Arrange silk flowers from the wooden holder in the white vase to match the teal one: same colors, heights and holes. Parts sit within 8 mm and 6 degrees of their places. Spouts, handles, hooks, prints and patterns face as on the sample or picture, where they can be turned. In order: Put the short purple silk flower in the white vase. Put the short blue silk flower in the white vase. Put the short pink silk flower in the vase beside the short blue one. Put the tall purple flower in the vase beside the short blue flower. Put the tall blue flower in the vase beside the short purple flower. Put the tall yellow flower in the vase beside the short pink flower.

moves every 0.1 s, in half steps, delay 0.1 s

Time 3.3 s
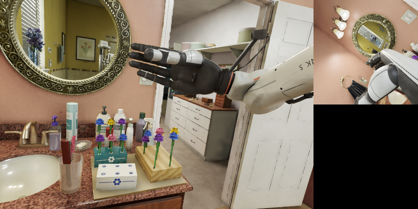C511 R493488356406491467468486594136t521485675i530648677m506649678r482650673l460647646e563471250

hold
R502498500 B504498500
B515492500
B530485501
B541480501
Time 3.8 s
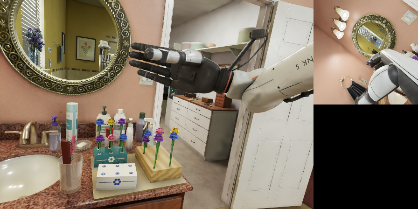C511 R492488362406491467468486594136t521484675i530648677m506649678r482650673l460647646e562471257

B547477501
B546477500
B541480500
B530486501
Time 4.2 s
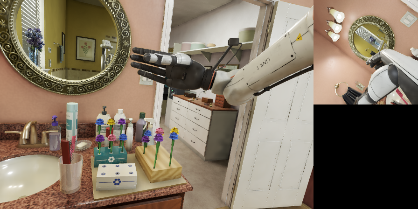C511 R490488386406491467468486594136t521484675i530648677m506649678r482650673l460647646e560471279

R501498494 B515493501
hold
hold
hold
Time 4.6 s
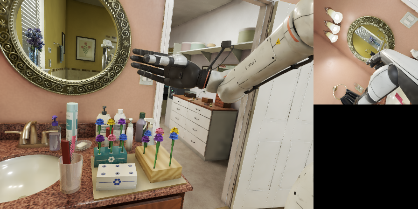C511 R490488389406491466468486594136t521484675i530649677m506649678r482650673l460647646e559471283

hold
hold
hold
hold
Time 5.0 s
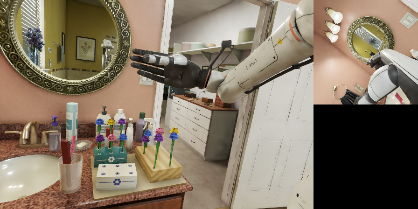C511 R489488389406491466468486594136t521484675i530649677m506649678r482650673l460647646e560471283

hold
Ri501500500r500497501
Ri502500500m501500500r500465500l501486506
Ri503500500m502500500r501423476l505444506
Rm503500500r503419439l510414476
Rr503451432l509431438
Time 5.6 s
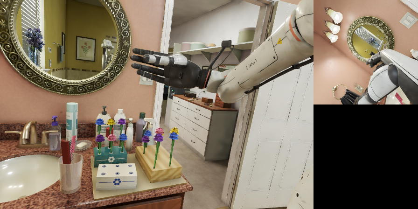C511 R489488389406491466468486594136t521484675i532648677m507649678r482586659l463605654e560471283

Rr502486454l504471438
Rr501498483l500498465
Ri501500500l501500493
Rt500503501i501494501m500497500r500501494l501500497
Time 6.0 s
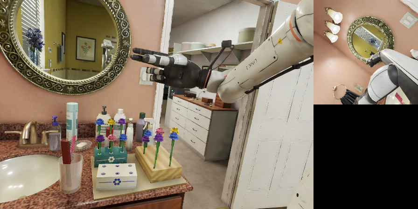C511 R489488389406491466468486594136t521484675i533648677m509649678r486556599l469555587e560471283

R501502504503500493500t500509501i500488501m500491500r500501495
R504504509507500486500t500511501i500486500m500488500
R506506515511500477500t500511500i500489500m500488500
R506506519514500470500t500511500i500489500m500488500
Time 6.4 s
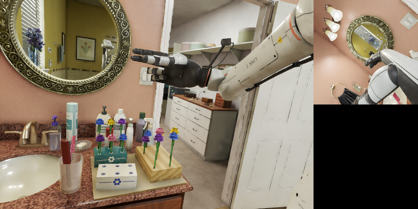C511 R490489390406499466467485593120t522495677i534634678m509638678r486557594l470555585e559471284

R505506519515500468500t500512500i500487500m500488500
R504506518517500467500t500513500i500488500m500488500
R504506516517500467500t500512500i500488500m500488500
R504506516517502465500t500511500i500488500m500488500
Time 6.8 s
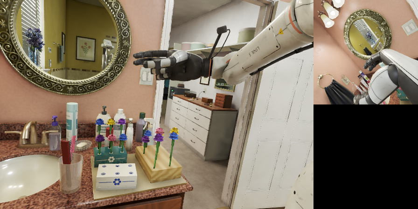C511 R491493395409526467462483591089t522510677i534618678m509623678r486557594l470555585e559470286

R503504514517502465500t500510500i500488500m500488500
R501504512517500467500t500510500i500495500m500488500
R500506510517500467500t500510500i500496500m500495500
R499508513517500467500t500503500m500496500
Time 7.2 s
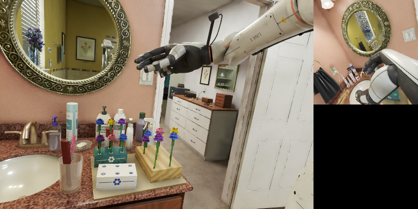C511 R492496398419552472458482589062t522523677i534606678m509607678r486557594l470555585e560470286

R498506511517500467500t500503500
R498508511515500466500t500501500i500499500r500500499l500500499
R498508511517502465500t500505499i500497499m500497499r500500496l500500497
R498510511517502467500t500501500i500499500m500499500r500500499l501500500
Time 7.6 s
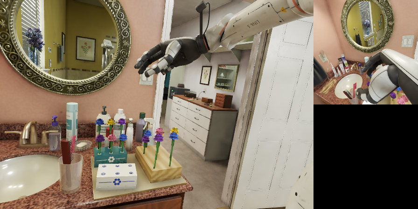C511 R492499401435574479454484587056t522527677i534604678m509605678r486557594l470555584e560470286

R498510509517500467500i500501500r500500501l500500501
R498512509517500467500m500501500
R496514509517500467500
R496514509517500467500
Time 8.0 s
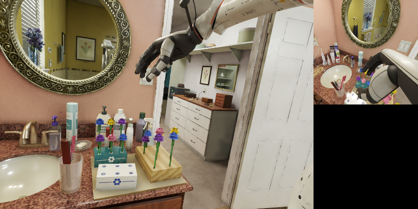C511 R493503404456589490450485585055t521528677i534604678m509604678r486557594l469555584e562470286

R496516509517500465500
R496518509517500465500
R496520509517500467500
R496522509515500468500
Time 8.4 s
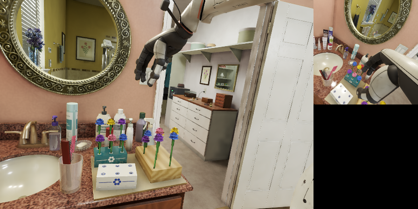C511 R493507407481598502446488584055t521528677i534604678m509604677r486557594l469555585e563470288

R496522509515498468500
R496524511517498465500
R496526511517500465500
R496530511517500467500
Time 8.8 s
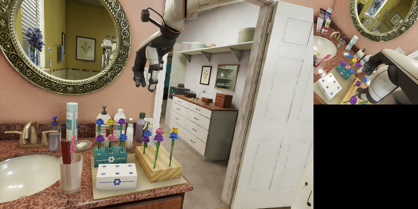C511 R494513410506599513444493582055t521528677i534604678m509604677r486557594l469555585e562470291

R499534513517500467500
R499536513517500465500
R499536515515498468500
R499536515514498470500
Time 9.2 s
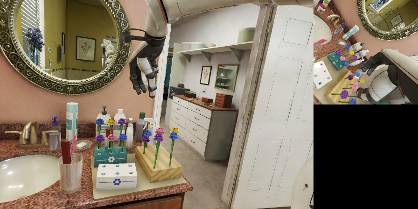C511 R494520414531592525443497582055t521528677i534604678m509604677r486557594l469555585e561470294

R501530512511500477500
R500522508507500486500
R503510503503500493500
hold
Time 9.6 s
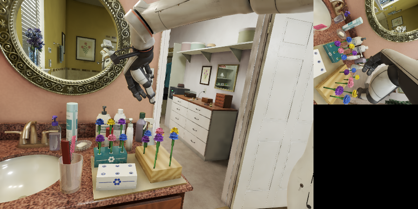C511 R495526417544584531442500582055t521528677i534604678m509604677r486557594l469555585e558470297

hold
hold
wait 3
R503498497
hold
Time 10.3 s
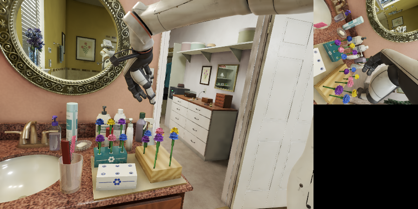C511 R495525417545584531442500582055t521528677i534604678m509604677r486557594l469555585e559470297

hold
hold
R508502515
R513508530
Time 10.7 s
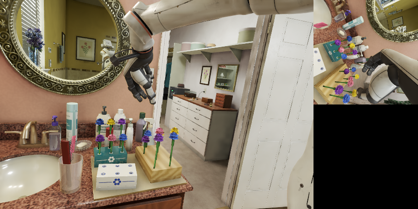C511 R496525418544584531442500582055t521528677i534604678m509604677r486557594l469555585e558470297

R518522551
R517536566500498500500
R513546573
R507552576502498501500
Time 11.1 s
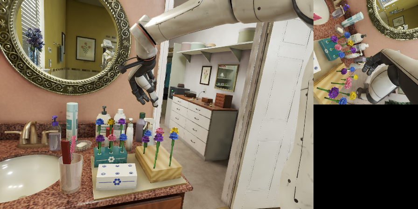C511 R499533431544584531442501581055t521528677i534604678m509604677r486557594l469555585e553471304

R503558573
R499562568
R495564559504498501500
R493562549504496499500
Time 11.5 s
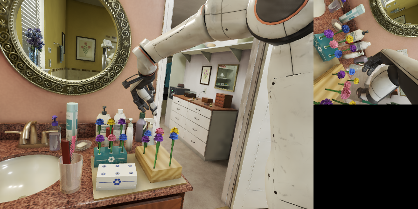C511 R498547447544584531441501581055t521528677i534604678m509604677r486557594l469555585e547473316

R494546534
R492530520502498501500
R496514507
R500504500
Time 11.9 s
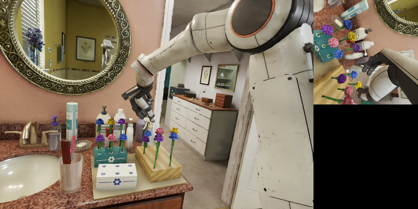C511 R496554452544584532440500580055t521528677i534604678m509604677r486557594l469555585e544475322

hold
hold
R502516500
R502536500
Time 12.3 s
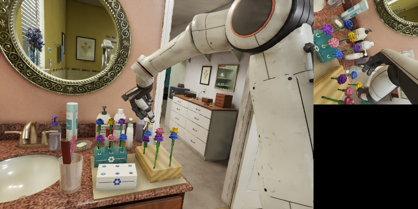C511 R496555452544584533440500580055t521528677i534604678m509604677r486557594l469555585e544475322

R502562500
R501578498t500503500i500498500m500498500
R501584498t500502500i500499500m501500500
R501574498t500506499i500498500m500498500r500501497l501500498
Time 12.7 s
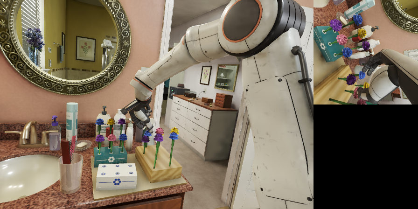C511 R496572453544584533440500580052t522530677i533603678m509603677r486557594l469555585e541477326

R501556498t500503500i500497500m500497500r500501500l501500500
R501538498t500503500i500499500m500499500r500500499l501500500
R501518498t500500501i500499500m500499500r500500502l500500501
Rt500501500r500500501
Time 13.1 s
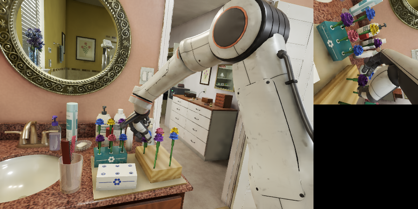C511 R496581453544584533440500580047t522533677i533601678m509602677r486557593l470555584e539479329

Rt500505499i500497500m500497500r500500497l500501498
Rt500503500i500496500m500496500r500499500l501500500
Rt499504500i500496500m500496500r500500501
Ri500496500m500496500l500499502
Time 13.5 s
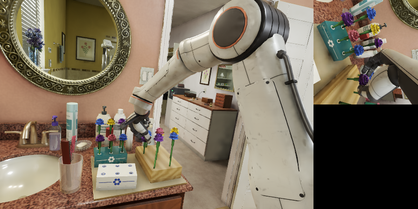C511 R496581453544584533440500580039t522537676i533597678m509598677r486557593l470556584e539479329

Rt500504500i500496500m500496500
Ri500496500m500496500
Rt500499500i500501500m500496500
Rt500502500i500499500m500501500
Rt501506498i500498499m500500499r500500497l501501497
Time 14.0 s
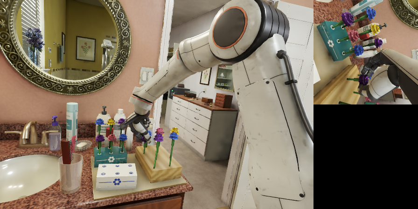C511 R496581453544584533440500580036t521537677i534595678m509593678r486557594l470555585e539479329

R501496498t501506499r500500496l501501496
R501482498m500498499r500500496
R502466500t500503500i499497500r500500496l500500496
R502446500t500504499r500500496
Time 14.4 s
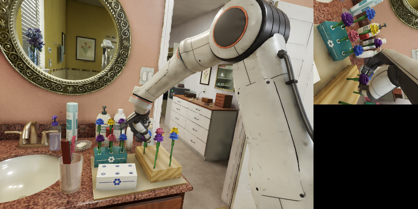C511 R496579452544584533440500580034t522539676i534595678m509595677r486557590l470556581e540478328

R502438500m500498500r500501496l500501497
R502440500t500505499i500497499l500501497
R502454500r499501498
R502472500r499502498l500501498
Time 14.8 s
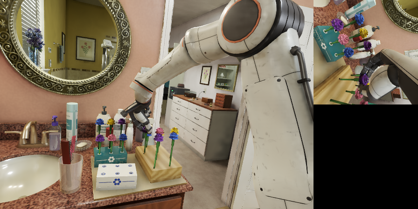C511 R496567453543584533440500580034t521539676i534595678m509594678r486558585l469557577e542476324

Rm500498499r499502498
hold
Rm500497499r500500499
R499498494r500500499l501500499
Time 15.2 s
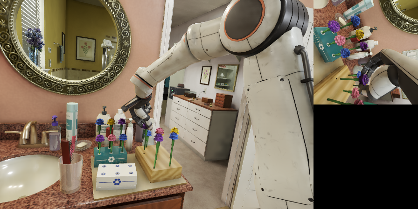C511 R496565453544584533440500580034t521539676i534595678m509594677r485560583l469558575e542476324

R490498484500494500500
R479496470500486500500t500506499m500498500
R469496454500478500500
R462496443500472502500
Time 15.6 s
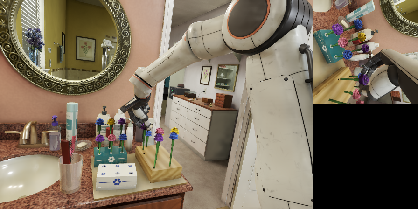C511 R493564448541584536434500575034t521539676i534595678m509594678r486560582l469558575e544475320

R464496441500466502500
R466496442500464502500
R469498446499464502500
R472498449498466500500
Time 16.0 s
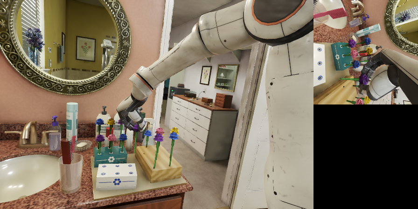C511 R484564436530583546417499556034t521539676i534595678m509594678r486560582l469558575e549472311

R477498454498468500500
R480498459499472502500
R483500461499474502500
R483500461499474502500
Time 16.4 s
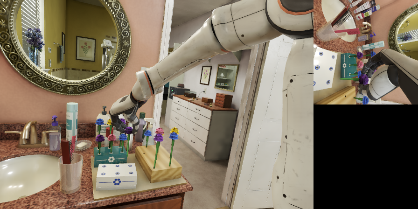C511 R478564427519583552406499535034t521540676i534595678m509594678r486560582l469558575e552471306

R481500461499472502500
R480500459498470500500
R479500454498468500500
R475502446499466502500
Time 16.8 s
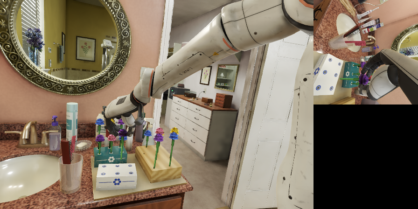C511 R472564418507583555401499514034t521540676i534595678m509594678r486560582l469558575e555470303

R472504443499464502500
R475508446499468502500
R480510447497472503500
R483512455496478501500
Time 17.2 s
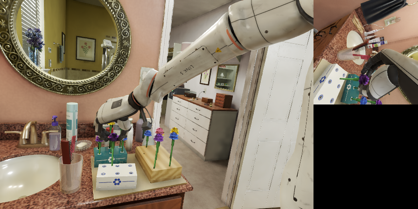C511 R466566406492583555401498489034t521540676i534595678m509594678r486560582l469558575e556470300

R488512468498486500500
R494508481498492500500
hold
hold
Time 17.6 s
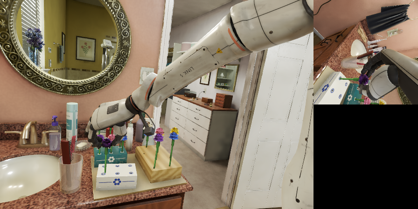C511 R463568400487583554402498480034t521540676i534595678m509594678r486560582l469558575e557470300

R495506505
R490512511
R490514511
R494510508t501505499i499496500m500497499r500501499l500501499
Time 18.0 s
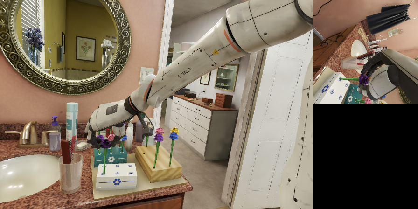C511 R461570401487584553402498480034t521540676i534595678m509594678r486560582l469558575e554470303

R495508505
R497504505
R499502502
hold
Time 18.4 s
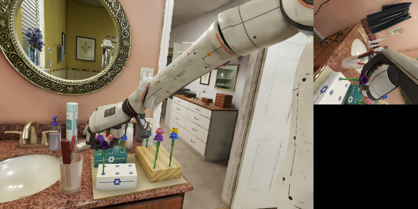C511 R460572403487584553402498480033t521539677i534595679m509594678r486560582l469559574e553471305

hold
hold
R504510499
R503524497
R505532495
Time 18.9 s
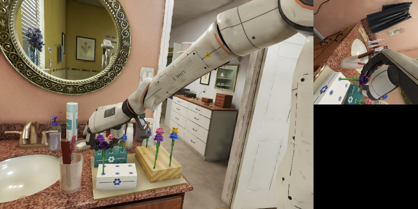C511 R460574402487584553402498480033t521539677i534595679m509594678r486560582l469559574e553471305

R505530495
R505526495
R505522497t501504499i500498499
R503514497t500501500i500499500m500499500
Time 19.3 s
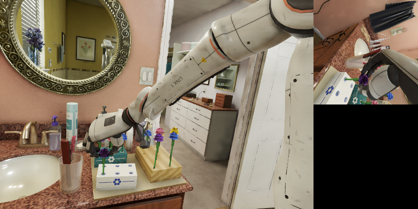C511 R461580401487584553402498480033t521539677i533595679m509594678r486560582l469559574e551471307

R502506500t500499500i500501500m500501500
Rt500499500m500502500
R502502500t500498500i500502500m500503500
Rt500498500i500503500m500503500
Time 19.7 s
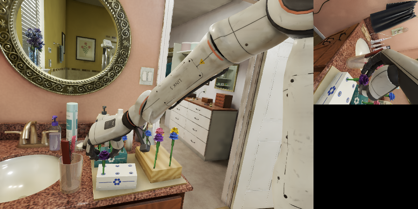C511 R461581401487583554402498480036t521538677i534596678m509596678r486560582l469559574e551471308

hold
Rt500498500i500503500r500499503l501498503
Rt500498500m500501500r500501505l501497504
Ri500501500m500501500r500498508l500499503
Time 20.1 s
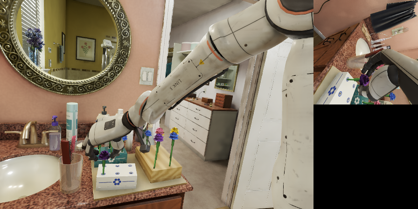C511 R461582401487584553402498480041t521536677i534599679m509598678r486560583l469558575e551471308

Rr500498506l501497504
R502496500r500499503l501498504
R502480500r500500503l501498504
R502462500
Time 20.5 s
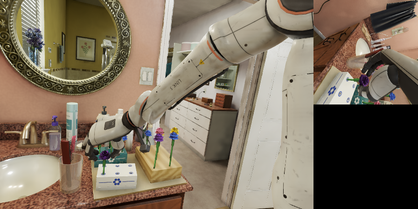C511 R461581401487584553402498480043t521535677i534600679m509599678r486558590l470554581e551471307

R505450505i500499499r500499502l500500502
R512448516t500497500i500501499m500502500r500499502l500501502
R526452539500502500500t500494500i500505500m500506500
R537460561
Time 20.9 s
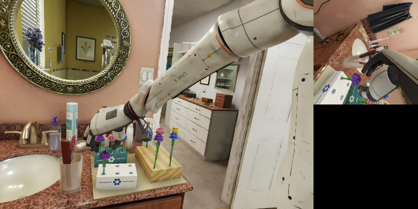C511 R462571404487583554402498480046t521533677i534600678m509600678r486557593l470554584e554470304

R544472576500504498500l501501501
R550482583
R550488585500504498500
R551494587
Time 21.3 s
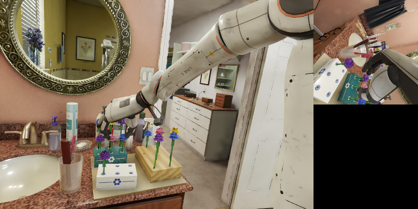C511 R472565421489584553402498482054t521529677i534604678m509605678r486557594l470555585e552472312

R551498589502504500500
R551500589502506500500
R551502587
R548504585501504498500
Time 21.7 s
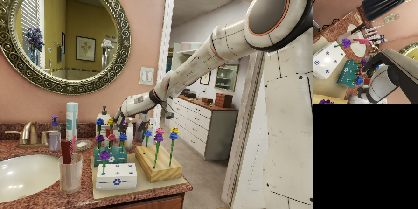C511 R483565441490584553401499484054t521529677i534604678m509605678r486557594l470556585e551476326

R548508585
R547510586502504500500
R544514582502504500500
R540514577
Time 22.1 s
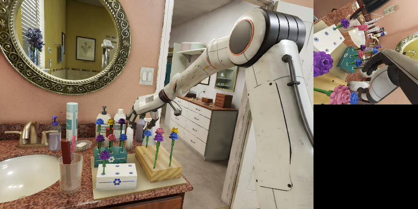C511 R494567460492584553401499487054t521529677i534604678m509605678r486557594l470556585e551483341

R530512557
R519508537504502499500
R508502515
R502498501
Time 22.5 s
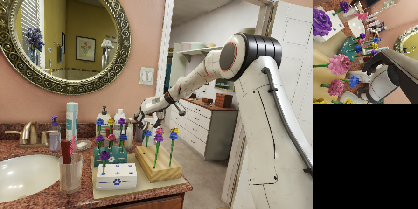C511 R499570472493584554401500487054t521529677i534604678m509605678r486557594l470556585e551487348

hold
R500498498
R500500500
R498510500
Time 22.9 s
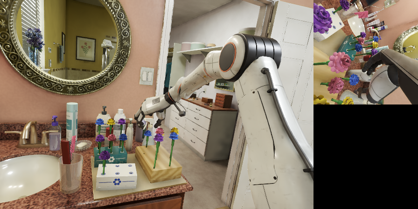C511 R499570472493584554401500488054t521529677i534604678m509605678r486557594l470556585e551487348

R496522501t501504500i500497500m500497500
R498536500t501503500i500498500m500499500
R500542498500500500500t501507499i500497499m500497499r500500496l500500497
R500538498t500501500i500499500m500499500r500500499l500499500
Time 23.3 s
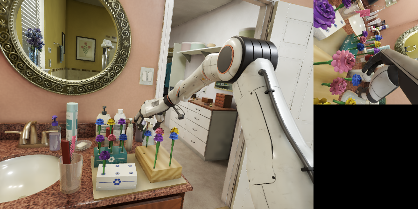C511 R499576473494584554401500488049t521532677i534602678m509603678r486557594l470556585e551489350

R500526498t500503500i500498500m500498500r500500499l500500499
R501510498500500500500t500499500r500500502l500500502
Rt500502500r500500501l500501501
R501498498i500498500m500498500r500500501l500500501
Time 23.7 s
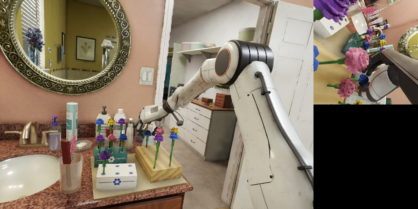C511 R499581473494584554401500488045t522534676i534600678m509601678r486557593l470555584e551490351

Rt500503500i500495500m500495500
Rt500503500
Rt500503500i500495500m500495500
Rt500499500i500499500m500495500
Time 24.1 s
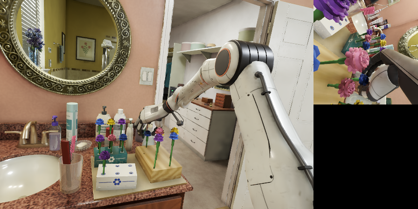C511 R499581473494584554401500488037t522537676i534596678m509596678r486557594l469555585e551490351

hold
Ri500501500m500495500
Rm500495500
Rt500501500i500499500m500501500
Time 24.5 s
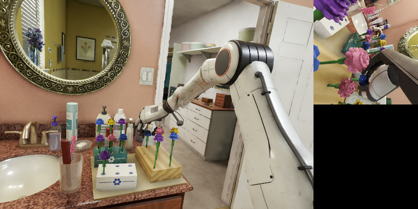C511 R499581473494584554401500488037t522535676i534595678m509591678r486557594l469555585e551490351

Rt500506499i500497499m500500499r500500498l501500498
R501496498t500505499r500500496l501501496
R501482494r500500496
R500466492m500498500r500500496l500501497
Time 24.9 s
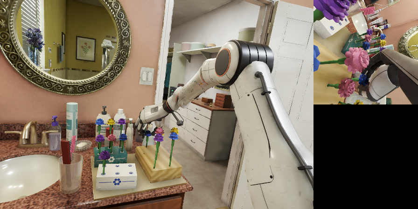C511 R499581472494584554401500488035t522537676i534594678m509592678r486557591l470556582e551489350

R501446494r500501497l500501497
R501436496r500501497l500501497
R501440498m500498499r500501497
R501452498
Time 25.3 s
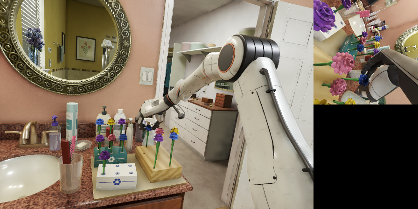C511 R499569471494584554401500488035t522536676i534594678m509591678r486558586l470557578e551487347

R500472498
hold
hold
hold
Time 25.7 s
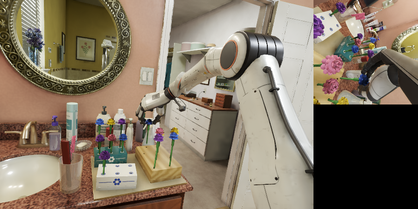C511 R499565471494584554401500488035t522536676i534594678m509591678r486558585l469557577e551486346

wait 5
R498494482
R495492462500498500500
R489488437502496500500
R485488419500494500500
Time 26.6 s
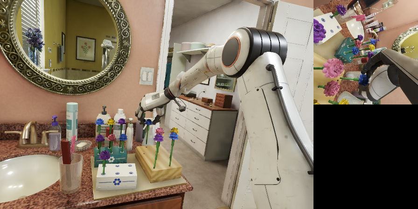C511 R498564466493584554401500487035t522536676i534594678m509591678r486558585l469557577e552482340

R483486409500492500500t500504499i499498500r499501499l500500499
R484488405500492500500t500505499r499501498
R484492403500492500500t500506499i500497500m500497499l500501498
R481496402498490500500r500501498
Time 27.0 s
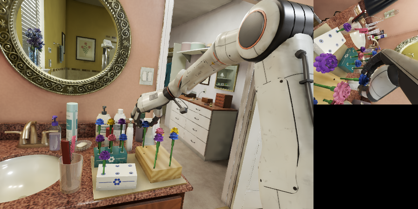C511 R494562447490583555402500482034t522537676i533594678m509591678r486559584l469558577e553475324

R484500403498490499500r500501498l501501498
R485502401498490499500
R486508403500492500500
R489514408500492500500
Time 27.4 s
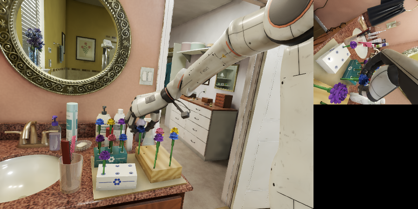C511 R490562425487582555403501475034t522537676i534594678m509591678r486560582l469559574e556471308

R493520417498492500500
R497520435
R499518453498496499500
R501512471
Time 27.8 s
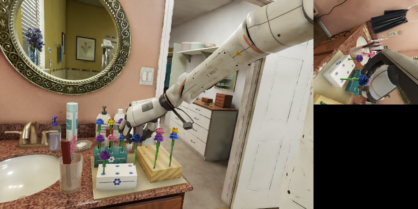C511 R489566409485582555404501471034t522537676i534594678m509591678r486560582l469559574e559470298

R503508485t500504499m500498499
Rt500503500i499498500r500500501l500499501
hold
Rm500498500r500500502l501499502
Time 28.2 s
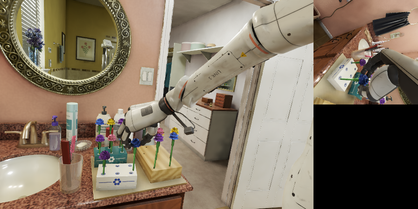C511 R489568406484582555404502470034t522536676i534593678m509591677r486559582l469558575e559470297

Rt500504499
hold
R500498500496500501500
R499500502489500498500
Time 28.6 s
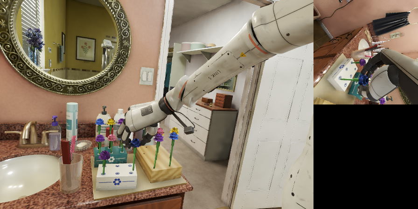C511 R489568406484583554405501470034t522536676i533594679m509591678r486559584l470558576e559470297

R497502503487500499500
R495506505
R495508505
R495508503
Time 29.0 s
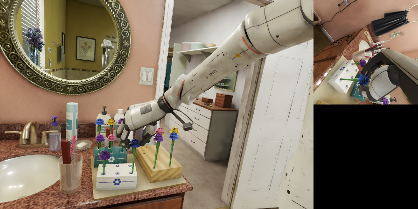C511 R488569407485586549405500470034t522536676i533594679m509591678r486559584l470558576e558470301

R495508503
R497508503
R497504503
hold
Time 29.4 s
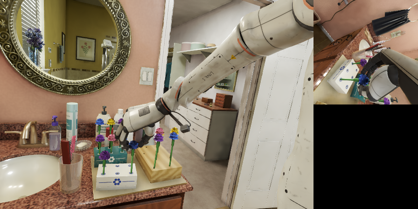C511 R487571408485586549405500470034t521536676i533593678m509591678r486559584l470558576e557470303

Rt501505499i500498499
Rr500500499l500500499
Rt501506499m500497499r500500498
R502498500l500501498
R502490500r499501498
R503486495t501504500m500498499
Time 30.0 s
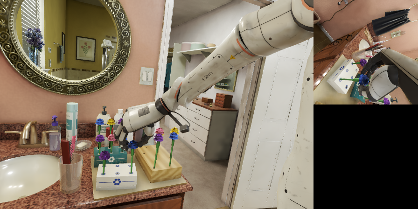C511 R486571408485586549405500470034t522537676i534594678m509591678r486559582l469558575e557470303

R508484490t500503500r500500501l501500501
R512490491l501499501
R507494496r500499502l501499502
R502498500
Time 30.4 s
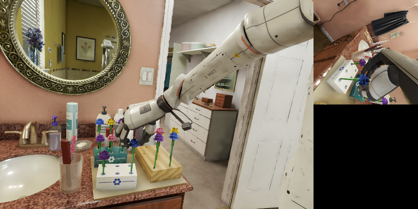C511 R488568407485586549405500470034t522536677i534593678m509591678r486559583l469558575e558470300

hold
hold
hold
R503502497504500501500
R507504494508500500500
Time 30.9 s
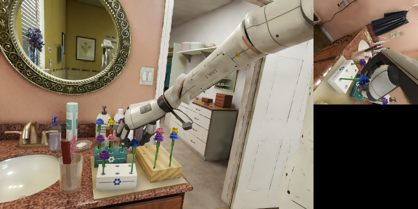C511 R488568407485586549405500470034t522536677i534593678m509591678r486559584l469558576e558470300

R503506497508500500500
R496506501
R495508505
R495508505
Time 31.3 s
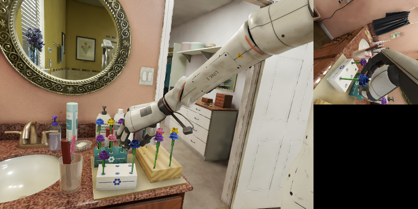C511 R488570407485583553404501470034t522536677i534593678m509591678r486559584l469558576e558470299

R495508503
R495508503
hold
hold
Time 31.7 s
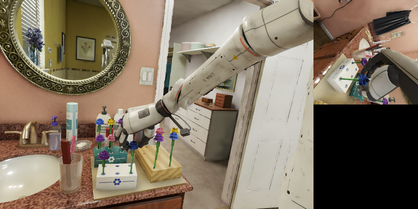C511 R486572408485584553405501470034t521536677i534593678m509591678r486559584l469558576e557470301

hold
hold
R502510500
R502524500
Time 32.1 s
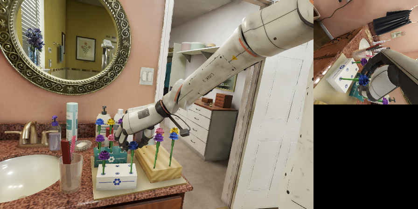C511 R486572408485583553405501470034t521536677i534593678m509591678r486559584l469558576e557470302

R503532497
R505532497t501505499i500499500
R505528497
R503522497t501503500m500499500
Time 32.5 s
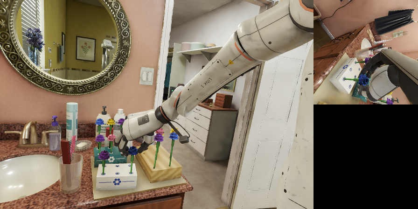C511 R487579408485583553404501470034t522536677i534594678m509591678r486559584l469558576e556470305

R501514498t500501500i500499500
R502508500t499499500i500500499m500501500
Rt499498500i500501500
Rt500498500i500502500m500502500
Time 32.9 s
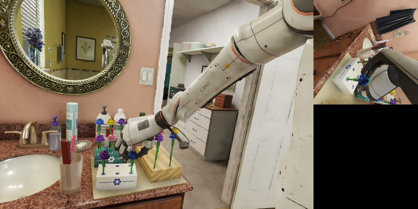C511 R487582408485583553405501470036t522535677i534594678m509592678r486559584l469558576e556471306

Rt500498500i500502500m500502500
Rt500499500i500502500m500504500r500500502l500500501
Ri500502500m500505500r500498504l501498503
Ri500503500m500505500r500498507l501498504
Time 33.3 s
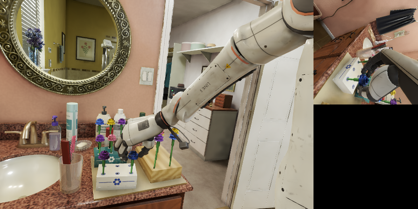C511 R487582408485583553405501470041t521533677i534596678m509595678r486559585l469557577e556471306

Rr500499506l501498504
Rr500500503
R500496498r500500503l500500503
R500480498
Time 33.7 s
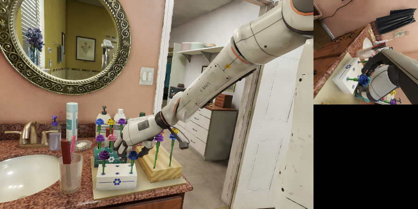C511 R487582408485583553404501470044t521533677i534599678m509599678r486557592l470555582e556470306

R502460500t500498500i500502500m500503500
R502436501496500499500t500495500i500505500m500506500l501500501
R504418507491500498500
R507412523489500496500
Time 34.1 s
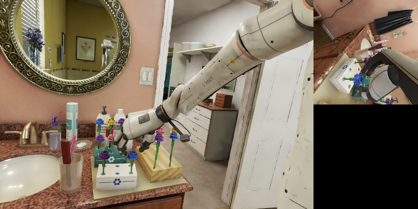C511 R487571408485584551405501470051t521530677i534603678m509604678r486557594l470555584e558470301

R513416540487500497500
R522428561483502496500
R530442575480502494500
R534456586480500494500
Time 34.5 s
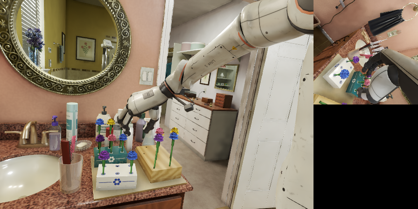C511 R491554417487590542405500470054t521529677i534604678m509605678r486557594l470555584e555471311

R538466592480500494500
R543478597480502494500
R544490594480502494500
R545500588482500494500
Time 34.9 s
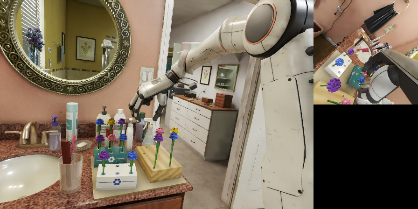C511 R499548436491596527405500470054t521528677i534604678m509605678r486557594l470555584e553480336

R544506582485500495500
R543514572489502496500
R544522564491502496500
R539522555491500496500
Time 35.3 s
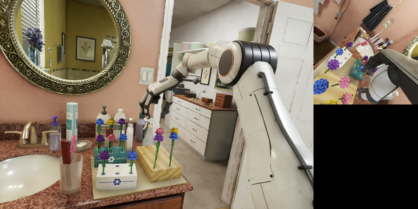C511 R509550453494599516404499471054t521528677i534604678m509605678r486557594l470555584e553496358

R532522542493500497500
R520518524498500499500
R508508508
R502500501
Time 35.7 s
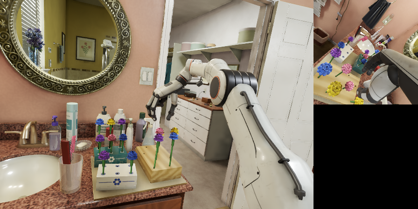C511 R514554461496599511405499470054t521528677i534604678m509605678r486557594l470555584e555506367

hold
hold
R499516496
R499536494500502500500
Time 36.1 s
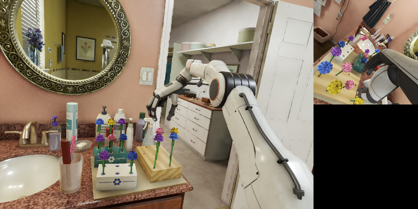C511 R515554461496599511404499470054t521528677i534604678m509605678r486557594l470555584e555506367

R499562494
R499578496t500504500i500497500m500497500
R501582496i500499500m500499500
R501574498t500508499i499498500m500497500r500501497l500501498
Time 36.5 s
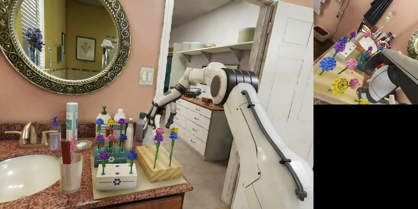C511 R514569461496599511404500471051t521530677i534603678m509604678r486557594l470555584e555504366

R501556498t500501500i499500500m499500500r500501500l500500501
R500536498t500503500i500498500m500498500r500500499l501500500
R501516498t500498500m500498500r500499502l500500501
Rt500502500i500499500r500499500
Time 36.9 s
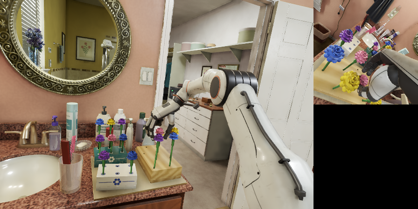C511 R514581461496599511404499471045t521535677i533601678m509602678r486557593l470555584e555505366

Rt500498500i500499500r500500501
Rt500502500i500498500m500497500
R499498496t500504500i500496500m500495500
Ri500496500m500495500
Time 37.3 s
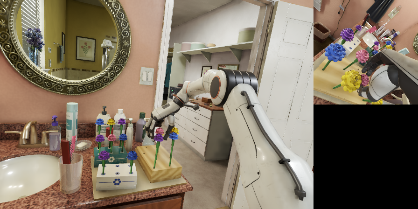C511 R514581461496599511404499471043t521535677i534599678m509599678r486557594l469556584e555505366

Rt500504500i500496500m500495500
Rt500504500i500496500m500495500
Rt500499500i500496500m500499500
Ri500495500m500501500
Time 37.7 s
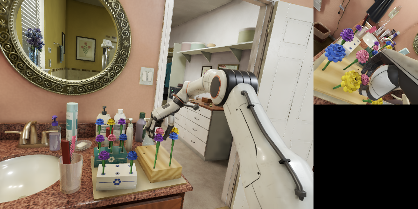C511 R514581460496599511404499471034t522538677i534594678m509594678r486557594l469556584e555505366

Ri500495500
Rt500506499i500500499m500497499r500500499
Rt501508499m500496499r500500496l501501497
R500496498i500501500l501501496
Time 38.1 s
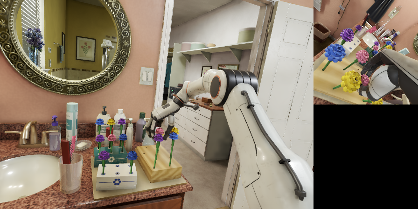C511 R514581460496599511404499471034t521537677i534592678m509594678r486557593l469556584e555505366

R502482500t500505499r500500496
R502466500i499498500r500501496l500500497
R502448500i499497499l500501497
R500436498r500501497
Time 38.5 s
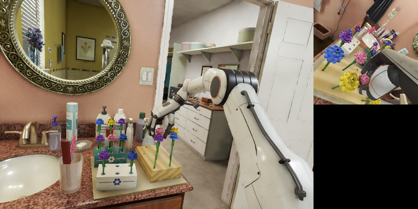C511 R514576461496599511404499471033t522539677i534593678m509594678r486558588l470557579e555504366

R501440498r499501497l500501498
R500452498t500506499
R500474498t501507499m500496499r500501498l501500498
Rr500501498l501500498
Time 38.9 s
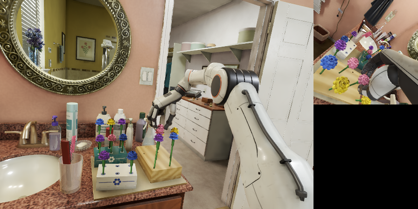C511 R515564461496599512404499471033t521538677i533593678m509594678r486558585l469558577e555504365

Rr500501497
R501498498r499501498l500501498
R499496496
R493488487500506500500
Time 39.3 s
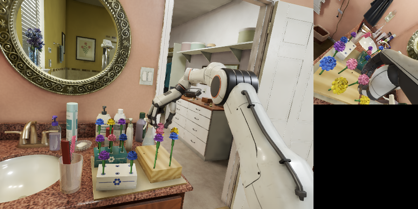C511 R515564461496599511404499471033t522539677i533593678m509594678r486559582l469559574e555504365

R482476475500512500500
R464466459500520500500
R449464450500528500500
R447470449500532500500
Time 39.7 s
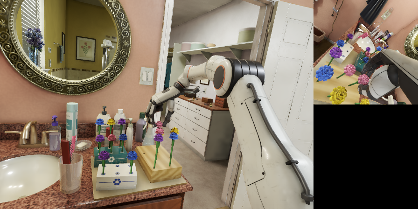C511 R509560455498599511401500483033t522539677i533593678m509594678r485560582l469559574e553492354

R447476449502534501500
R450484452502534501500
R450488452500534502500
R452492454500532502500
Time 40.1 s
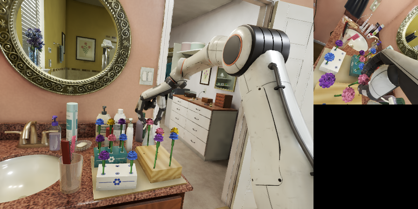C511 R498556444501599511400500509033t522539677i533593678m509594678r485560582l469559574e551481337

R454494453500532500500
R456496453500534500500
R458500452502534501500
R460504452502532501500
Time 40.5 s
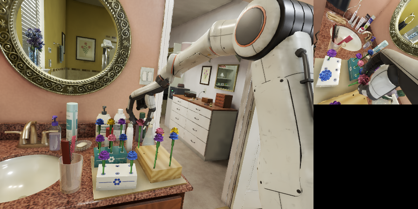C511 R488555434504599510406500535033t522539677i533593678m509594678r485560582l469559574e550475323

R461508447500532500500
R463510445500534500500
R466514442500534502500
R472518441500532502500
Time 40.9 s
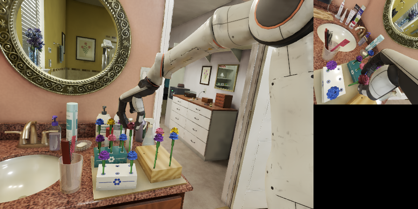C511 R479558423506599509418500558033t522539677i533593678m509594678r485560582l469559574e551472312

R476522440500530500500
R480524441500528500500
R486526442500524500500
R493522452500518500500
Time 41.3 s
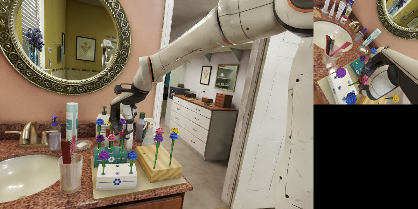C511 R474564410507599508433499574033t522539677i533593678m509594678r485560582l469559574e554470303

R499516467498512500500
R500510482498508500500
R501504494
hold
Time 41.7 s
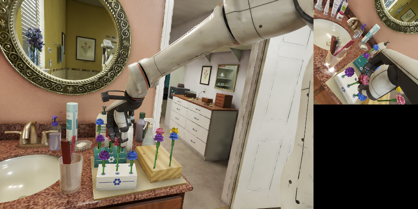C511 R474567404508599507440499580033t522539677i533593678m509594678r485560582l469559574e555470301

hold
hold
hold
hold
Rt499506498m499496498r500501499
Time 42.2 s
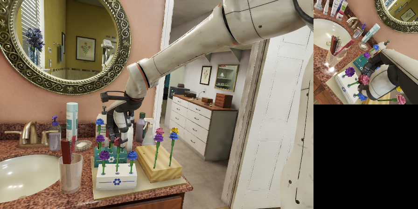C511 R474567404508599507440499580033t522539677i533593678m509594678r485560582l469559574e555470301

hold
hold
hold
R501506504
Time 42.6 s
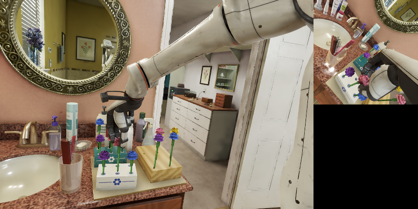C511 R474567404508599507440499580033t521539676i533593678m508594678r485560581l469559574e555470301

R499514506
R500516508
R501512506
R501508504
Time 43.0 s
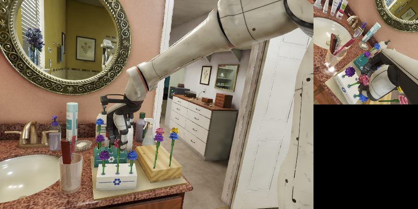C511 R473570406508599507440500580033t521539676i533593678m508594678r485560581l469559574e553470303

R503506503
hold
R502500500
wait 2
R501510498
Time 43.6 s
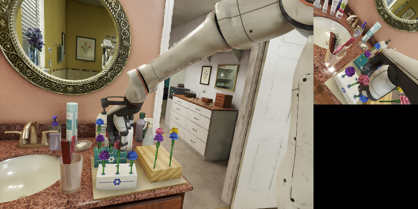C511 R473571406508599507440499580033t521539676i533593678m508594678r485560581l469559574e553471304

R501524498
R503532495
R503530495
R503528495
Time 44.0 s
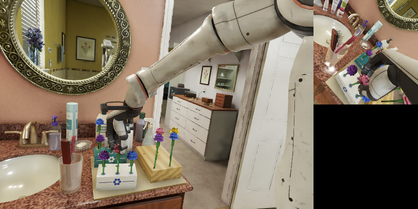C511 R473577406508599507440500580033t521539676i533593678m508594678r485560581l469559574e551471305

R503524497t501505499m500497499
R503514497t500502500i500499500m500499500
R503506497t500499500i500501500m500501500
Rt500499500i500502500m500502500
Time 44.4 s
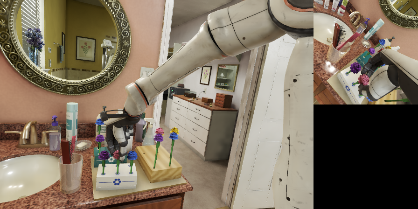C511 R474581405508599507440499580034t521538677i533593678m508594678r485560581l469559574e551471306

R502500500t500498500i500502500m500502500
hold
Rt500499500i500502500m500501500r500500501l500500501
Rr500499502l500499502
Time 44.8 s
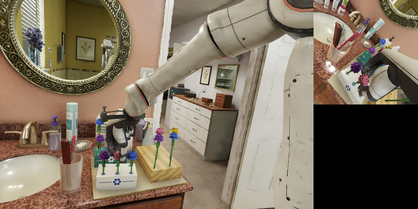C511 R474582405508599507440499580038t521536677i533595678m508596678r486560581l469559574e551471306

Rt500498500i500503500m500503500r500497504
Rr500497505l501498506
Ri500502500r501497505l501498506
Rr500498504l500500504
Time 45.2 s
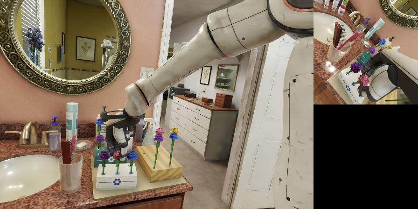C511 R474582405508599507440499580042t521534677i533598678m508599678r486557587l469557579e551471307

R502494500r500500503l500500502
R502478500r500500503l501500502
R504460499501496498500t501497500i500503500m501503500l501500502
R513444503507490494500t501494500i500506500m501506500r500501502l501500502
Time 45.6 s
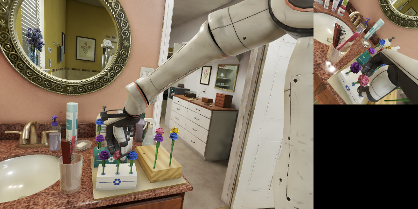C511 R474579405508599507439499580043t521534677i533599678m508599678r486556591l469556583e552471305

R523432509512484491500r500501502l500499501
R538430514516478488500t500497500l500499501
R551440517517476486500
R558448521519476483500
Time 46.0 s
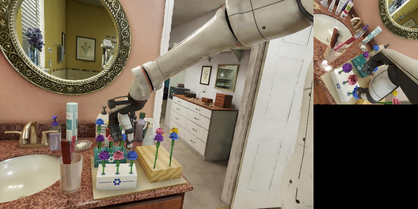C511 R480565408514597519429497570055t522529677i533605678m509605678r486557593l469556584e558470298

R561456523519474483500
R563462524519474483500
R567468525519474483500
R572478526517476484500
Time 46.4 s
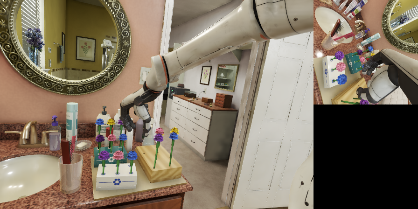C511 R494555414520591536416497554055t522528677i533605678m509605678r486557593l469556584e562470291

R577490529517478486500
R563502524512484489500
R547508516508490492500
R525508509503494495500
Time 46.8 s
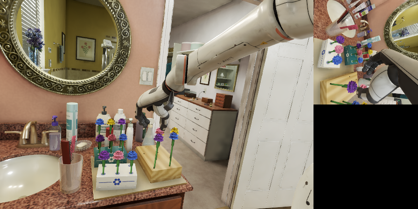C511 R508553420521585549409499541055t522528677i533605678m509605678r486557593l469556584e563470287

hold
hold
hold
R506512499
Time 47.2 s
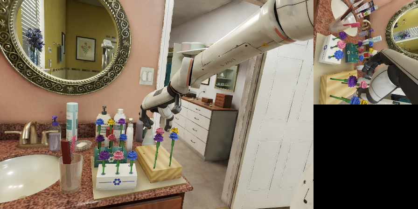C511 R510554421521584550408500539055t522528677i533605678m509605678r486557593l469556584e562470288

R508526500t500504500i500498500m500497500
R508542500i500496500m500495500
R504546499502500500500t500501500i501500500m499500500
R501540498t500504500i500499500m500499500r500501499l501500499
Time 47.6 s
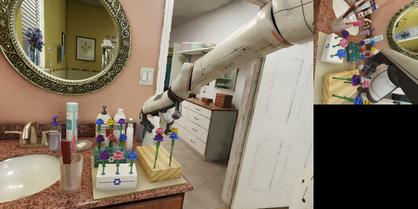C511 R511561421521584550408500539048t522532677i533602678m509601678r486557593l469556584e562470290

R500528498t500501500i500498500m500498500r500500501l501500500
R502514500t500502500i500499500m500498500r499500500
Rt500505499i500497500m500496499r499501497l500500497
Rt500499500i500499500m500499500r500500501l500500501
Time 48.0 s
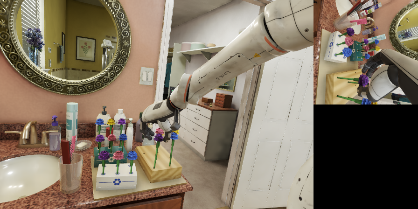C511 R511566421522584550408500539046t522533677i534601678m509600678r486557593l470556584e561470291

Rt500501500i500498500m500498500l500500501
Rt499503500i500496500m500496500r500500502
Rm500496500
Ri500496500m500496500
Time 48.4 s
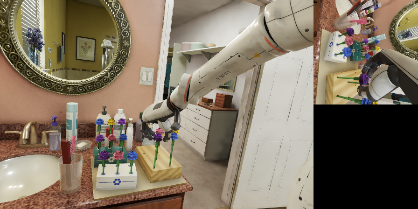C511 R511566421521584550408500539038t521537676i534597678m509596677r486557594l470556584e561470291

Rt500503500i500496500m500496500
Rt500498500i500501500m500496500
Rt500499500i500499500m500501500
Rt501504499i500498499m500500499r500500499l501500499
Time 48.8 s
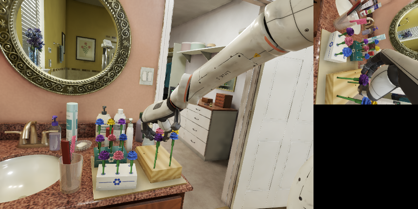C511 R511566421521584550408500539036t521536677i534596678m509593678r486557594l470556584e561470291

R500498498m500499499r500500496l501500496
R498484499m500499500
R495466497t500503500r500500496l500500496
R498448499i499498500r500501497l500501497
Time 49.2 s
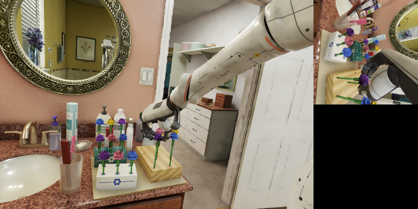C511 R511564421521584550408500539035t521538676i534595678m509593677r486557590l470556581e562470290

R500440498m500498500r500501497
R500440500t501504500i499497500r500501497l500501498
R500452500t501504499r500501497
R502474500t501506499i500496499m500497499l501501498
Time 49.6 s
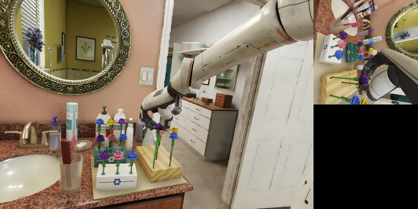C511 R510552421521584550408500539034t521538677i533595678m509593678r486558586l469557578e563470286

Rt500506499r499502498
Rt500506499r499502498l500501498
Rr499501498
Rm500497499r500501498
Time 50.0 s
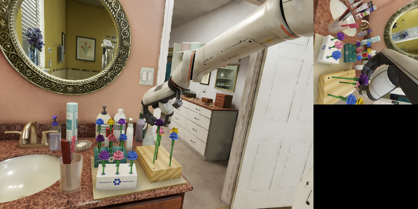C511 R510550421521584550408500539034t521538677i534594678m509592678r485560583l469558575e563470286

Rl501500499
R494498501500498500500
R484498504500492500500
R475498506500484498500
R464498506500476498500
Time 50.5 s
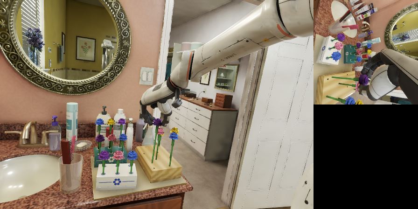C511 R507549422519584551406501533034t521538677i534594678m509592678r486560582l469558574e562470288

R460498503502470500500
R461498501502468500500
R465498498500468500500
R464498496500466502500
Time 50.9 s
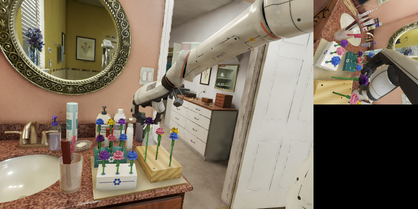C511 R497549422508583555401502510034t521538677i534594678m509592678r486560582l469558574e560470294

R466502494500468502500
R468506495500472500500
R472510494500478500500
R477510491500482500500
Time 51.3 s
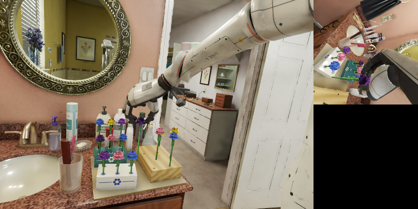C511 R489550421496583556401503489034t521538677i534594678m509592678r486560582l469558574e558470299

R481510490500484500500
R486512491500488502500
R490510494499492502500
R497504497
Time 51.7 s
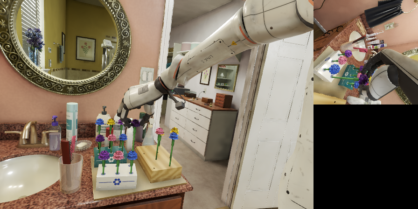C511 R485553420490582556402502480034t521538677i534594678m509592678r486560582l469558574e557470302

hold
R502498500500500500500
hold
R502500500
R499502502
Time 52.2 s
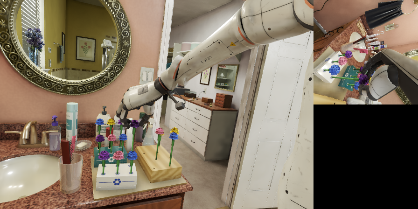C511 R485553420490583555402502479034t521538677i534594678m509592678r486560582l469558574e557470302

R497506505
R496510507
R495510505
R497508505
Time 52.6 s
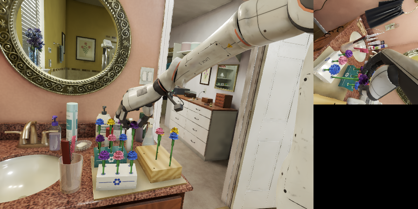C511 R484555421490583555402502479034t521538677i534594678m509592678r486560582l469558574e556470305

R499504502
hold
hold
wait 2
R501510498
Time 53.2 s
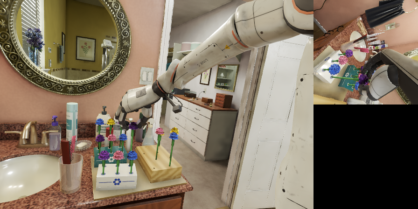C511 R484556422490583555402502479034t521538677i534594678m509592678r486560582l469558574e556470305

R503524497
R503530497
R503532497
R503528497
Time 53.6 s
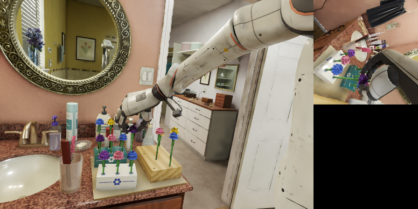C511 R484561421490583555402502479034t521538677i534594678m509592678r486560582l469558574e555471307

R503522495t500505499i500498500
R501512498t500502500i500499500m500499500
R502506500t500499500i500501500m500501500
Rt500499500i500501500
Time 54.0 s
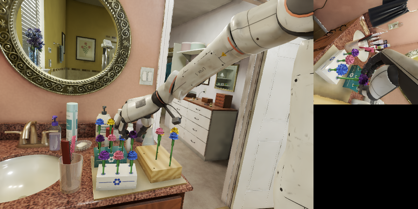C511 R484565421490583556402502479035t521537677i534594678m509593678r486560582l469558574e555471308

Rt500498500i500502500m500502500
Rt500498500i500502500m500502500
Rm500502500
Rm500503500r500498503l500498503
Ri500501500m500503500r500498507l501497504
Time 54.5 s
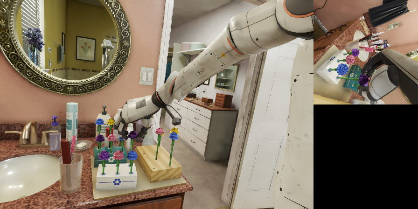C511 R484566421490583555402502479040t521535677i534597678m509595678r486560582l469558575e555471308

Rt501499500i500502500m500503500r500499506l501497505
Rr500500505l501498504
Rl500500502
R500496498r500500503l501500503
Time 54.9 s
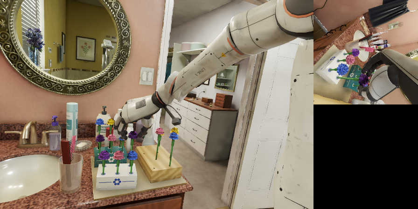C511 R484566421490583555402502479043t521534677i534599678m509599678r486558590l470555581e555471308

R501480498r500500503
R502462500t500498500i500502500m500502500l501500502
R509444502498502499500t500494500i499506500m500506500r500499502l500501502
R519440502494504499500
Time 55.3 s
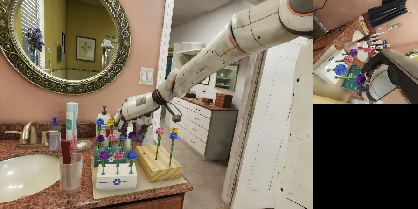C511 R484560421490583555402502479046t521533677i534600678m509600678r486558593l470555583e556470305

R540446505492506500500i500503500
R562456510490508500500
R581470514487510499500
R594484517485512499500
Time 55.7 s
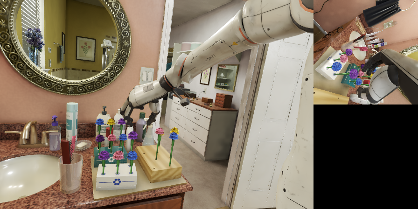C511 R494550422493586550401501484055t521528677i534605678m509605678r486557594l470556585e558470303

R601498520484512500500
R599508520483512498500
R595518521487510497500
R587520521489510498500
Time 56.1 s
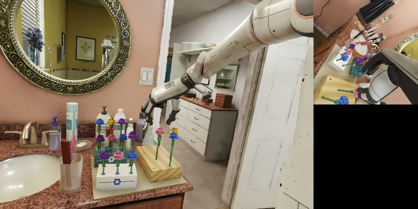C511 R516550426496591541400499492055t521528677i534605678m509605678r486557594l470556585e559471308

R566522518491508498500
R542518513495504497500
R520510506
hold
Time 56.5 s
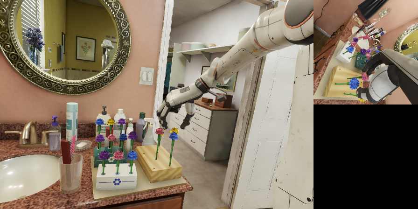C511 R528554429498593536400500496055t521528677i534605678m509605678r486557594l470556585e560471312

hold
hold
hold
hold
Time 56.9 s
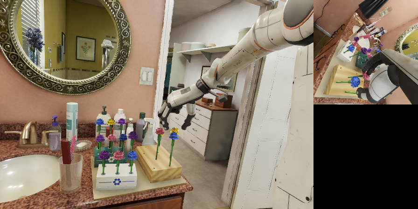C511 R528554429499593536400500496055t521528677i534605678m509605678r486557594l470556585e560471312

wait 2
R498512500
R497524503t500505500i500497500m500497500
R499538502498500500500t500504500i500499500m500499500
R500542502t500508499i499497500m500497500r500501497l500500497
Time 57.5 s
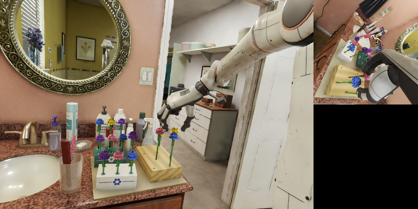C511 R528558430499593536400500496051t521531677i534603678m509603678r486557594l470556585e560472314

R502536500t500501500i500499500m499500500r499500500l501500500
R501526498t500503500i500498500m500498500r500500499l500500499
R501512498t500498500i500498500m500498500r500500502l500500502
Rr500500501l500500501
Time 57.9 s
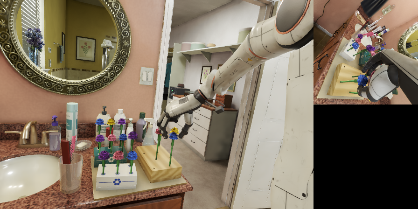C511 R528565430499594535400500496045t522535677i534601678m509602678r486557593l470556584e560472316

R500498498
Rt500504500i500495500m500495500
hold
Rt500504500i500495500m500495500
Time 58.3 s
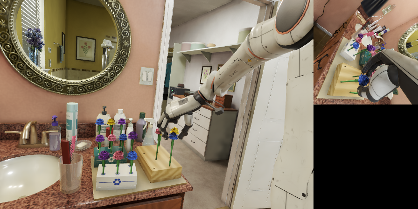C511 R528565430499594535400500496038t522536676i533596678m509597678r486557594l470556585e560472316

Rt500504500i500495500m500495500
Ri500495500m500495500
Rt500499500i500500499m500499500
Rt500504499i500498499m500499499r500500499l501500499
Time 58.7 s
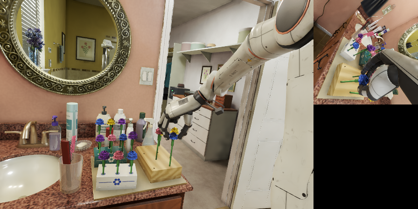C511 R528565430499594535400500496035t521536677i534593678m509593678r486557594l470556585e560472316

Rt501508498i500497499m500499499r500500496l501500496
R501490496m500498499
R500476492r500500496l501501496
R500458492t500506499m500497499r500500496l501501496
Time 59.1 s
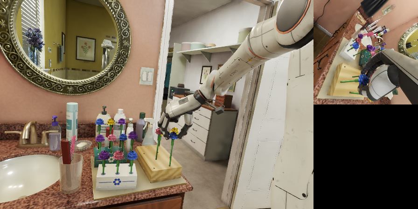C511 R528563429499593535400500496034t522538676i534593678m509593678r486557590l470556581e560472315

R501442494r500500496
R501436496r500501496l500501497
R500446498
R500464500t501506499r500501497l500501497
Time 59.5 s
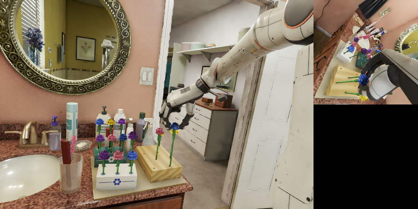C511 R528551429499593536400500496034t521538676i534593678m509593678r486558585l470557576e560471311

R500484500
Rr499502498l500501498
hold
hold
R485488499
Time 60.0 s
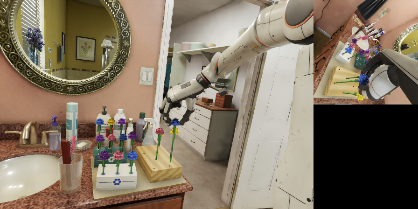C511 R528549429499594535400500496034t521538676i534593678m509593678r486559582l469559574e560471311

R469476499
R449462502
R433452505502498500500
R424446509502496501500
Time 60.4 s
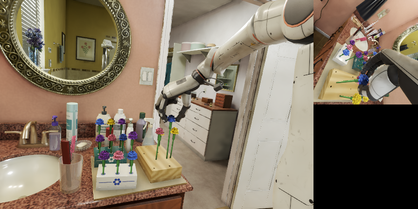C511 R519543429499594535400500496034t521538676i534593678m509593678r486559582l469559574e558471311

R422446510
R418450511500496502500
R416456509
R417472505503496503500
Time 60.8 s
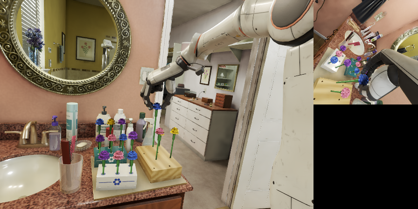C511 R501531432498594535400500493034t521538676i534593678m509593678r486559582l469559574e555473317

R419488498
R423510485503496503500
R422530473
R428546463502496501500
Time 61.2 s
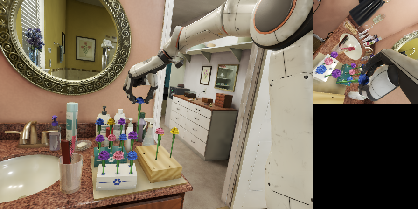C511 R483531431497593536400500491034t521538676i534593678m509593678r486559582l469559574e551473318

R432552456
R435556451503496503500
R439556450
R448550454
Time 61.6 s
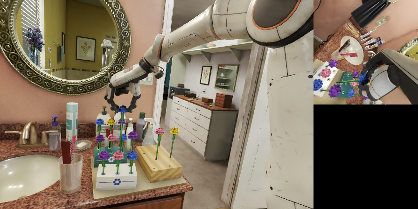C511 R468543422496593537401500489034t521538676i534593678m509593678r486559582l469559574e549473315

R458542460500498502500
R472532469
R483522479500498502500
R493508489
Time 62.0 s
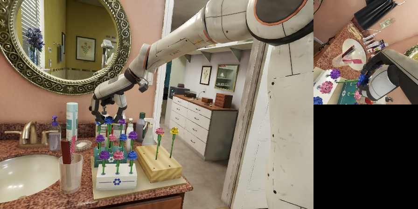C511 R459551414495593537401500488034t521538676i534593678m509593678r486559582l469559574e548472314

R501502496
hold
hold
hold
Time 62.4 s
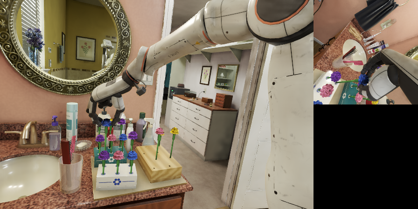C511 R458552414494593537401499488034t521538676i534593678m509593678r486559582l469559574e548472314

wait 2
R504498499
hold
Rt502506499i499496499r500501499
hold
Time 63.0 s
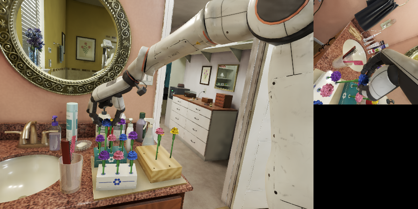C511 R458552414494593537401499488034t522538676i534593678m509593678r486560582l469559574e548472314

hold
R502500501
R503504503
R501510504
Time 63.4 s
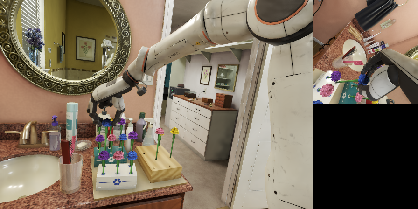C511 R458553414494593537401499488034t522538676i534593678m509593678r486560581l469559574e548473314

R499512504
R497510503
R499506502
hold
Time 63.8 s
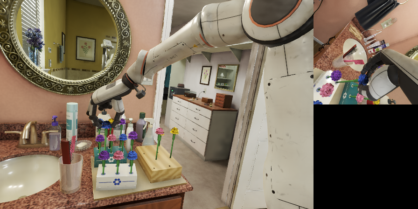C511 R457555415495593537401499488034t522538676i534593678m509593678r486560581l469559574e547473315

R502498500
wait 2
R501510498
R503522497
R503530497
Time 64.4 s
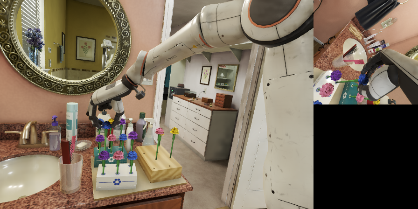C511 R457557415495593537401499488034t522538676i534593678m509593678r486560581l469559574e547473316

R503532497
R503528497
R503522497t500505499i499498499m500498499
R501514498t500502500i500499500m500499500
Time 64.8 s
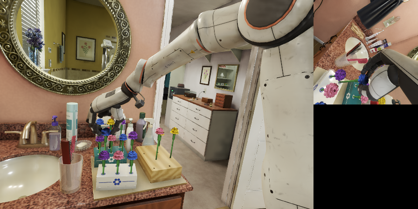C511 R458564415495593537401499488034t522538676i534593678m509593678r486560581l469559574e546474317

R501506498t500499500i500501500m500501500
Rt500499500i500501500m500501500
R502498500t500498500i500502500m500502500
Rm500502500
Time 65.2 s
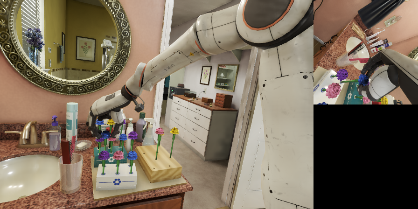C511 R458565415494593537401499488037t522536677i534595678m509594678r486560581l469559574e546474317

hold
Ri500501500m500502500r500499502l501498503
Ri500501500r500500505l501497505
Rt500498500i500503500m500503500r500499505l501497505
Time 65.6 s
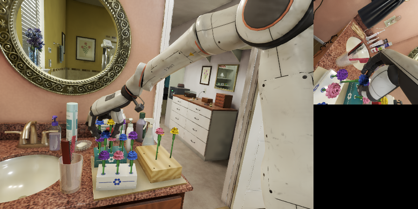C511 R458565415494593537401499488039t522535677i534596678m509597678r486559583l469557575e546474317

Rl500499507
Rt499499500r500500503
Rr500500503
R501484498r500500503l501500502
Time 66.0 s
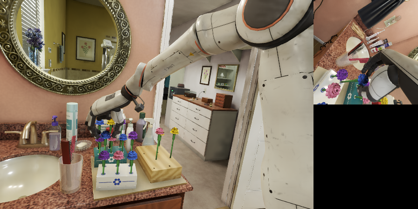C511 R458565415494593537401499488044t521534677i534599678m509599678r486559588l469555583e546474317

R501466498r500500503
R508452500502506500500
R515448505502510500500t500499500i500501500m500501500r500499502
R534450513502514500500t500495500i500506500m500506500
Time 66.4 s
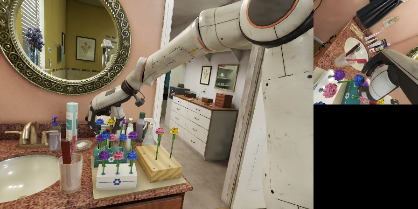C511 R458558415496592538400499490044t521534677i534599678m509599678r486559592l470555584e548473314

R556458522504520499500r500499501
R575468530506524499500t500496500r500499501
R586476535505528497500
R589486537505532497500
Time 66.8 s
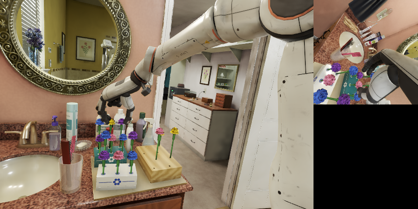C511 R472550421502591541400500506054t521529677i534605678m509605678r486557593l470555584e553471308

R589490539507534496500
R589496539509534494500
R587500537509534494500
R589504539507534494500
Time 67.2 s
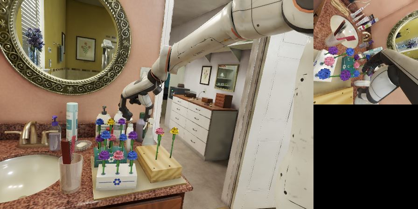C511 R492548430515589543405501531055t521529677i534605678m509605678r486557593l470555584e556470304

R590506541507534496500
R590510543509532496500
R590512543509530494500
R588514543507528494500
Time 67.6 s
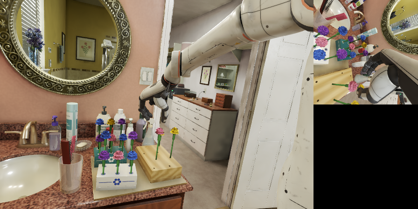C511 R512550439527586542416500554055t521529677i534605678m509605678r486557593l470555584e557470303

R582518543505526497500
R565518534505518497500
R547514524503512495500
R525508513
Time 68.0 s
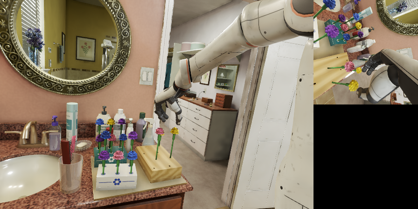C511 R528553447535585540426500567055t521529677i534605678m509605678r486557593l470555584e557471307

R509502504501502498500
hold
R500498498502500500500
hold
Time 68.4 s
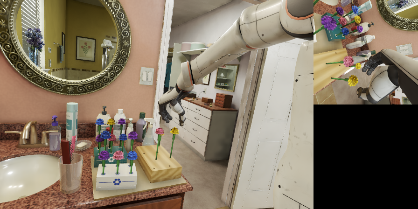C511 R530554448537584539427500568055t521529677i534605678m509605678r486557593l470555584e557471308

hold
R501508498
R503520497t500502500i500499500m500499500
R504534499
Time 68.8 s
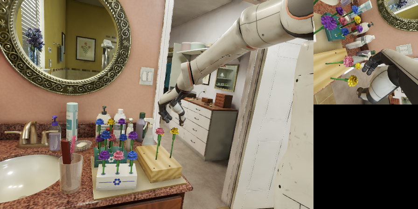C511 R530555448537584539427500568055t521529677i534605678m509605678r486557593l470555584e557471308

R504544499t501506500i500498500m500498500r500500499l500500499
R501544498t500503500i500497500m500497500r500500501l501500500
R501532498i500498500m500499500r499500500
R501516498r500500501l500500501
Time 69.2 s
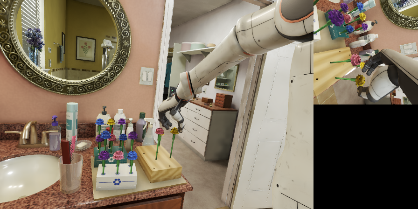C511 R530564448537584539427500568047t521533677i534602678m509602678r486557594l470555584e556471311

Rt500501500i500499500m500499500
Rt500505499i500497499m500497499r500500498l500501498
Rt500503500i500497500m500497500r499500500l501500500
Rt500504500i500496500m500496500r500500501
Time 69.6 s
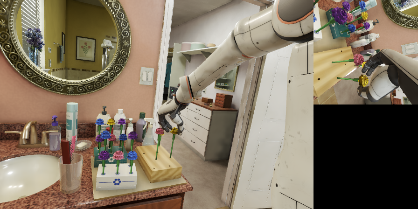C511 R531566448537584540427500568043t521536676i534600677m509601677r486557593l470556584e556471311

Rm500496501r500500501
Rt500503500i500496500m500495500
Rt500503500i500496500m500495500
Rt500504500i500496500m500495500
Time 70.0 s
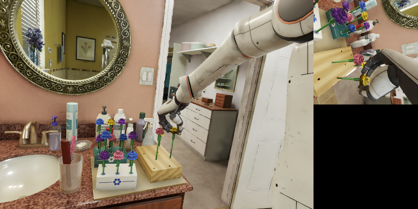C511 R531566448537584540427500568035t522539677i534595678m509596678r486557594l470555585e556471311

Rt500499500i500496500m499500500
Rt500503499i499500500m500499499
Rt500507498i499499499m500497498r500501496l500501497
Rm500497499r500500496l501500496
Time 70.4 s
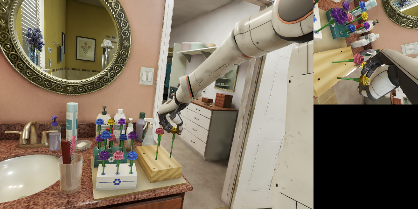C511 R530566448537584540427500568034t522538677i533594678m509594678r486557594l470555585e556471311

R500494498t500505499r500500496l501500496
R498480499i500498500r500500496l501501496
R496462499r500500496l501501496
R496444499t500505499r500501496l500501497
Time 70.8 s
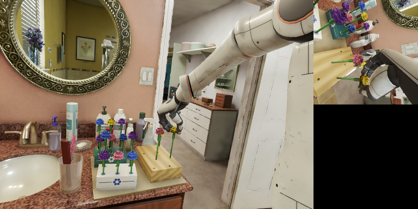C511 R530563448537584540427500568033t522539676i533594678m509594678r486557588l470556579e556471310

R500438498r500501497l500501497
R500442498i500497499m500496499r500501497
R501456498r499501497l500501498
R502476500r499502498
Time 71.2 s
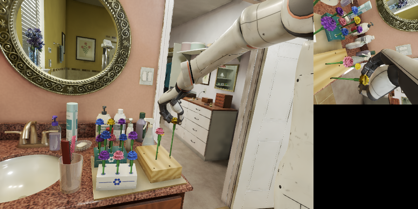C511 R529551448537584540427500568033t521539676i534594678m509594678r486558584l470558576e557471306

Rt500506499i500498500m500497499
hold
R500500498
hold
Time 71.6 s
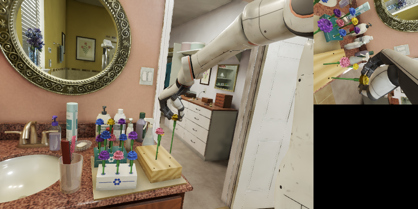C511 R530549448537584540427500568033t521539676i534594678m509594678r485559582l469558575e557471306

R498496500
R486490511500504500500
R468484522500508500500
R443480521500514500500
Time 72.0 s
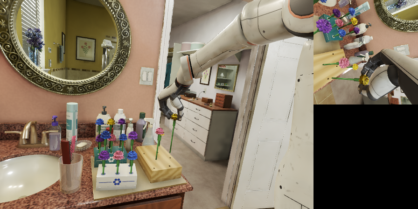C511 R527548450538584539428500570033t521539676i534594678m509594678r485559582l469558575e556471309

R420480510502520500500
R405486495501524498500
R398490485501528498500
R396496475502530500500
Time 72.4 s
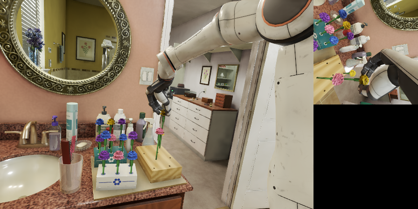C511 R510545451544584531441501581033t521539676i534594678m509594678r485559582l469558575e548473317

R400500468502532500500
R403504461501532498500
R406506456501532498500
R411510451500532498500
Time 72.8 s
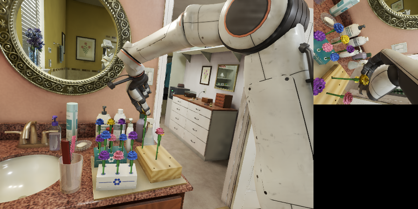C511 R488545444551583521462500593033t521539676i534594678m509594678r485559582l469558575e535478324

R418514445500530498500
R424518438500528498500
R439520432500526498500t501506499r500501499
R459522431498522499500
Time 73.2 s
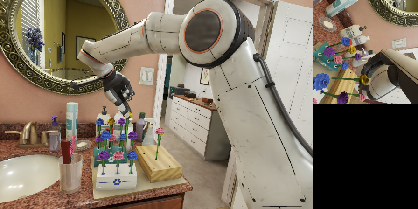C511 R470548431555583509485500599033t521539676i534594678m509594678r485560582l469558575e522485326

R482520440498516499500
R502514454498510499500
R511510469498506499500
R511504485
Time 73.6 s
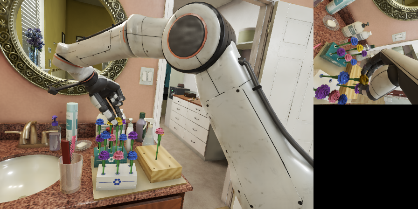C511 R467552419556582503495499600033t522539677i534594678m509594678r486560582l469558575e520485324

hold
hold
R506502501
R511506502
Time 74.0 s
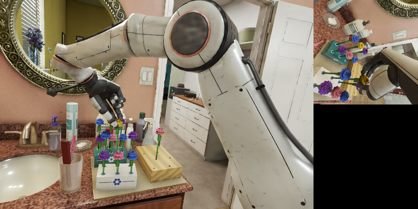C511 R467552418557582502496500600033t522539677i534594678m509594678r486560582l469558575e520485324

R511508504
R511510504
R509508504
R509506502
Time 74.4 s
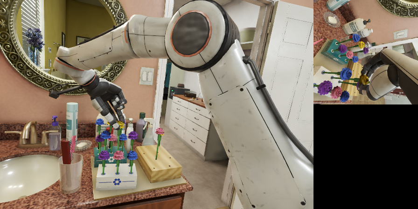C511 R469555418557582502496500600033t522539677i534594678m509594678r486560582l469558575e520484324

R506502501
hold
hold
R502510500
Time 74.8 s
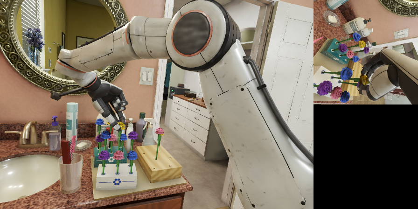C511 R469556419557582502496500600033t522539677i534594678m509594678r486560582l469558575e521484324

R502524500
R502532501
R502530501
R502526500
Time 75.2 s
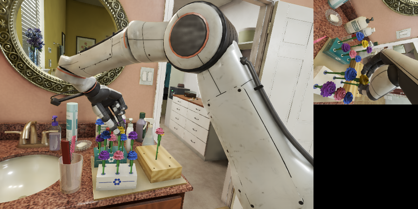C511 R469562419557582502496500600033t522539677i534594678m509594678r486560582l469558575e519485325

R502522500t500504499m500498499
R502514500t500501500i500499500m500499500
R502506500t500499500i500501500m500501500
Rt500499500i500502500
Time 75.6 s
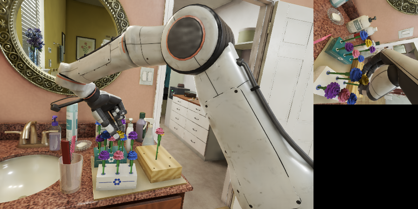C511 R469565419557582502496500600034t521538677i534594678m509595678r486560582l469558575e519486326

Rt501498500i500503500m500502500
R504500499t501498500m500503500
hold
Rt500498500i500502500m500502500r500499502l500499502
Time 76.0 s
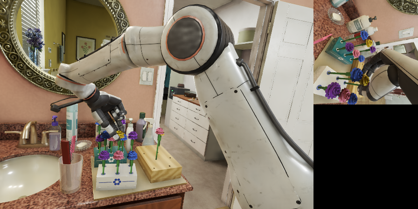C511 R469566419557582502496500600039t522536677i534597678m509598678r486560582l469558575e519486326

Rt500498500i500502500m500502500r500500505l500500504
Rm500501500r500500506l500500505
Rr500500505l500500504
R502494500t499499500
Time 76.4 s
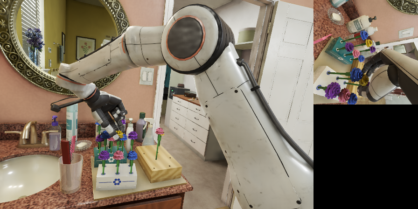C511 R469566419557582502496500600043t522535677i534599678m509599678r486560588l469558580e519486326

R502478500r500500503l500500502
R503456497t500497500i500502500m500502500r500500503l501500502
R501434485t500492500i500508500m500508500
R495424470t500487500i500513500m500513500r500499502l501499501
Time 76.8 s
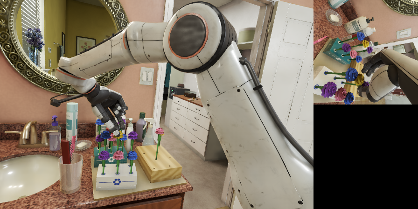C511 R469557418557582502496500600049t521531677i534602678m509602678r486559591l469558582e520484324

R488422449m500510500l500499501
R484430432r500499501
R482448422r500499501l501499501
R480474424r500499501
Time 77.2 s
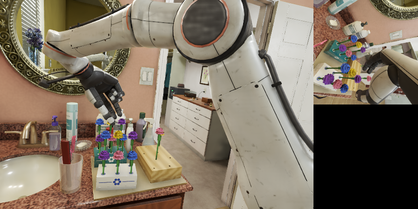C511 R465543405556583503496499600070t521521677i534612678m509612678r486558593l469556583e523481317

R484496440r500499501l501499501
R488510458
R497512478
hold
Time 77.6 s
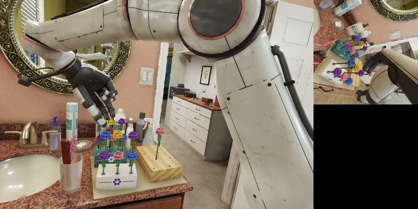C511 R462544395557582503496500600070t521520677i534612678m509612678r486557594l470555584e523480314

hold
hold
hold
hold
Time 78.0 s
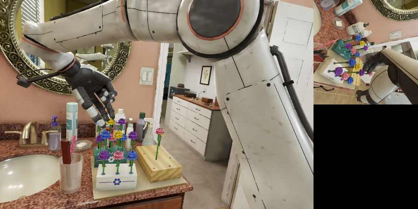C511 R462544395557582502496500600070t521520677i534612678m509612678r486557594l470555584e523480314

hold
hold
hold
hold
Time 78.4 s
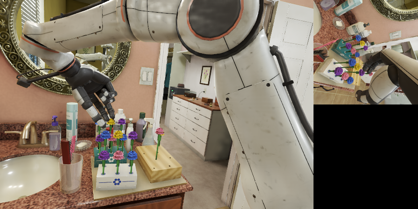C511 R462544395557582502496500600070t521520677i534612678m509612678r486557594l470555584e523480314

hold
hold
hold
hold
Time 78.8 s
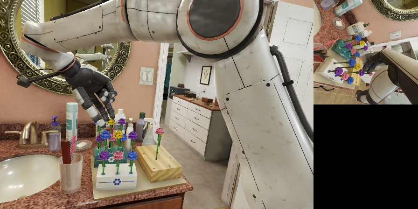C511 R462544395557582502496500600070t521520677i534612678m509612678r486557594l470555584e523480314

done
